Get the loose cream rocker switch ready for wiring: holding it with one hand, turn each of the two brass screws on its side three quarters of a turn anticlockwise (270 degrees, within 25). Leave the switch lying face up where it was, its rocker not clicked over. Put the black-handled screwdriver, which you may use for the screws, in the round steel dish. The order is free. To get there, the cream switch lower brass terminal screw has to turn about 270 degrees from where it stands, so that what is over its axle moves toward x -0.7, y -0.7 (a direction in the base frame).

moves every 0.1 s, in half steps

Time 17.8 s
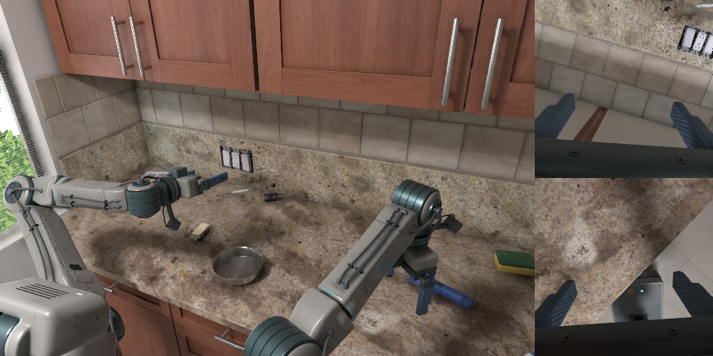C527 R564653411500600500529500404110e500630355 L456621495557516581418519554110e339622479

R496498496 L498496496
R496496496e500500500 L498494496
R496488496e500492500 L498486496e504492504
R496476494e500480500 L498476498e504482506
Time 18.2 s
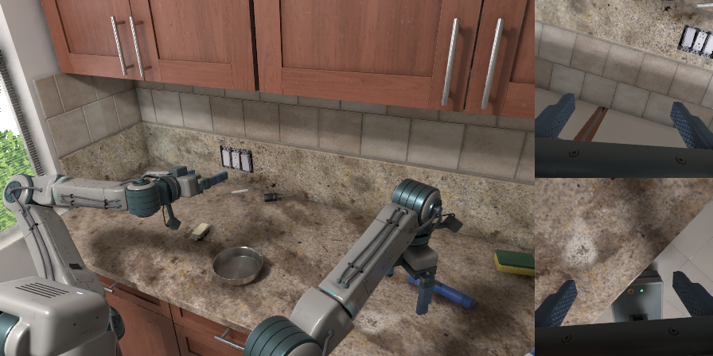C527 R564652411500600500529500404110e500629355 L456620495557516581418519554110e339622479

R496464494e500468500 L498462496e504470506
R496452494e502458500 L498450496e504456504
R498440496e504456502 L498438496e502442498
R498430496e506452502 L498428496e498430490
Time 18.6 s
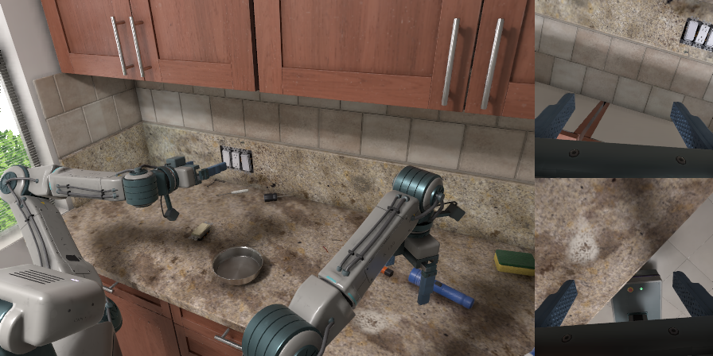C527 R564646411500600500529500404110e500623355 L456614495557516581418519554110e339615478

R498426496e504448500 L500424496e498426488
R498430496e502442500 L500428496e500432496
R496432496e500440500 L498430496e502436500
R496434496e500440500 L498434498e504442504
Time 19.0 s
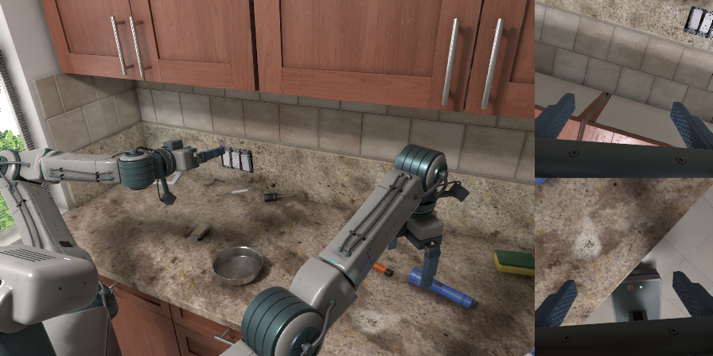C527 R564635410500600500529500404110e501614355 L456603495557516581418519554110e339603476

R496436498e500440500 L498436498e504442506
R498434496e500440500 L498434498e502438502
R498434496e500440500 L498434496e502438502
R498434496e500438500 L498434496e502440502
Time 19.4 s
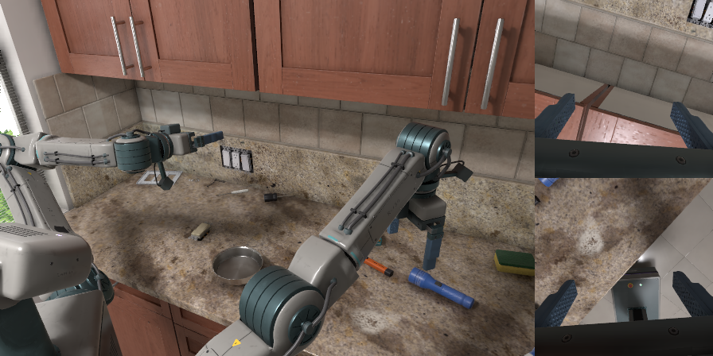C527 R564623411500600500529500404110e501604355 L456591495556516581418519553110e339593476

R498436496e500438500 L498434496e504442506
R498436496e500438500 L500434496e504440504
R496436496e500440500 L500436498e504442506
R496436496e500440500 L500436496e504442504
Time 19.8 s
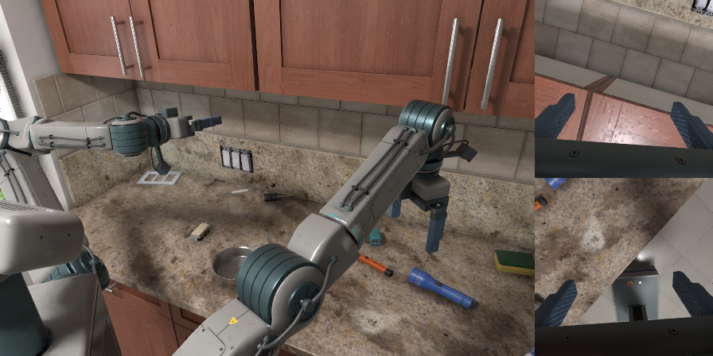C527 R564613411500600500529500404110e501594355 L456582495556516581418519554110e339583476

R496434496e500440500 L498434496e502440502
R498434496e500438500 L498432496e502440502
R498434496e500438500 L498432496e502440502
R498436496e500440500 L498434496e504442506
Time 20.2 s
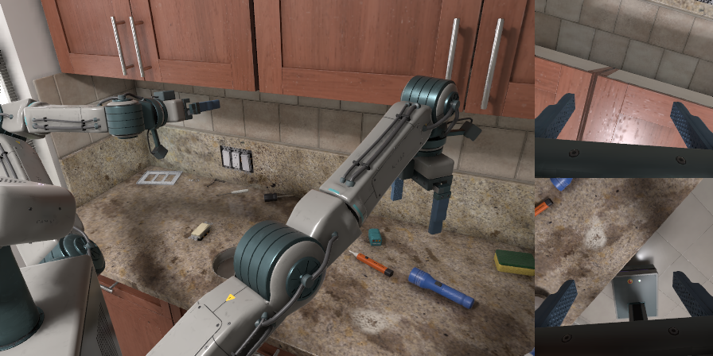C527 R564603411500600500529500404110e501584355 L456571495557516581418519554110e339573476

R496442496e500440500 L498442496e506450514
R496452496e496434500 L498450496e510462524
R496464496e496448500 L498462496e510474520
Re496466500 L498476498
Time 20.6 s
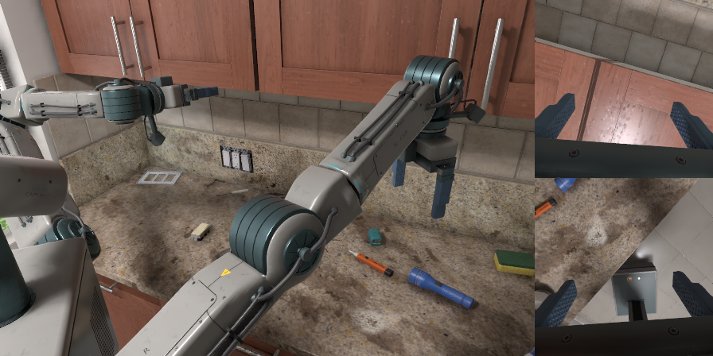C527 R564596411500600500529500404110e500574355 L456565495557516581418519554110e339566478

R496488496
R496494494
Re500502500
hold
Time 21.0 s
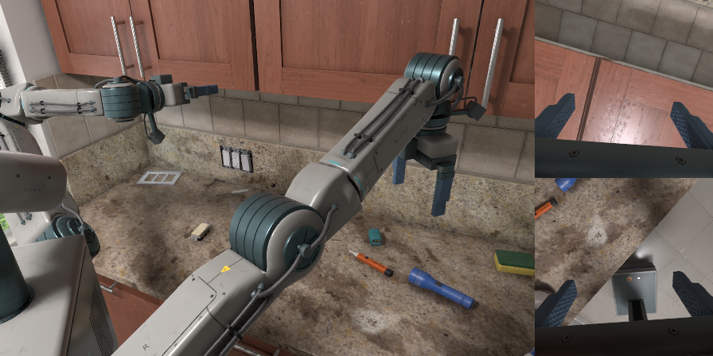C527 R564595411500600500529500404110e500573355 L456564495557516581418519554110e339565479

hold
hold
L506510498494500500500
L516530500484500502460
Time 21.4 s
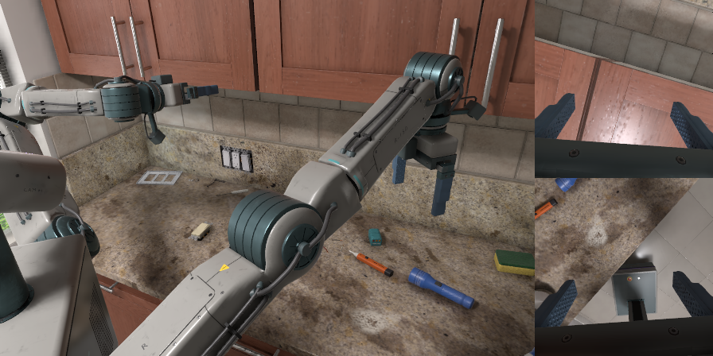C527 R564595411500600500529500404110e500572355 L456564495557517581418519554110e340565479

L530562502468500502460
L542592506454498504460
L550622506442496504500
L552644504434492504500
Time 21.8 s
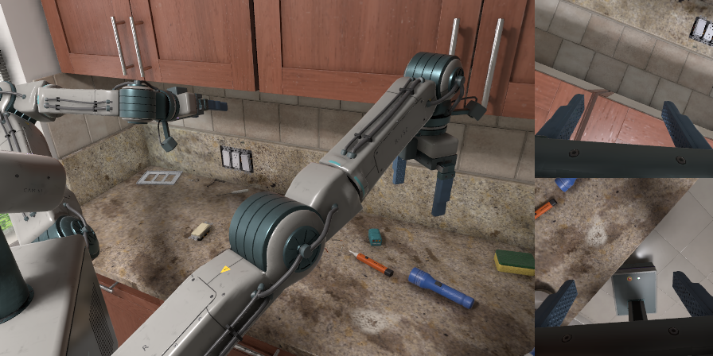C527 R564595411500600500529500404110e500573355 L462577496556534576417529548089e345564482

L548656500428488504473
L544662494426484504500
L536662490428480504500
L530664486430476504500
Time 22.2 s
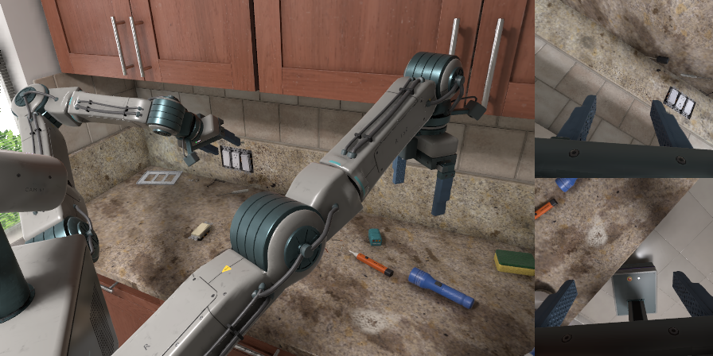C527 R564595411500600500529500404110e501573355 L470606496549565558413544523062e356568491

L526662484432472502500
L524662486434468500500
L524658494436464496500
L524652504440462492500
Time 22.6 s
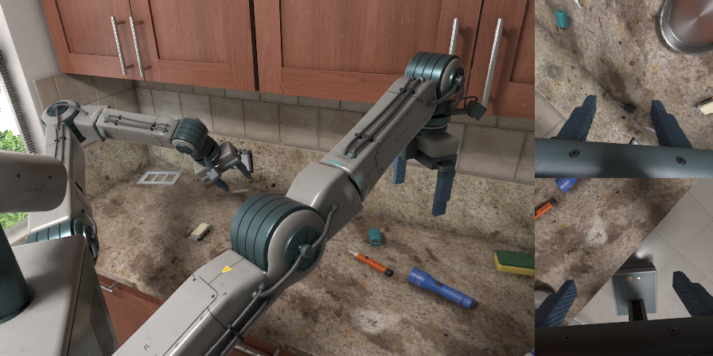C527 R564595411500600500529500404110e501573355 L475632495541583539413548491062e366582501

L528632518448462486500e534698550
Re498496500 L536612530456462482500e526670534
L542592548464460478500e518608516
L550578574468456474500e516610506
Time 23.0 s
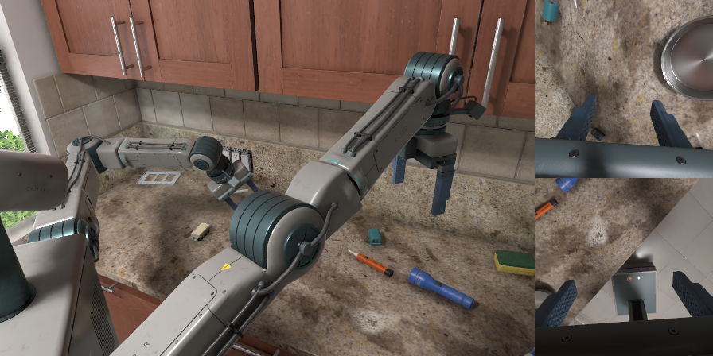C527 R564595412500600500529500404110e500573355 L481650501543586527423550461062e370608508

L553564598472454472500e522652500
Re500502500 L557552622474452470500
L557544638476454472500
L551536648478456476500
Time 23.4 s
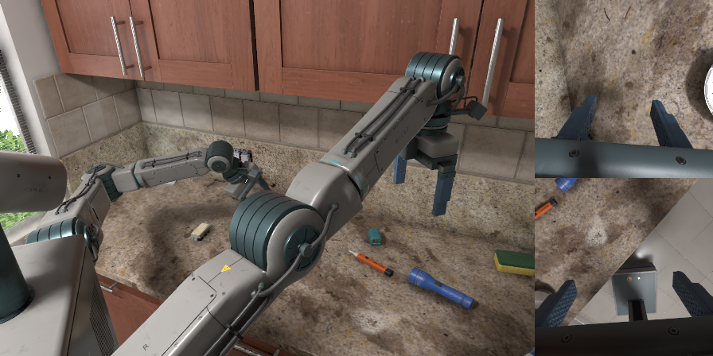C527 R564595411500600500529500404110e500573355 L491659521549583526444553436062e374632507

L541532650476458478500
L533528650474460480500
L523530650472462482500
L515532650468464482500
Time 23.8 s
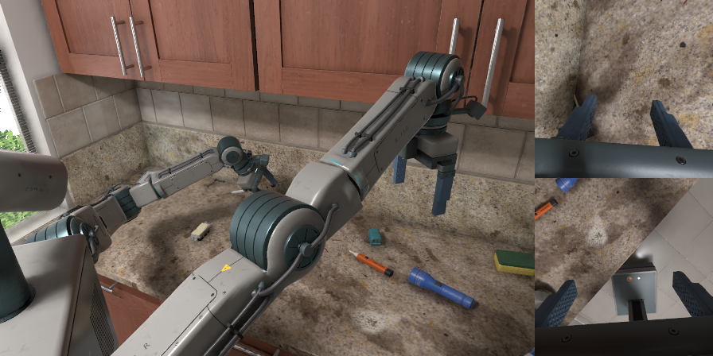C527 R564595411500600500529500404110e500573355 L496665545552582524465546418062e384648505

L505538648464464482500
L497542644460466480500
L489546636458466478500
L481548626456468474500
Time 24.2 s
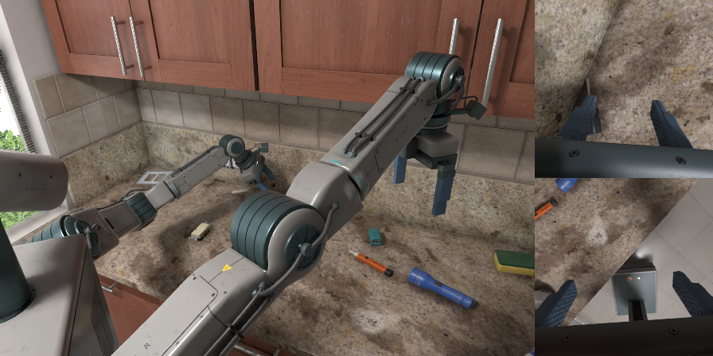C527 R565595411500600500529500404110e500573355 L496673568557580516486528405062e395653503

L475548612456468472500
L469544598458470472500
L469538578464472474500
L472528558474478478500
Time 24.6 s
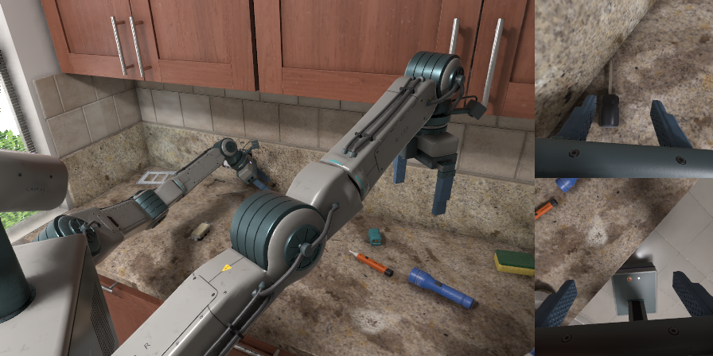C527 R565595411500600500529500404110e500573355 L492680582566575508503509400062e404652503

L480516536482484484500
L486506518
hold
hold
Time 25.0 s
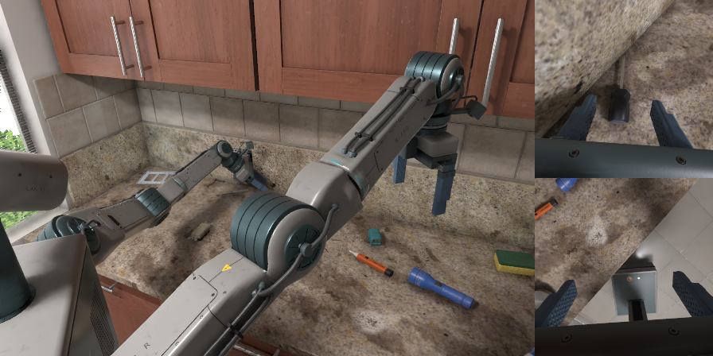C527 R564595411500600500529500404110e500573355 L490683587570571507510500400062e406650504

hold
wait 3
L498492494
L496490494
hold
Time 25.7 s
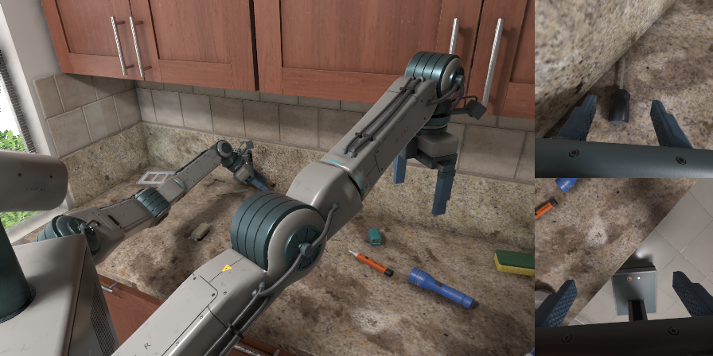C527 R565595411500600500529500404110e500573355 L490683587570571507510500400062e406650504

hold
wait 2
L500502496
L502508496
L508520498
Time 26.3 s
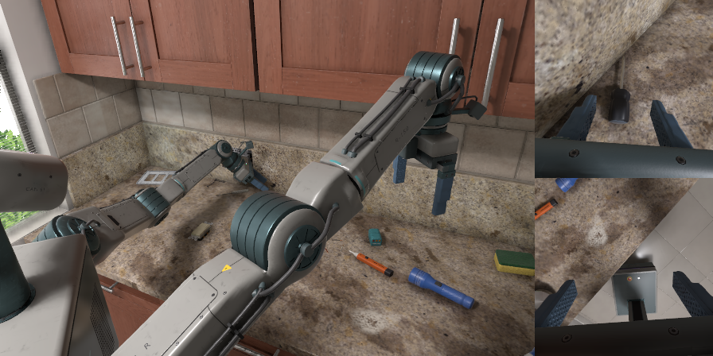C527 R564595411500600500529500404110e500573355 L490683587570571507510500400062e406650504

L512530500
L516538500
L516544502
L516546500
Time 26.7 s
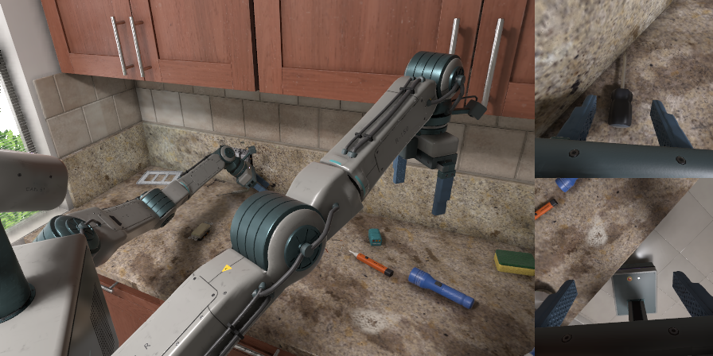C527 R565595411500600500529500404110e500573355 L492689587570571507510500400062e411651503

L516542500
L512532500
L508524498
L504512496
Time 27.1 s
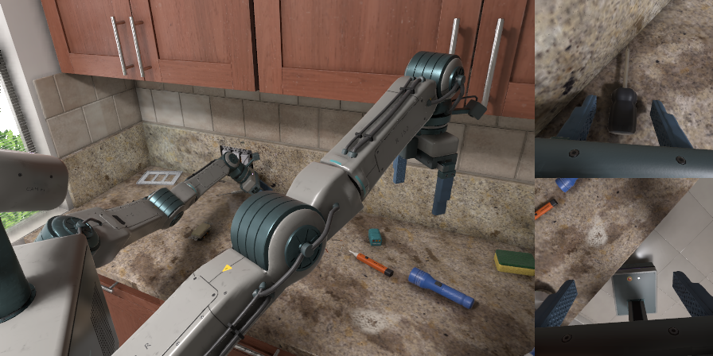C527 R565595411500600500529500404110e500573355 L495696588570571507510500400062e417650502

hold
hold
L498496494500500500460
L496494494500500500460
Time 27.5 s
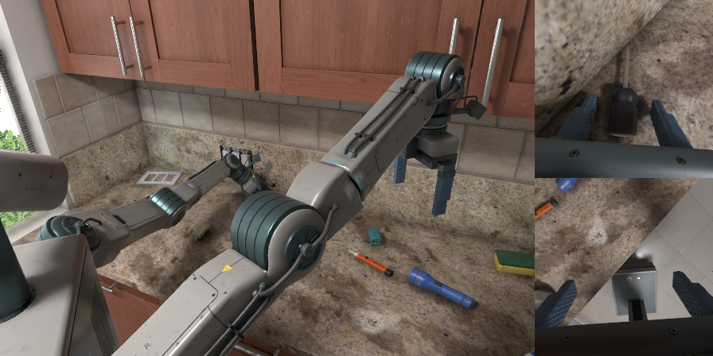C527 R565595411500600500529500404110e500573355 L495697588570571507510500400062e418650502

L496494494500500500460
L496494496500500500460
L498496496500500500464
hold
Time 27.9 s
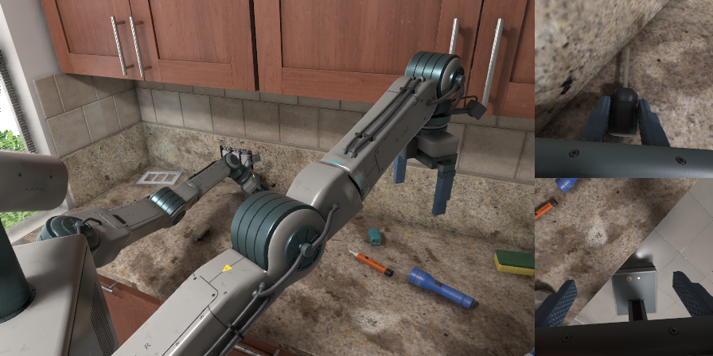C527 R565595411500600500529500404110e500573355 L495697588570571507510500400031e419649502

L498496494
hold
hold
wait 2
R494498492e498494500 L498492494
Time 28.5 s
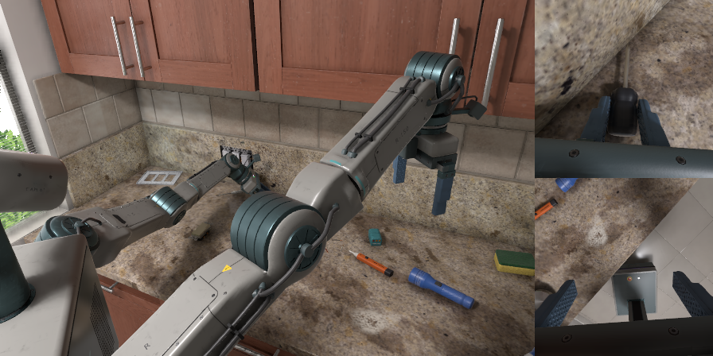C527 R564595411500600500529500404110e500573355 L495697588570571507510500400031e419649502

R494488492e498486500 L498484494e504488500
R494476492e498476500 L498472494e506476500
R492460492e502468502 L496456494e504460500
R492448492e506464502 L496442494e504448500
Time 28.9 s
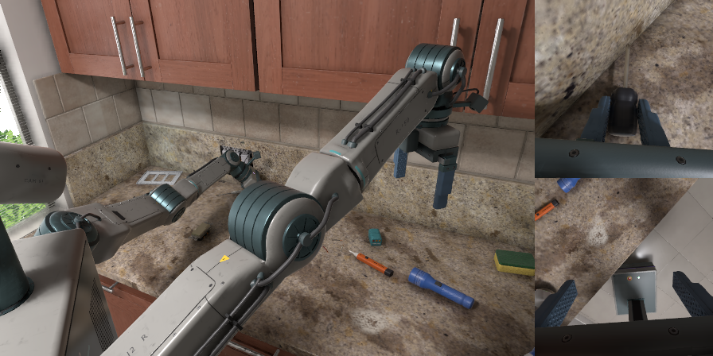C527 R565591411500600500529500404110e500569355 L495693588570571507510500400031e419647502

R492434492e506460504 L496428494e504440500
R494430492e506454502 L496424494e504436500
R494430494e504446502 L496424494e506434500
R494436494e502442502 L496430494e508434500
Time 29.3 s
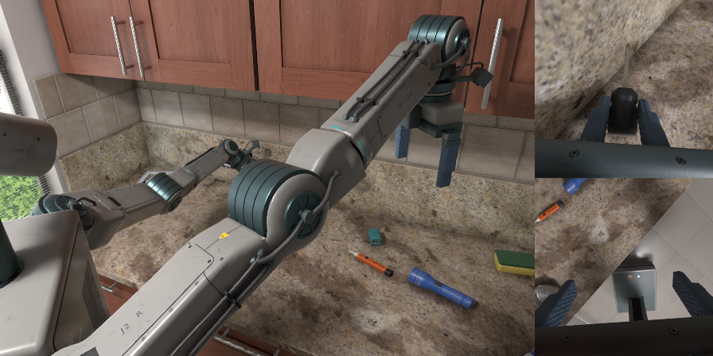C527 R564581411500600500529500404110e501561355 L495683588570571507510500400031e418638502

R494436494e500440502 L496432494e508434500
R494438494e500440502 L496434494e510434500
R494438492e500442502 L498434494e510434500
R494436492e500442502 L498432494e510432500
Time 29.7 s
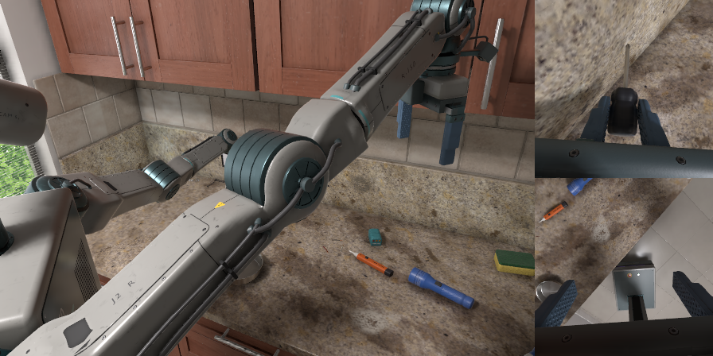C527 R564570411500600500529500404110e501551355 L495672588570571507510500400031e417628502

R494438492e500442502 L498434494e510432500
R494438492e500440502 L498432494e510432500
R494436492e500440502 L496432494e510432500
R494436492e500440502 L496430494e510432500
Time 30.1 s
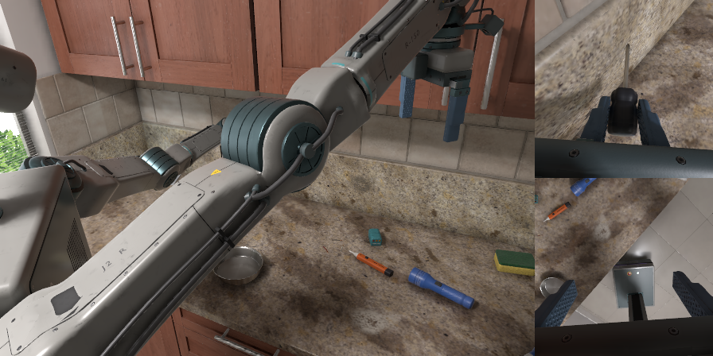C527 R564560411500600500529500404110e501541355 L495662588570571507510500400031e418618502

R494436492e500442502 L496432496e510432500
R494440492e500442502 L496434494e512432500
R494448492e498438502 L496442494e514432498
R494460494e496442502 L498454494e516442498
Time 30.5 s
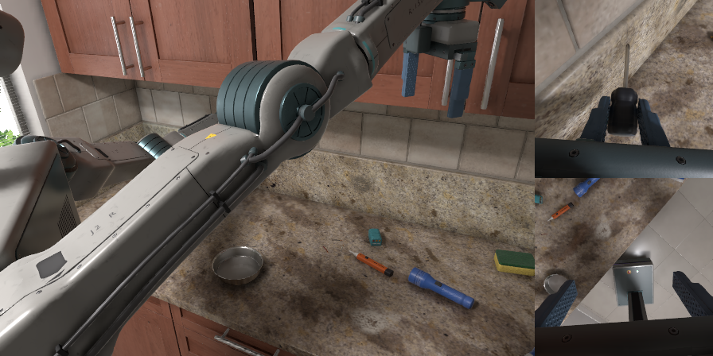C527 R565551411500600500529500404110e501531355 L495653588570571507510500400031e418608502

R494474494e494464502 L498470494
Re496484502
hold
hold
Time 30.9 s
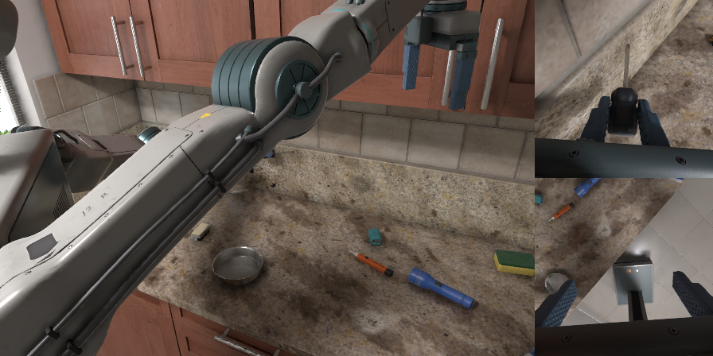C527 R565549411500600500529500404110e500526355 L495651588570571507510500400031e419603502

hold
hold
hold
L500492490500498500500
L504494484500494504500
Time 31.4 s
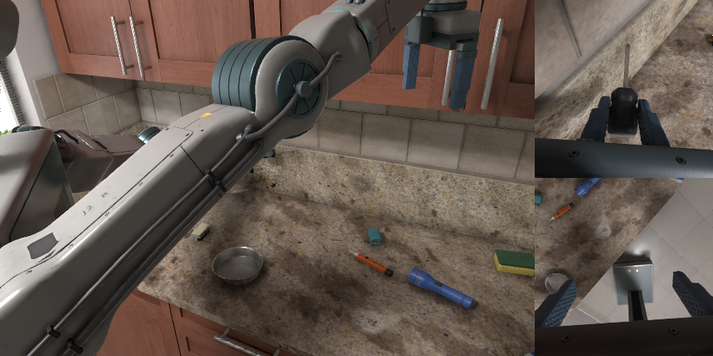C527 R565549411500600500529500404110e500526355 L495651588570571507510500400031e419603502

R492500490 L512498470498490508500
L518502454496488512500
L524508430496484514500
Re500502502 L527514410496482516500
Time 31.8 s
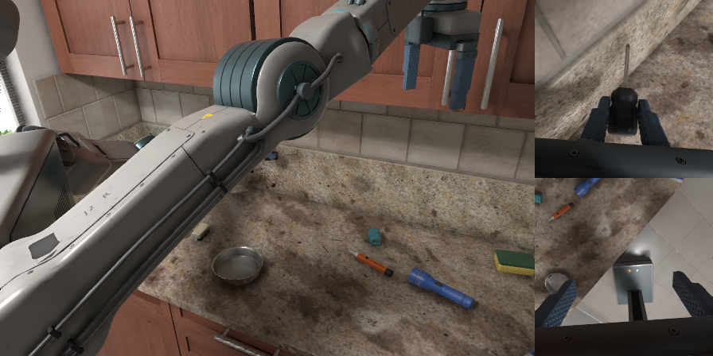C527 R565549411500600500529500404110e500526355 L498651584566574509515499401031e414610500

L527522388498480516500
L523526374498478514500
L519530362500478510500
L513530354502478506500
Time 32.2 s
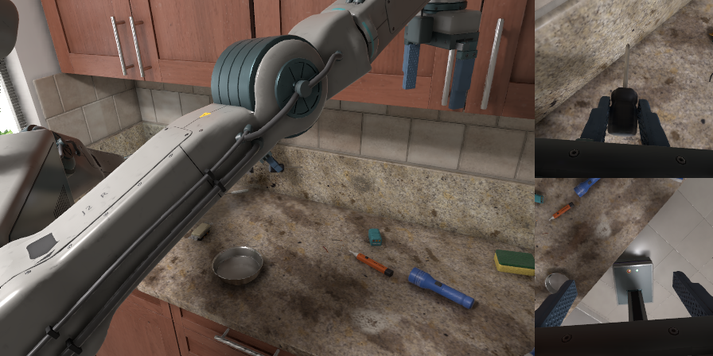C527 R565549411500600500529500404110e500525355 L503656565557580517528500404031e403621496

L505532348502478502500
L495530344504478500500
L487530344506478496500
L479528346506478494500
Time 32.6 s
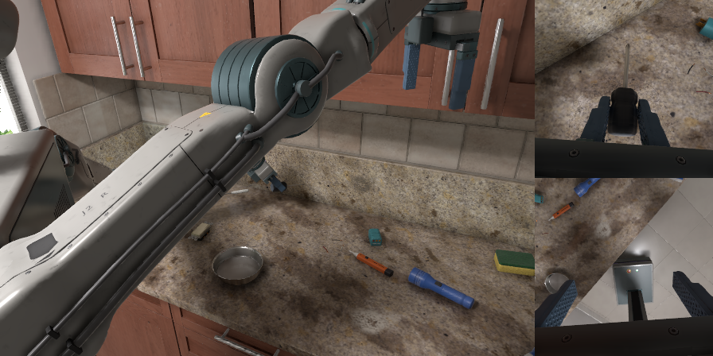C527 R565549411500600500529500404110e500525355 L503661545554581525538503408031e391629491

Re502510502 L469526350508478490500
L457526352508478488500
L445528358508478486500
L433530364508476486500
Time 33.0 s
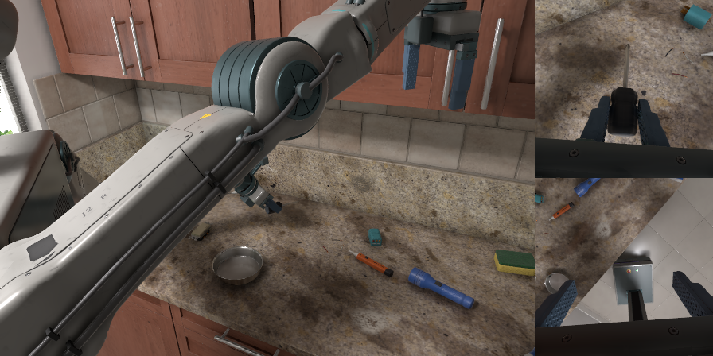C527 R565549411500600500529500404110e500526355 L499666521554577535549505413031e379635484

L421534371504476488500
L411538377502474492500
L403544383496476496500
L399546389494476500500
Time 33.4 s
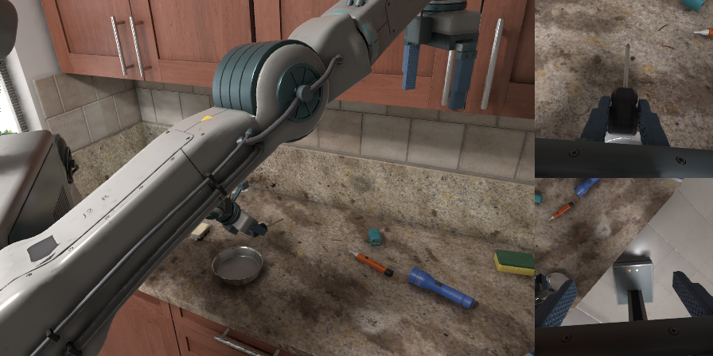C527 R564549411500600500529500404110e500526355 L484673499552572545562504422031e365642473

L399544399490478504500
L405538411488478506500
L420528429490484506500
L442520448492488504500
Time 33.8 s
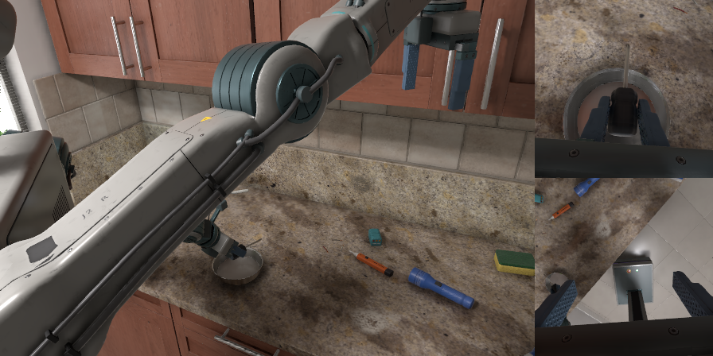C527 R564549411500600500529500404110e500527355 L471679486546575547570501429031e354645462

L464510468
hold
hold
hold
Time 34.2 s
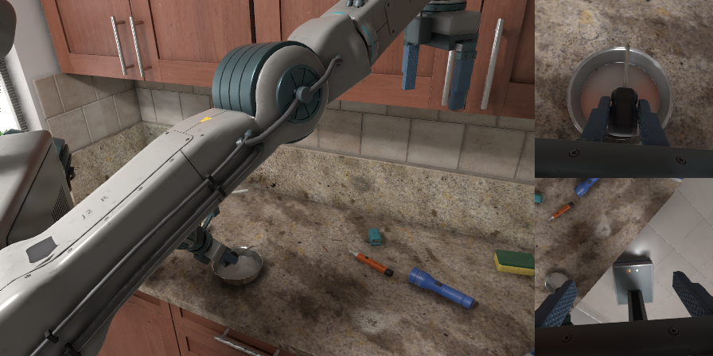C527 R564549411500600500529500404110e500527355 L465682481544577546573500431031e351646459

hold
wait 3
L500498498
hold
hold
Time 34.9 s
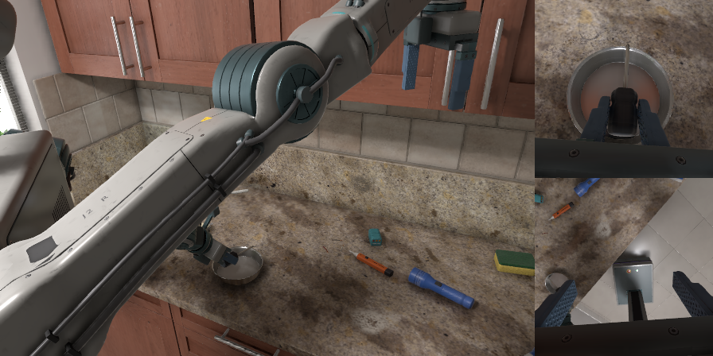C527 R564549411500600500529500404110e500527355 L465682481543577546573500431031e351646458

hold
hold
L496506498
L492516498
L490532498
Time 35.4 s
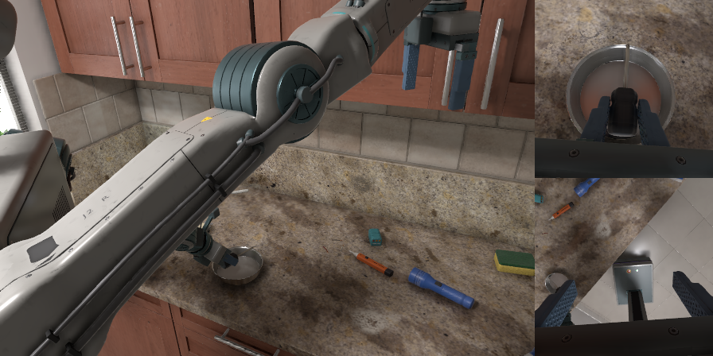C527 R564549411500600500529500404110e500527355 L465684481544577546573500431031e351646458

L490544498498500502500
L494546498
L496542498
L498532496500500500500
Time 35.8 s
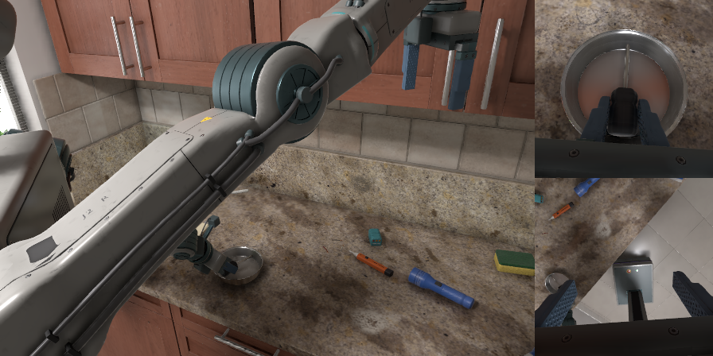C527 R564549411500600500529500404110e500527355 L464691481543578545573500431031e350648453

L498520496500500500511
hold
hold
hold
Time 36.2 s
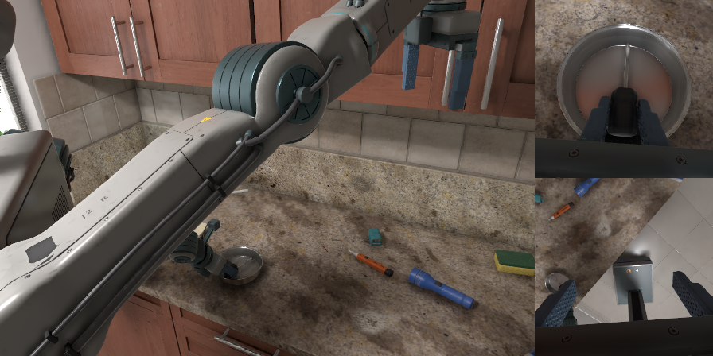C527 R564549411500600500529500404110e500527355 L464693481543578546573500431031e350649451

L498500498500500500500
hold
hold
hold
L498488498
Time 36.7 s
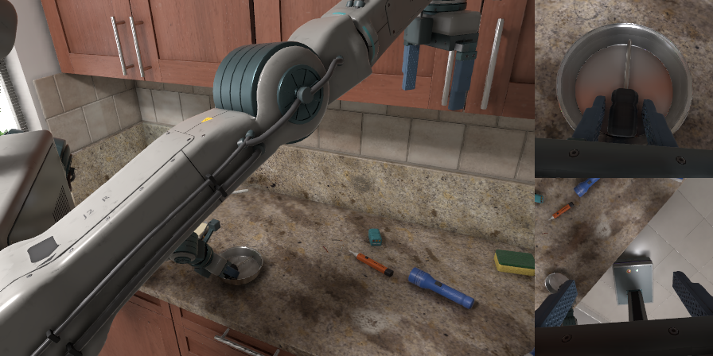C527 R564549411500600500529500404110e500527355 L464693481543578546573500431042e350649451

L498476500
L492460508502498498500
L482448522502494498500
L466444548504490496500
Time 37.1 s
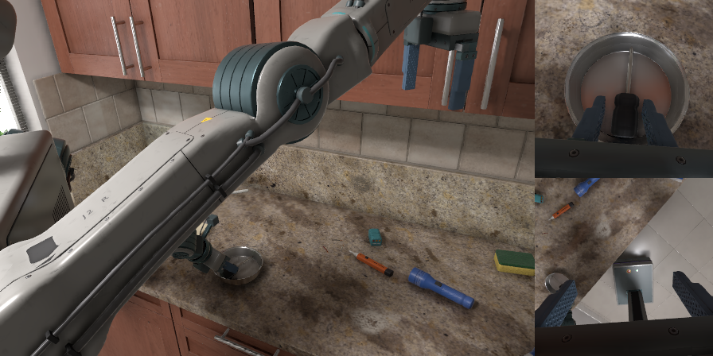C527 R564549411500600500529500404110e500527355 L463689482543577547573500432042e349646456

L450448572508486496516
L435460596510482494500
L427476612512478492500
L423490618512476492500
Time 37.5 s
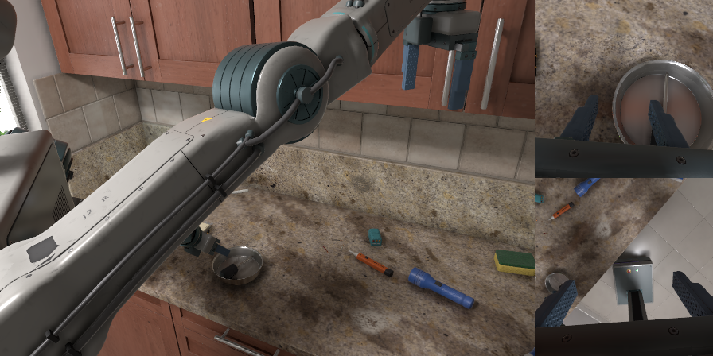C527 R564549411500600500529500404110e500527355 L456683493541575553578501438057e344623478

L421502617512476492500
L421512611512478492500
L421520605512478492500
L423524594510480492500
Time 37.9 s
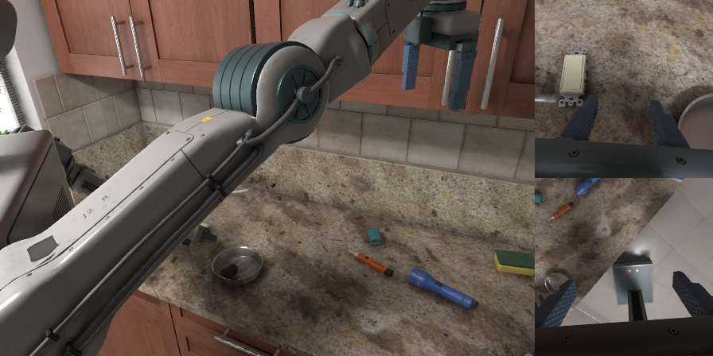C527 R565549411500600500529500404110e501527355 L442684514536568563586501449058e346599493

L429524582508482494500
L442520564506486496500
L458514546506490496500
L474506526
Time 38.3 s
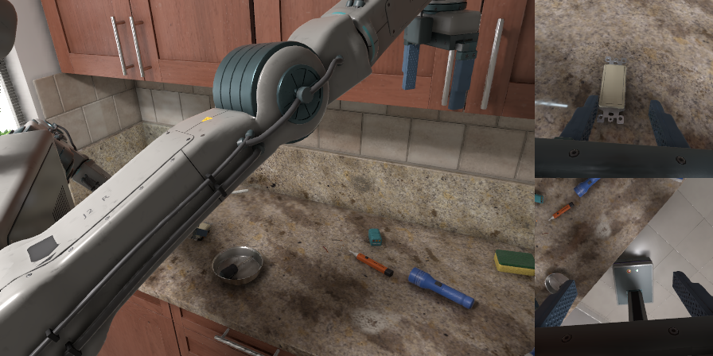C527 R564549411500600500529500404110e501527355 L432688526533565569590500457058e348592496

hold
hold
hold
hold
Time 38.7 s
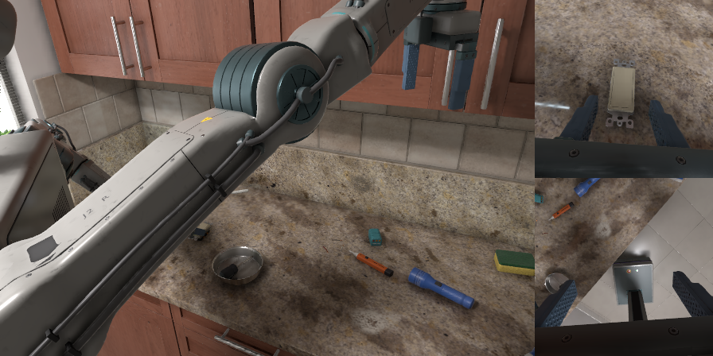C527 R564549411500600500529500404110e501527355 L431689527533564570591500458058e347591496

hold
L498502498
L498506498
L496516498500502500500
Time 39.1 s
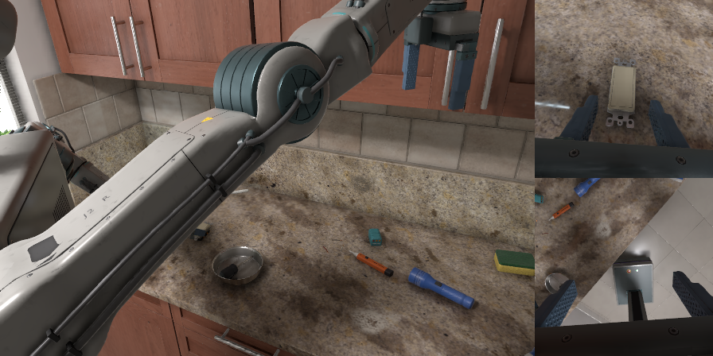C527 R564549411500600500529500404110e501527355 L431690528532564570591500458058e346593495

L496522498
L494528498
L496530498500502500500
L496526498
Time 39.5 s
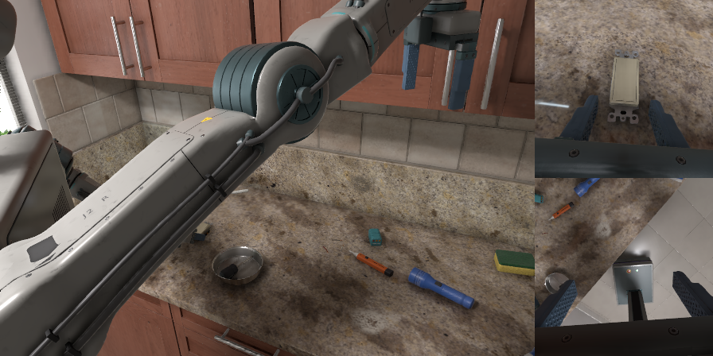C527 R564549411500600500529500404110e501527355 L430695528533564569590500457058e342601489

L498520498500504500500
hold
hold
L500498498500500500500
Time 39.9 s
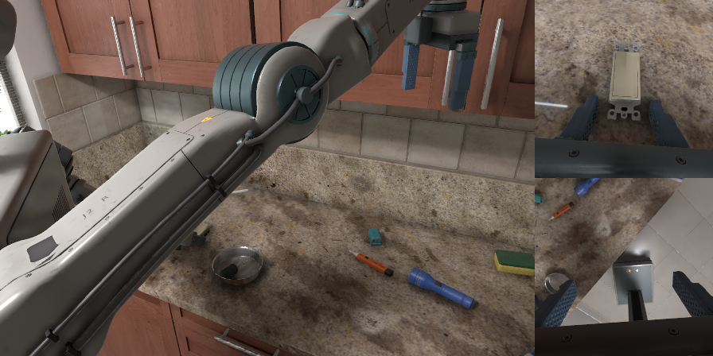C527 R564549411500600500529500404110e501527355 L430697528534564569590500456058e340605486

L498496498500500500460
L498496498500500500460
L498496498500500500460
hold
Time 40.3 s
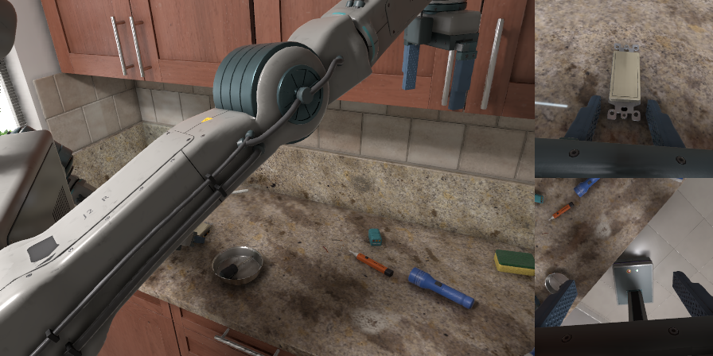C527 R564549411500600500529500404110e501527355 L430697528534564569590500456041e340605486

L498496498500500500460
L498496498500500500466
hold
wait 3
R506508492504508502500 L498488498
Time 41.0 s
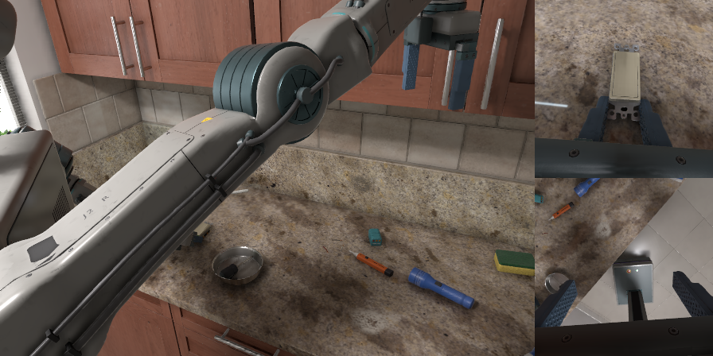C527 R564549411500600500529500404110e501527355 L430697528534564569590500456034e340605487

R518520488510516504460e524530492 L500478496
R542540482520532508460e546564482 L510462488500502500500
R564562476528546512460 L526448476498504500500
R582582469534560516460 L548436456494508498500
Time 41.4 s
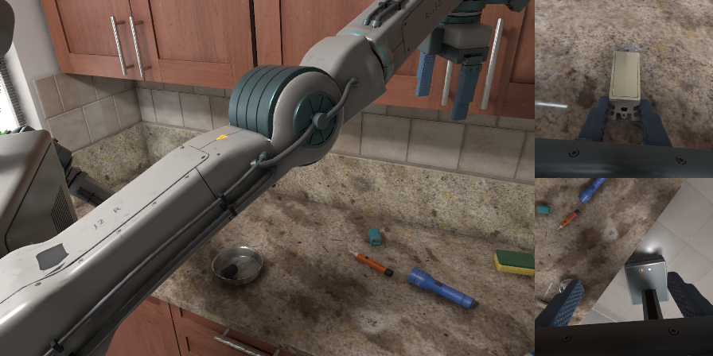C527 R570554410497600508515509402086e507535353 L431693527535565568589500455034e343599491

R592596463536570520460 L572432436492512496500
R592606461536576526460 L591432419490516496500
R584612463536578530460 L603434409488518494500
R570618466534578534460 L607436403488520494500
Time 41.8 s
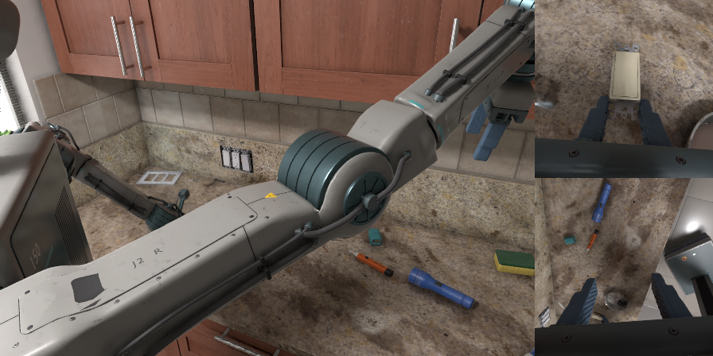C527 R584568406492596527480525405061e517551345 L443684518539567563586497450034e349594496

R558626470532578538462 L611438399486520494500
R544634476528576544500 L615442397486520494500
R532640482526574550500 L619444397486522492500
R516644492524572554500 L623450395486522492500
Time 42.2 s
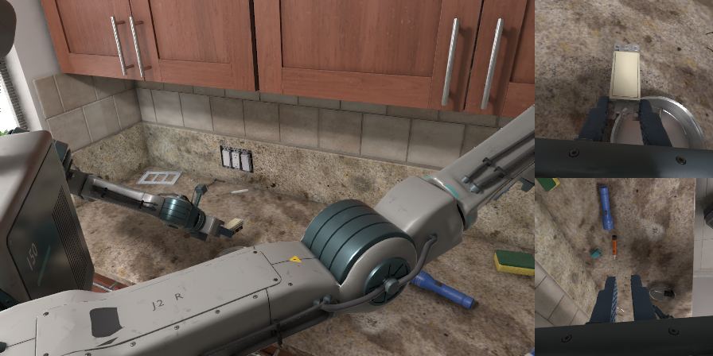C527 R594591402487586549433528432013e522570337 L462674500548571552580489441034e349615487

R500648502520568558500 L623454393488522492500
R482646512516562562500 L625458391486522494500
R466642520514556564500 L623464391486524494500
R450638528512550566500 L623470391486524494500
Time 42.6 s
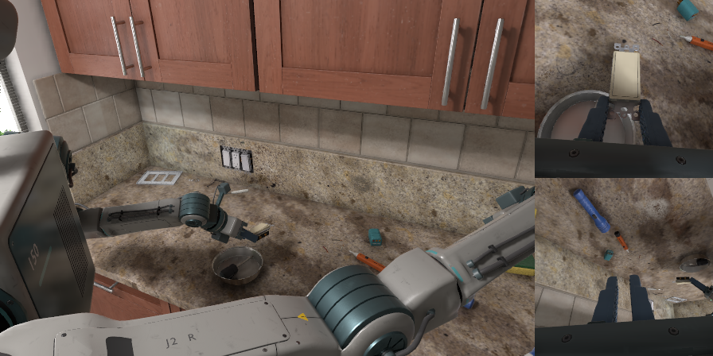C527 R593615403480575562407506463013e522590334 L482668484556572540572482433034e363645468

R440634534510546566500 L623476389486524492500
R428628540508542568500 L625482389486522492500
R420622543506540570500 L625486389486522492500
R410616545506536572500 L625492387486522494500
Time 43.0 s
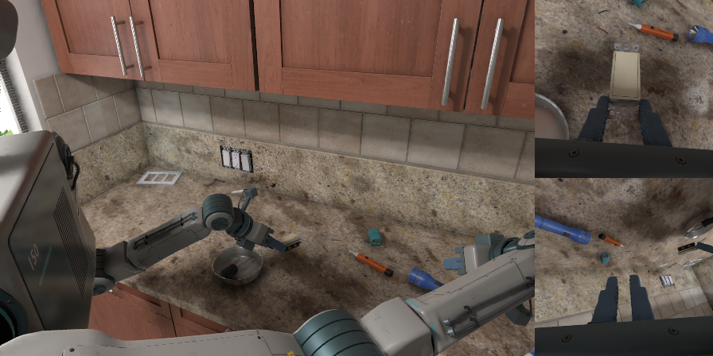C527 R583636410471563572405472486013e516607334 L502665467563573527563473427034e386663445

R406610547504534572500 L623496387486522494500
R400604549502530572500 L623502387486522494500
R398598551502526570500 L621504389486522494500
R402586553500522562500 L613506395486522494500
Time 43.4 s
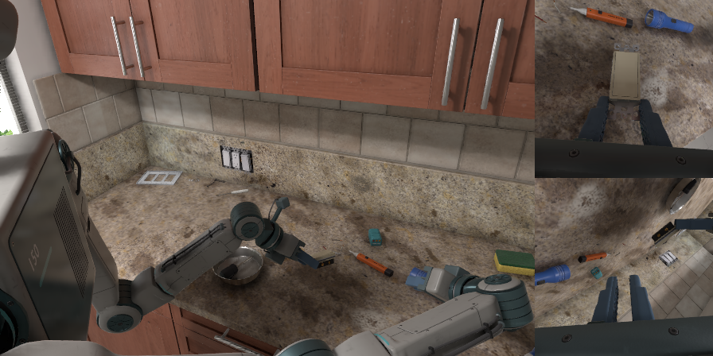C527 R570652417463551578419441499013e507621335 L520666452567573516554467423034e408669423

R412574553500518552500 L601508407488520494500
R430556556500512536500 L580506425490516494500
R446542552500508522500 L556504446492510496500
R462526542 L532500468
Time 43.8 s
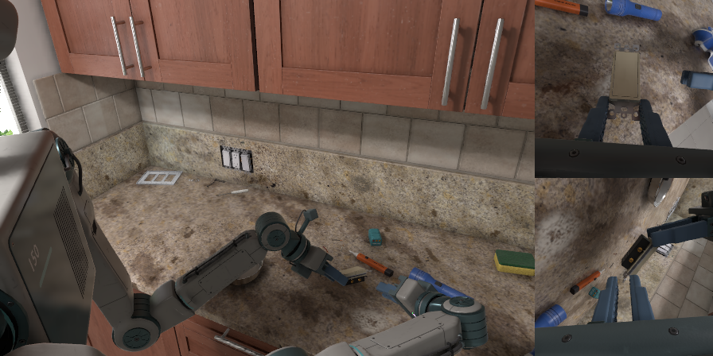C527 R556664426457539582440421506013e501626339 L537668437570571503544460420034e420668411

R474516532 L514498484
hold
hold
hold
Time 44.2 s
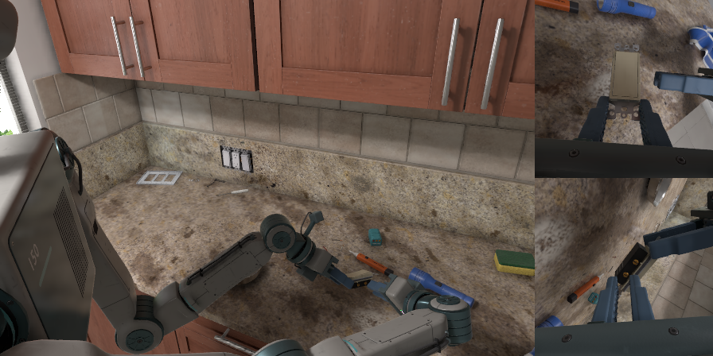C527 R554667431457538582441419507013e500626341 L539668435570571502543459420034e422667410

R496496498
hold
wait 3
R496494496
R494492496 L498498500
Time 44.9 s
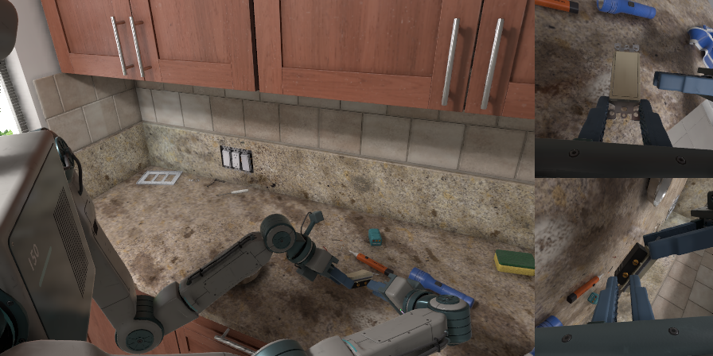C527 R553667431457539582441420507013e500626341 L539668435570571502543459420034e422667410

hold
R494494496
hold
hold
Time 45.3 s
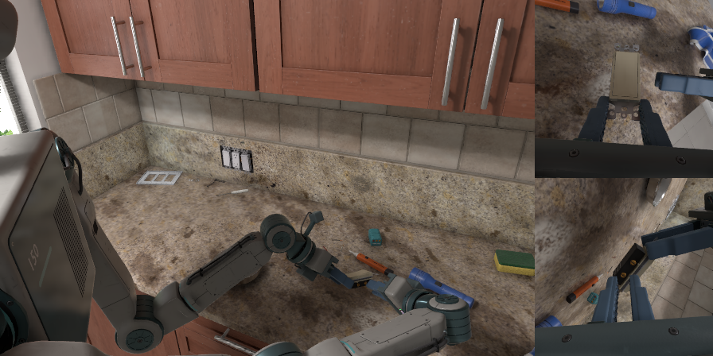C527 R553666430457539582441420507013e499627341 L539668436570571502543459420034e422667410

hold
R494498502
R492500508502498500500
R490504518
R488506524
R488508526502498500500
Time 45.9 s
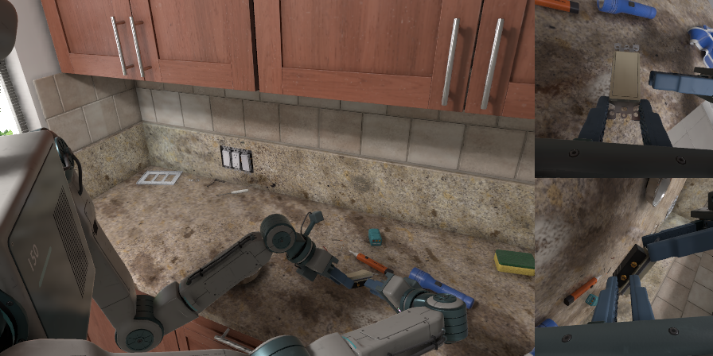C527 R552667433457538582441419506013e500624342 L539668436570571502543459420034e422667410

R486508522
R490504516
R490502508
hold
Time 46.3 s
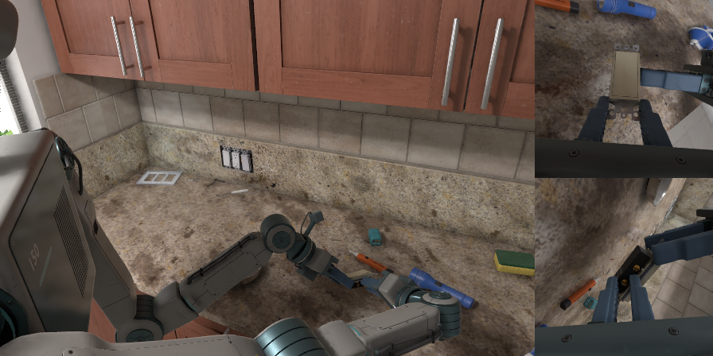C527 R551669436456537582441419505013e503619345 L539668436570571502543459420034e422667410

hold
hold
R494496498500500500487 L498496498500502498500
hold
hold
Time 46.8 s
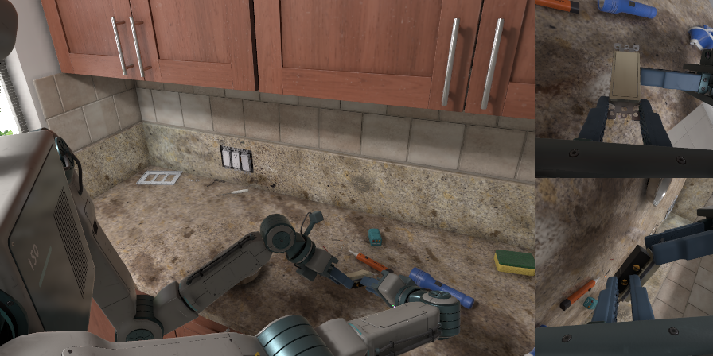C527 R551669437456537582441419505013e503618345 L539668436570571501543459420034e422667410

hold
hold
R494496496 L498494496
hold
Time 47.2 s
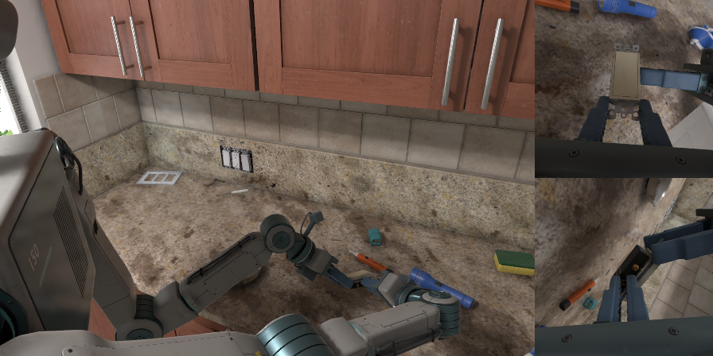C527 R551669437456537582441419505006e503618345 L539668436570571501543459420034e422667410

L498494496
hold
hold
R494496498510490478500
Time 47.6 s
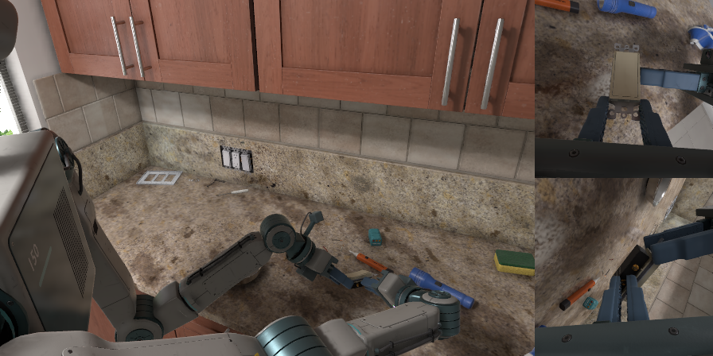C527 R551669437456537582441419505006e503618345 L539668436570571501543459420034e422667410

R494496498522480456500
R494496498538468426500
R494498498551458404500
R494498498559452390500
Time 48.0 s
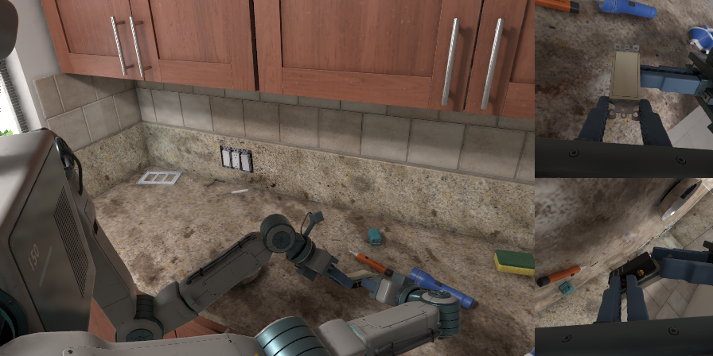C527 R551669437456537582417449478006e503619345 L539668436570571502543459420034e422667410

R494498498561448384500
R496498498563448380500
R496498498563448380500
R496498498565448378500
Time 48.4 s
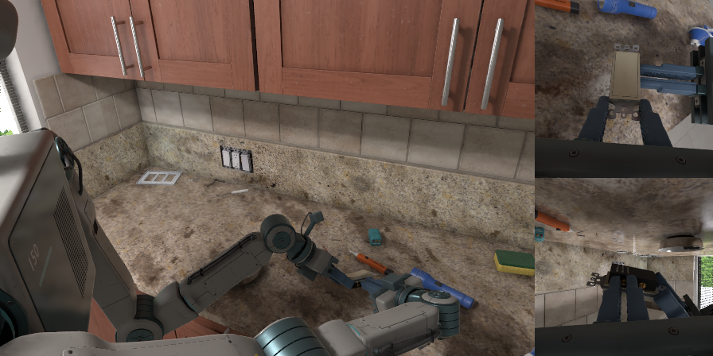C527 R551669437456537582417518447006e502619345 L539668436570571502543459420034e422667410

R496498498565446378500
R496496498565446378500
R496496498563448378500
R496496498563448380500
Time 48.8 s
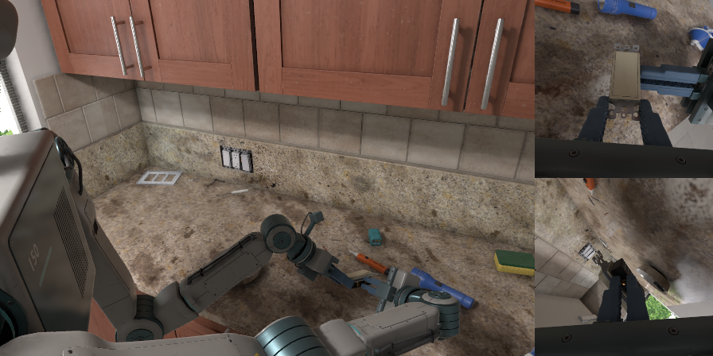C527 R551669437456537582458572445006e503619345 L539668436570571502544459420034e422667410

R496496498565448380500
R496496498565446378500
R496496498565448378500
R496496498565448378500
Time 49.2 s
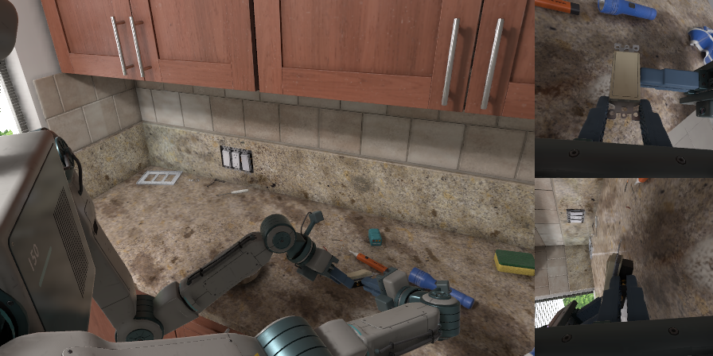C527 R551669437456536582535591479006e503618345 L539668436571571502543459420034e422667410

R496496498565448378500
R496496498565446378500
R496496500563446378500
R496496500563446380500
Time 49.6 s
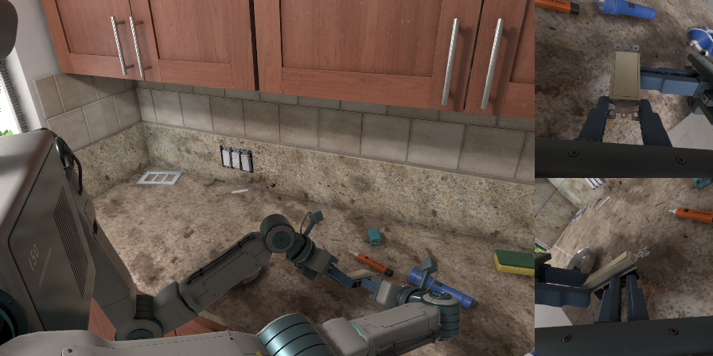C527 R551669437455536582583550524006e504617345 L539668436571571502543459420034e422667410

R496496500565448380500
R496496498565448380500
R494496498563448382500
R494494498557454394500
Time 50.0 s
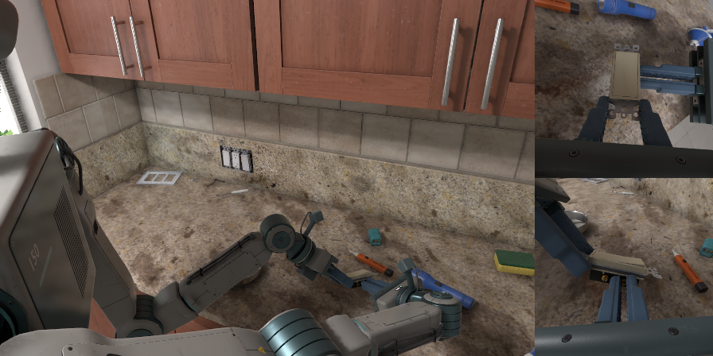C527 R551669437455537581582481554006e505615345 L539668436571571502543459420034e422667410

R494494498547462414500
R494496498530476442500
hold
hold
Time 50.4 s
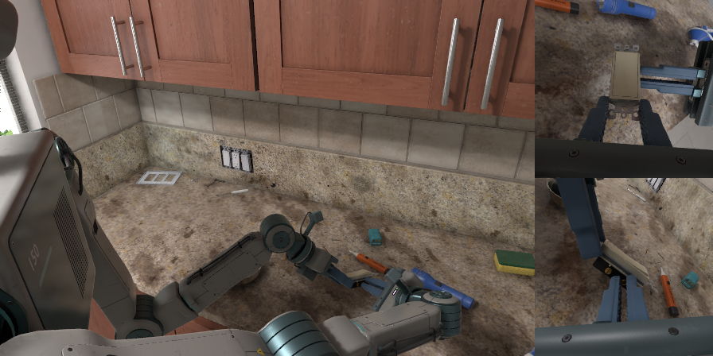C527 R551669437455537581563449558006e504616345 L539668436571571502543459420034e422667410

hold
hold
hold
R494494498500500500510
R494494498500500500507
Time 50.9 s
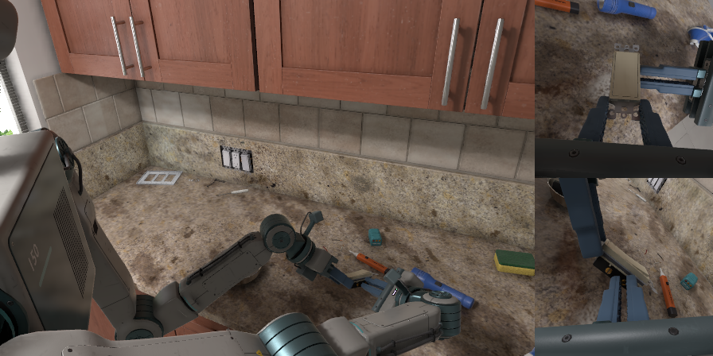C527 R551669437455537581562448558006e504617345 L539668436571571502543459420034e422667410

hold
hold
hold
R494496498
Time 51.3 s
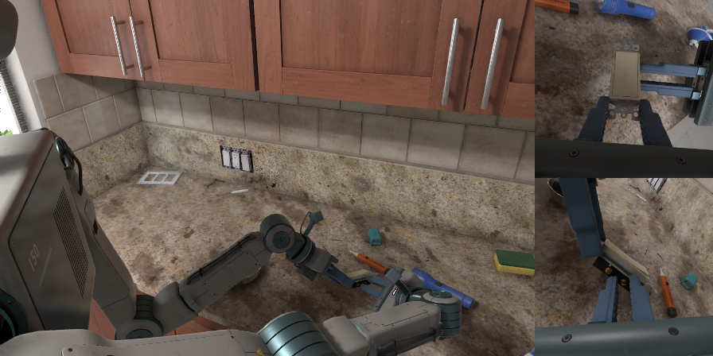C527 R551669437455537581562448558013e504617345 L539668436571571502543459420034e422667410

R494494496
R496494492
R498492486500502502500
R502488480496504508500
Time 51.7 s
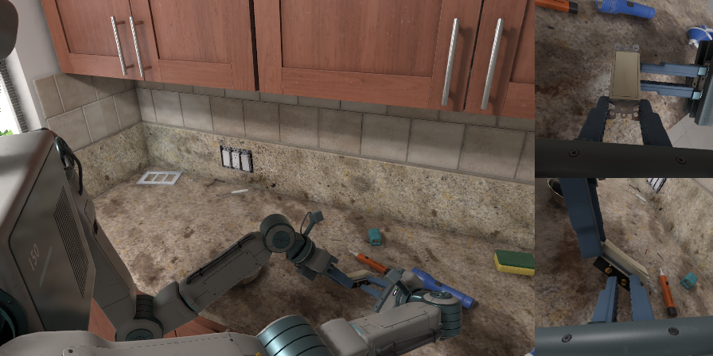C527 R551669436455537581563448558013e503618345 L539668436571571501543458420034e422667410

R504486478486512528500
R502488482470526556500
R496490486455538584500
R492492490443548604500
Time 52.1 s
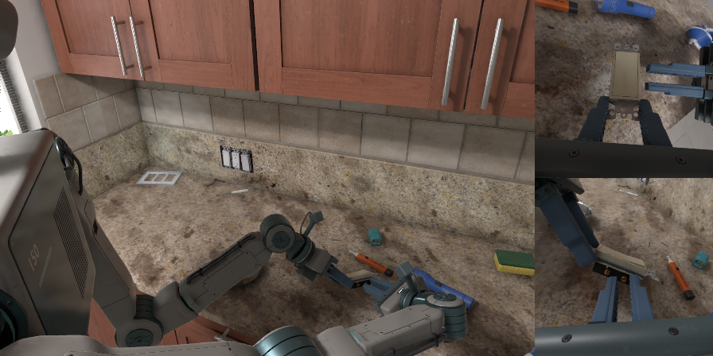C527 R552668434455537582582480554013e502621343 L539668436571571501543458420034e421667410

R492494492437554616500
R490494494433556622500
R490494494433558626500
R490494494433558626500
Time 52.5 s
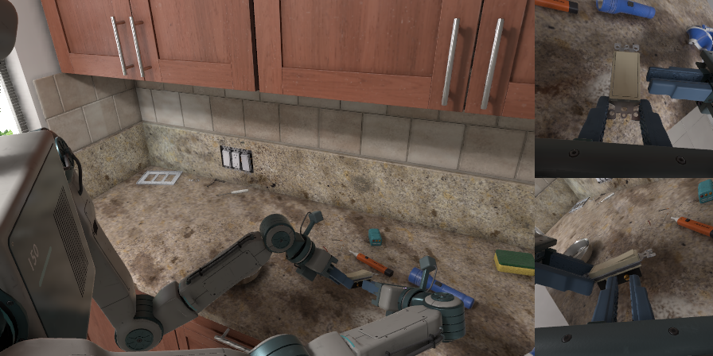C527 R551667433456538582583552521013e500625342 L539668436571571501543458420034e421667410

R492496492433558626500
R492494494433558626500
R492494494433558626500
R490494494433558626500
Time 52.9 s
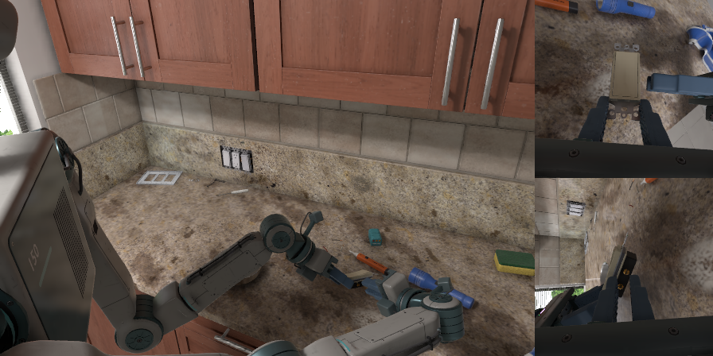C527 R550667432456538582538590479013e498628342 L539668436571571501543458420034e421667410

R492494494433558626500
R492494494433558626500
R492494494433558626500
R490494494433558626500
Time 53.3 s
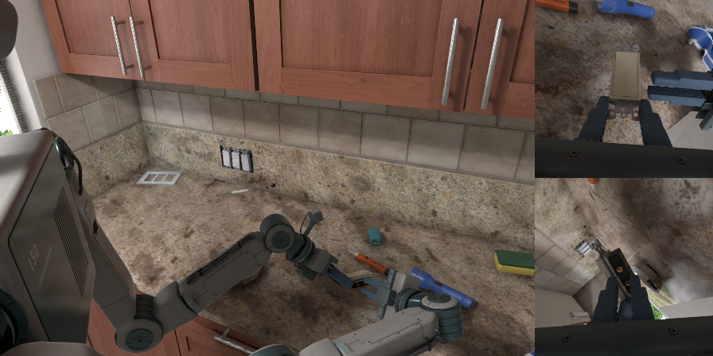C527 R549667432456538581457570444013e496629342 L539668436571571501543458420034e421667410

R490494494433558626500
R490496494433558626500
R492494494433560626500
R492494494433560626500
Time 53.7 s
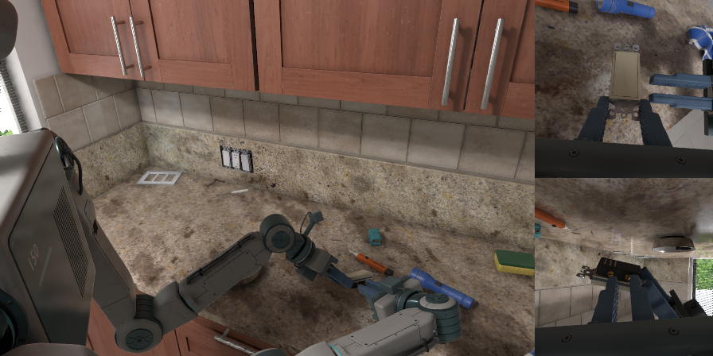C527 R548666431456538581415512449013e495631342 L539668436571571501543458420034e422667410

R492494494433558626500
R492496494435558626500
R492496494441552614500
R494496494451542592500
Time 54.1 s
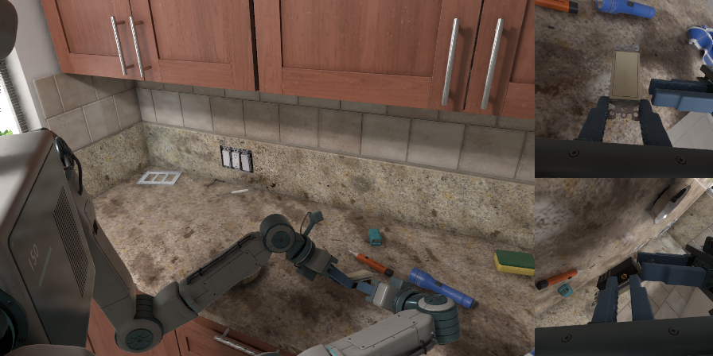C527 R548666431456538581425435490013e493633341 L539668436571571501543458420034e422667410

R496494496466530564500
hold
hold
hold
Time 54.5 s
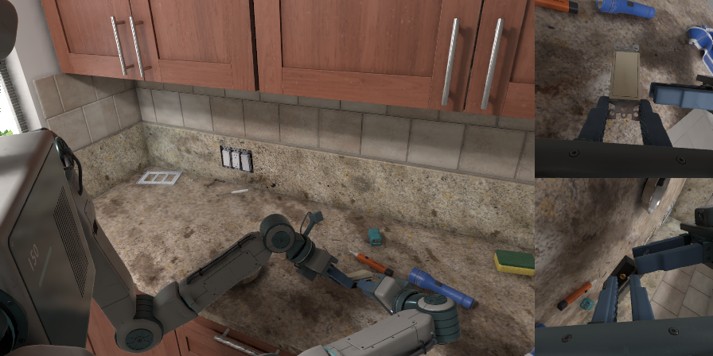C527 R547666431456538581440420505013e493633341 L539668436571571501543458420034e422667410

hold
hold
R494500502500500500500
R492504508500502502500
R488506516
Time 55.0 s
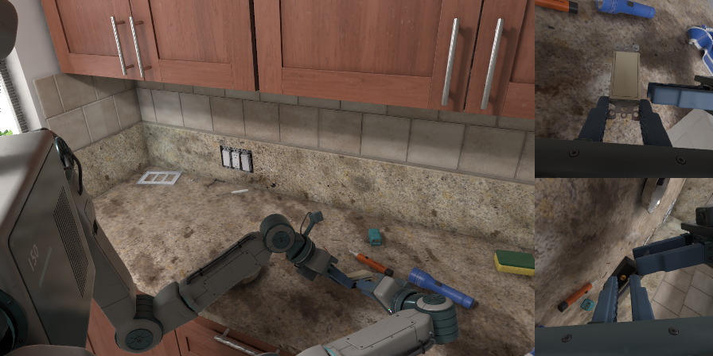C527 R547667431456538582441420505013e493633342 L539668436571571501543458420034e422667410

R486508520
R488506518500502500500
R490504512
hold
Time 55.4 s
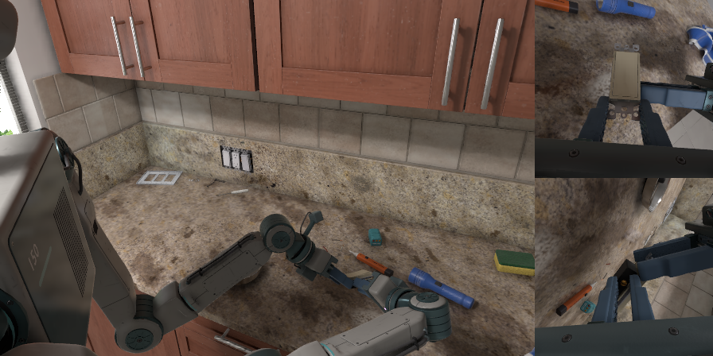C527 R546668434457538582441420506013e492633343 L539668436571571501543459420034e422667410

hold
hold
R496498500500500500487
hold
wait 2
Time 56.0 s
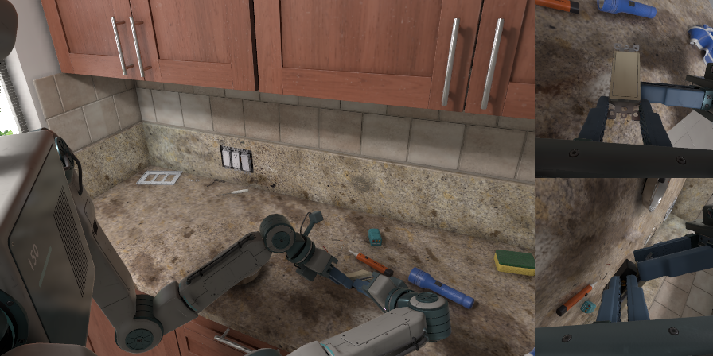C527 R546668434457538582441419506006e492633343 L539668436570571501543459420034e422667410

hold
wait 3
R496498500510490480500
R496498500522480458500
R496498500536468428500
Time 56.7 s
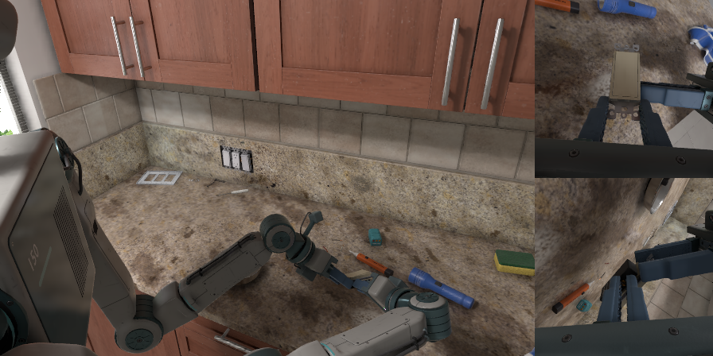C527 R546668434457538582437422503006e492632343 L539668436570571502543459420034e421667410

R496496500549458404500
R496496500557452390500
R496496500561446384500
R496498500563446382500
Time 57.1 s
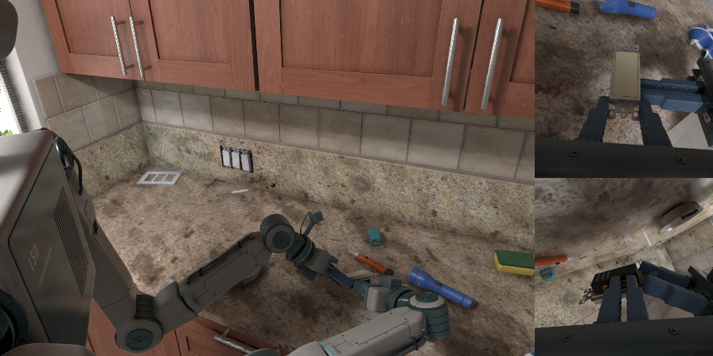C527 R546668434457538582410473466005e492633343 L539668436570571502543459420034e422667410

R496498500563446380500
R496498500563446380500
R496498500563446378500
R496496500563446380500
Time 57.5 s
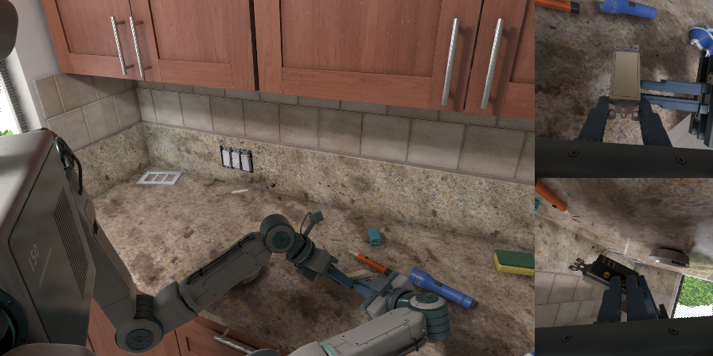C527 R546668434457537582430543444005e492633343 L539668436570571502543459420034e422667410

R496498500563446380500
R496498500561446380500
R496498500561446378500
R496498500561444378500
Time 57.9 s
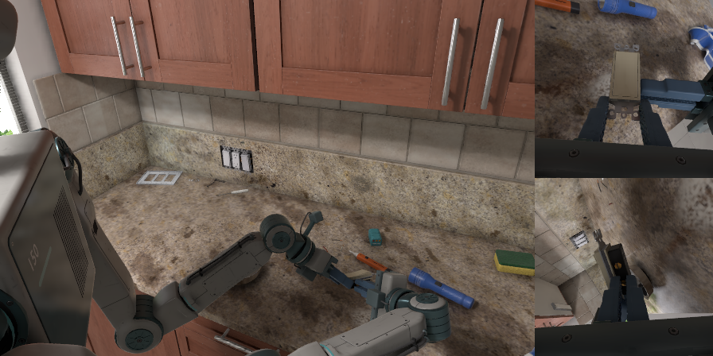C527 R546668434457537582490589455005e492633343 L539668436570571502543459420034e422667410

R494496500563444380500
R494496500563444380500
R496498500563446380500
R496498500563446380500
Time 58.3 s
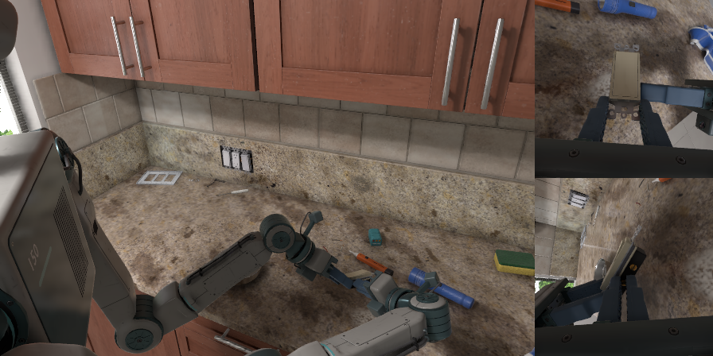C527 R546668434457537582557582493005e492633343 L539668436570571502543459420034e422667410

R496498500563446380500
R496498500563444380500
R496496500563444378500
R496496500563446378500
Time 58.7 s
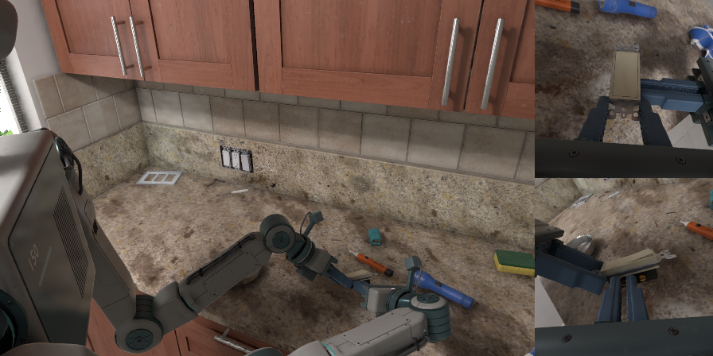C527 R546668434456537582588535531005e493632343 L539668436570571502543459420034e422667410

R496496500561448382500
R494498500553454396500
R494498500545462416500
R494498500528474444500
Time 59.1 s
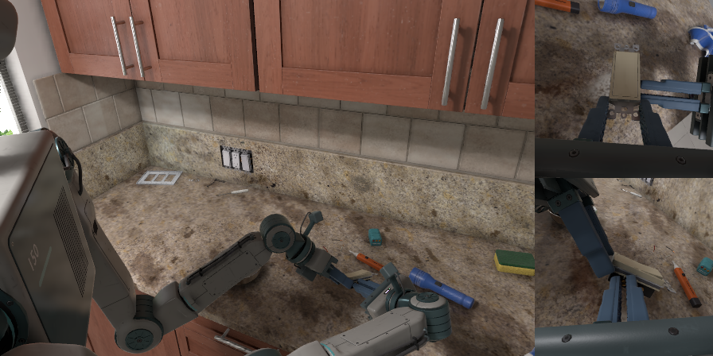C527 R546668434457538582577469555005e492633343 L539668436570571502543459420034e422667410

hold
hold
hold
R496496500502498498500
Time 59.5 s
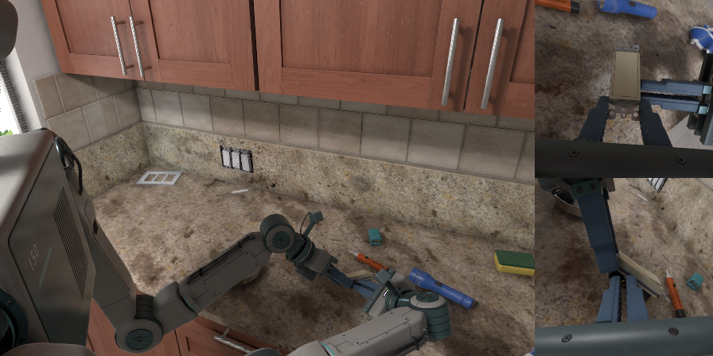C527 R546668434457538582565451558005e492633343 L539668436570571502543459420034e422667410

hold
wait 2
R498496498
hold
hold
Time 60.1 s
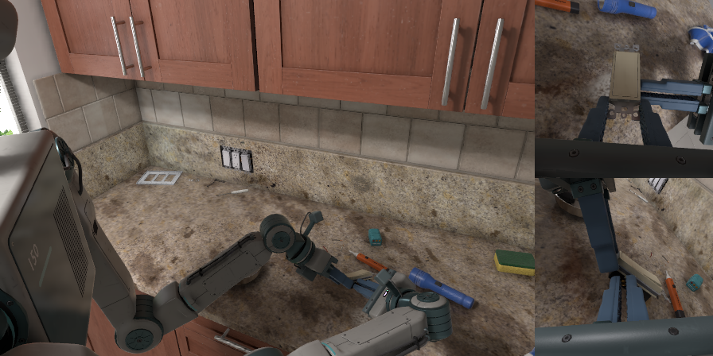C527 R546668434456538582565450558005e493632343 L539668436570571502543459420034e422667410

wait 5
R498496498500500500510
R498496498500500500507
hold
hold
hold
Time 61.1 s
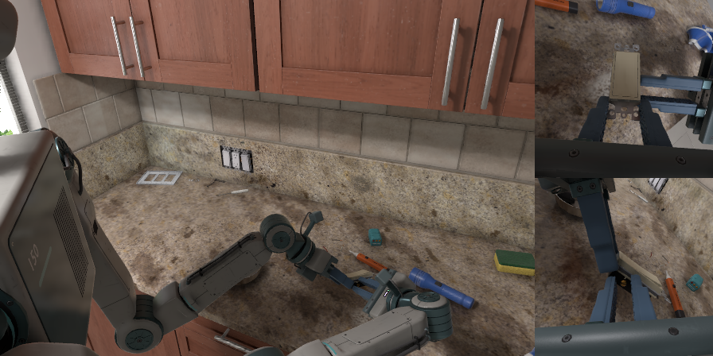C527 R546668434456538582565450558015e493632343 L539668436571571501543458420034e422667410

hold
hold
R496496496
R498496494
R502490482 L490496504500498502500
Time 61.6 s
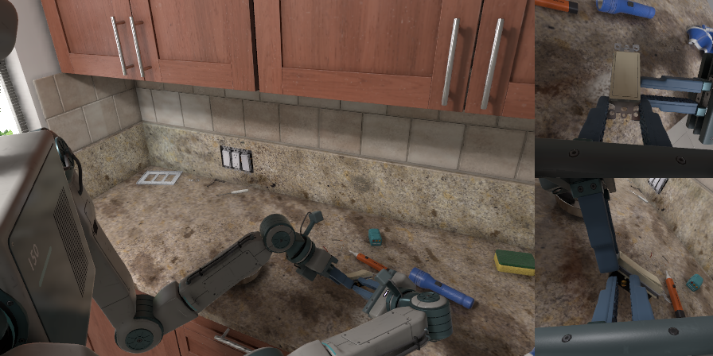C527 R546668434456538582565450558012e493632343 L539668436571571501543458420034e422667410

R512482468500500500527 L478494514502496504500
R522474450 L456492532502494508500
R530468434 L434490554504492512500
R530468432 L408486573504488516500
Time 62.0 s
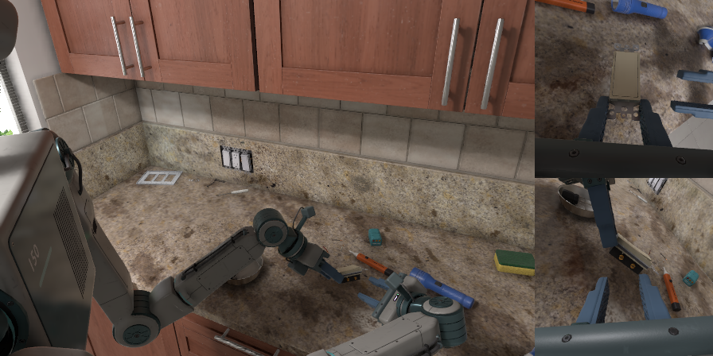C527 R549665428456538582565450558034e493634340 L534667440568573504546461421034e419668414

R526470442 L389486589506484518500
R516478462 L379486599508482520500
L373488603510480520500
L373490605512478520500
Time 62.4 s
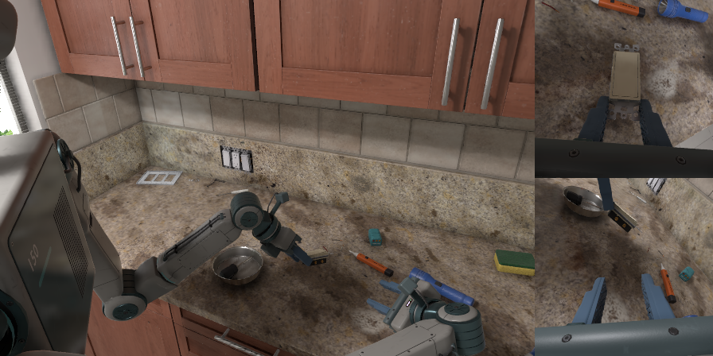C527 R553662421456538582565450558039e495635336 L513665457558580513559470425034e406667433

L371496605512478518500
R498496496 L371500605514478516500
L373504603516478514500
L373508603518478510500
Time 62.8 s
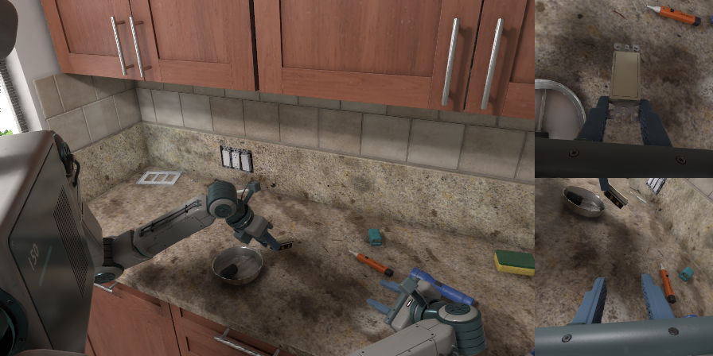C527 R553661420456538581565450558039e495635336 L495666472550583524568480430034e386659455

L375514603518478508500
L375520603518478506500
L377524601520478506500
L377530601520480504500
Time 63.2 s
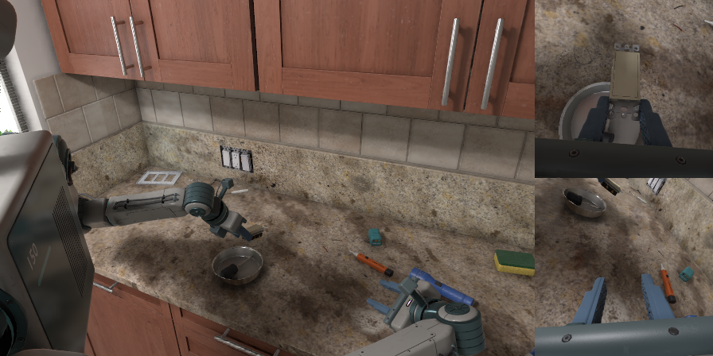C527 R553661420456538581565450558039e495635336 L473670491541582540578491439034e363638476

L379534599522480502500
L381538599522482500500
L383542597522482498500
L385546597522484496500
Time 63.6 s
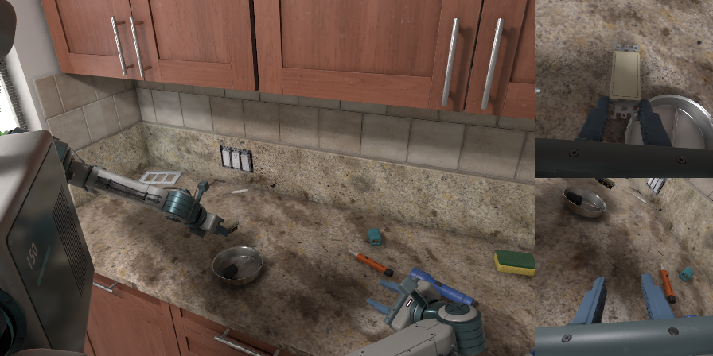C527 R553661420456538582565450558039e496634335 L454677507537576554584498446034e351607492

L385548595520484494500
L389550591520486492500
L397552585520488492500
L414554569516490492500
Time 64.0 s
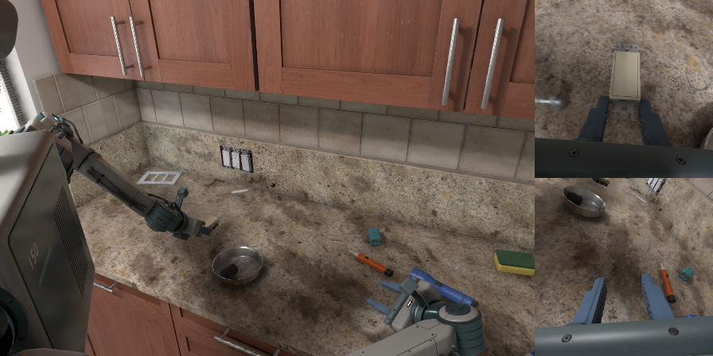C527 R553662420456538582565450558039e496634335 L438686522535568565588500453034e352588499

L432556554512492494500
L454552532508494496500
L474546516
L488534504
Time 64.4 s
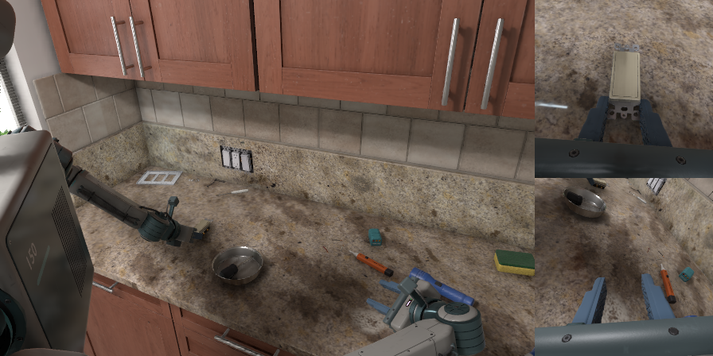C527 R553661420456538582565450558039e496635335 L431693528534564568589500455034e343599491

L496522498502500500520
L500512496
hold
hold
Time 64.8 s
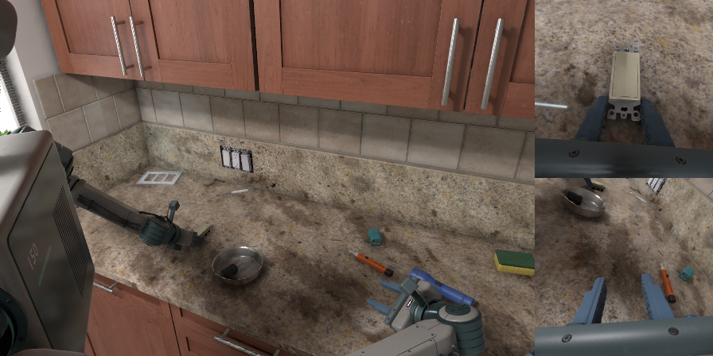C527 R553661420456538582565450558039e496634335 L431697528534564569589500455048e340605486

hold
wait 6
R500498496
hold
hold
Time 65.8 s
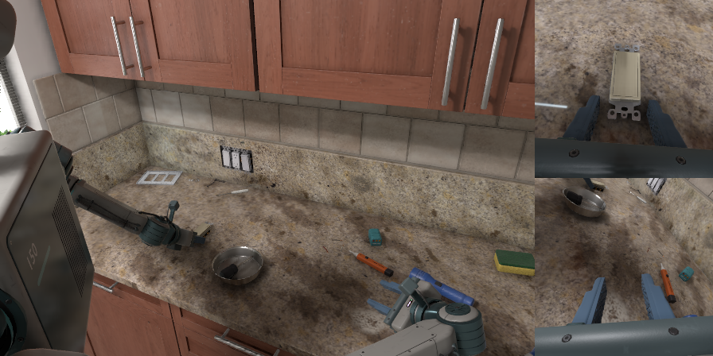C527 R553661420456538582565450558039e496634335 L430697528534564569589500455054e340606486

hold
L500494498
L498486498
L500474496
L502456492500502498500
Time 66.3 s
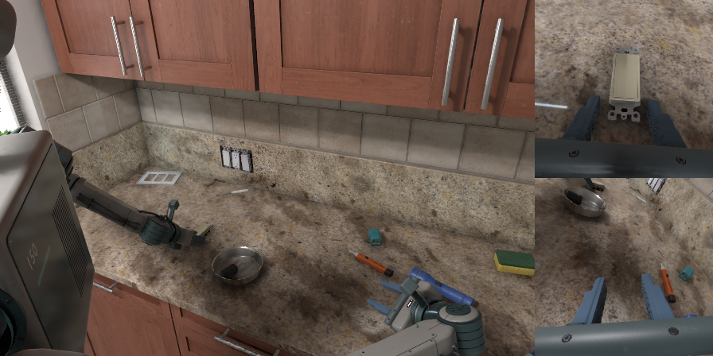C527 R553662420456538582565450558039e496634335 L430696528534564569589500455054e341603488

L510442482500504498500
L524434460500510500500
L540432436500516500500
L553434418500520500500
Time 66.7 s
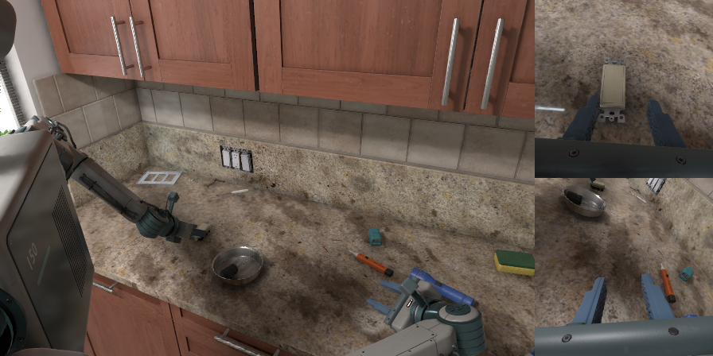C527 R553662420456538582565450558039e496634335 L433688524537564568588500452054e349588498

R498496496 L559440410500522500500
L551450420500520500500
L538462438500516500500
L520476462
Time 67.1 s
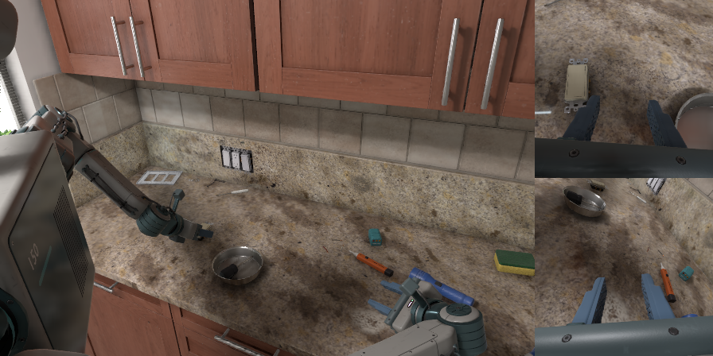C527 R553662420456538582565450558039e496634335 L442679511545564563582500442054e353585500

hold
L504494492
hold
hold
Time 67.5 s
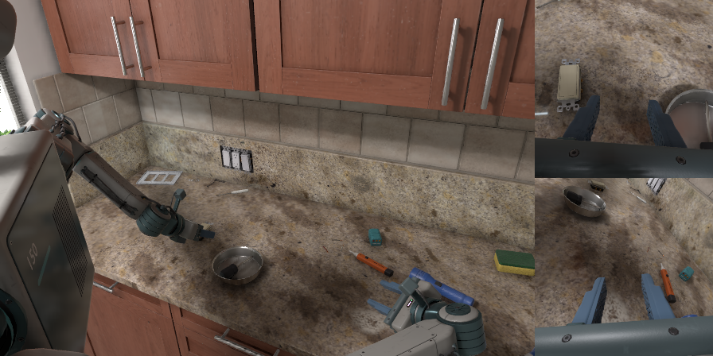C527 R553662420456538582565450558039e496634335 L444678509546564562580500441054e352586499

hold
hold
hold
hold
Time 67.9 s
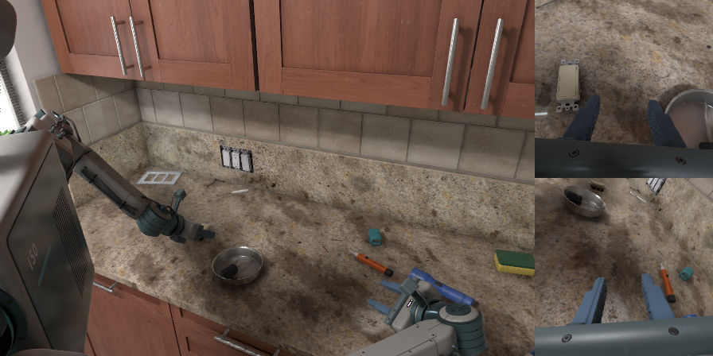C527 R553661420456538582565450558039e496634335 L444678508546564562580500440054e352587499

hold
hold
hold
hold
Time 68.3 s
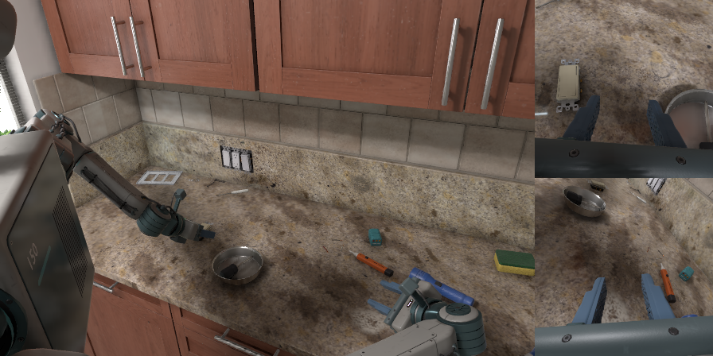C527 R553662420456538582565450558039e496634335 L444678509546564562580500440054e352587499

done
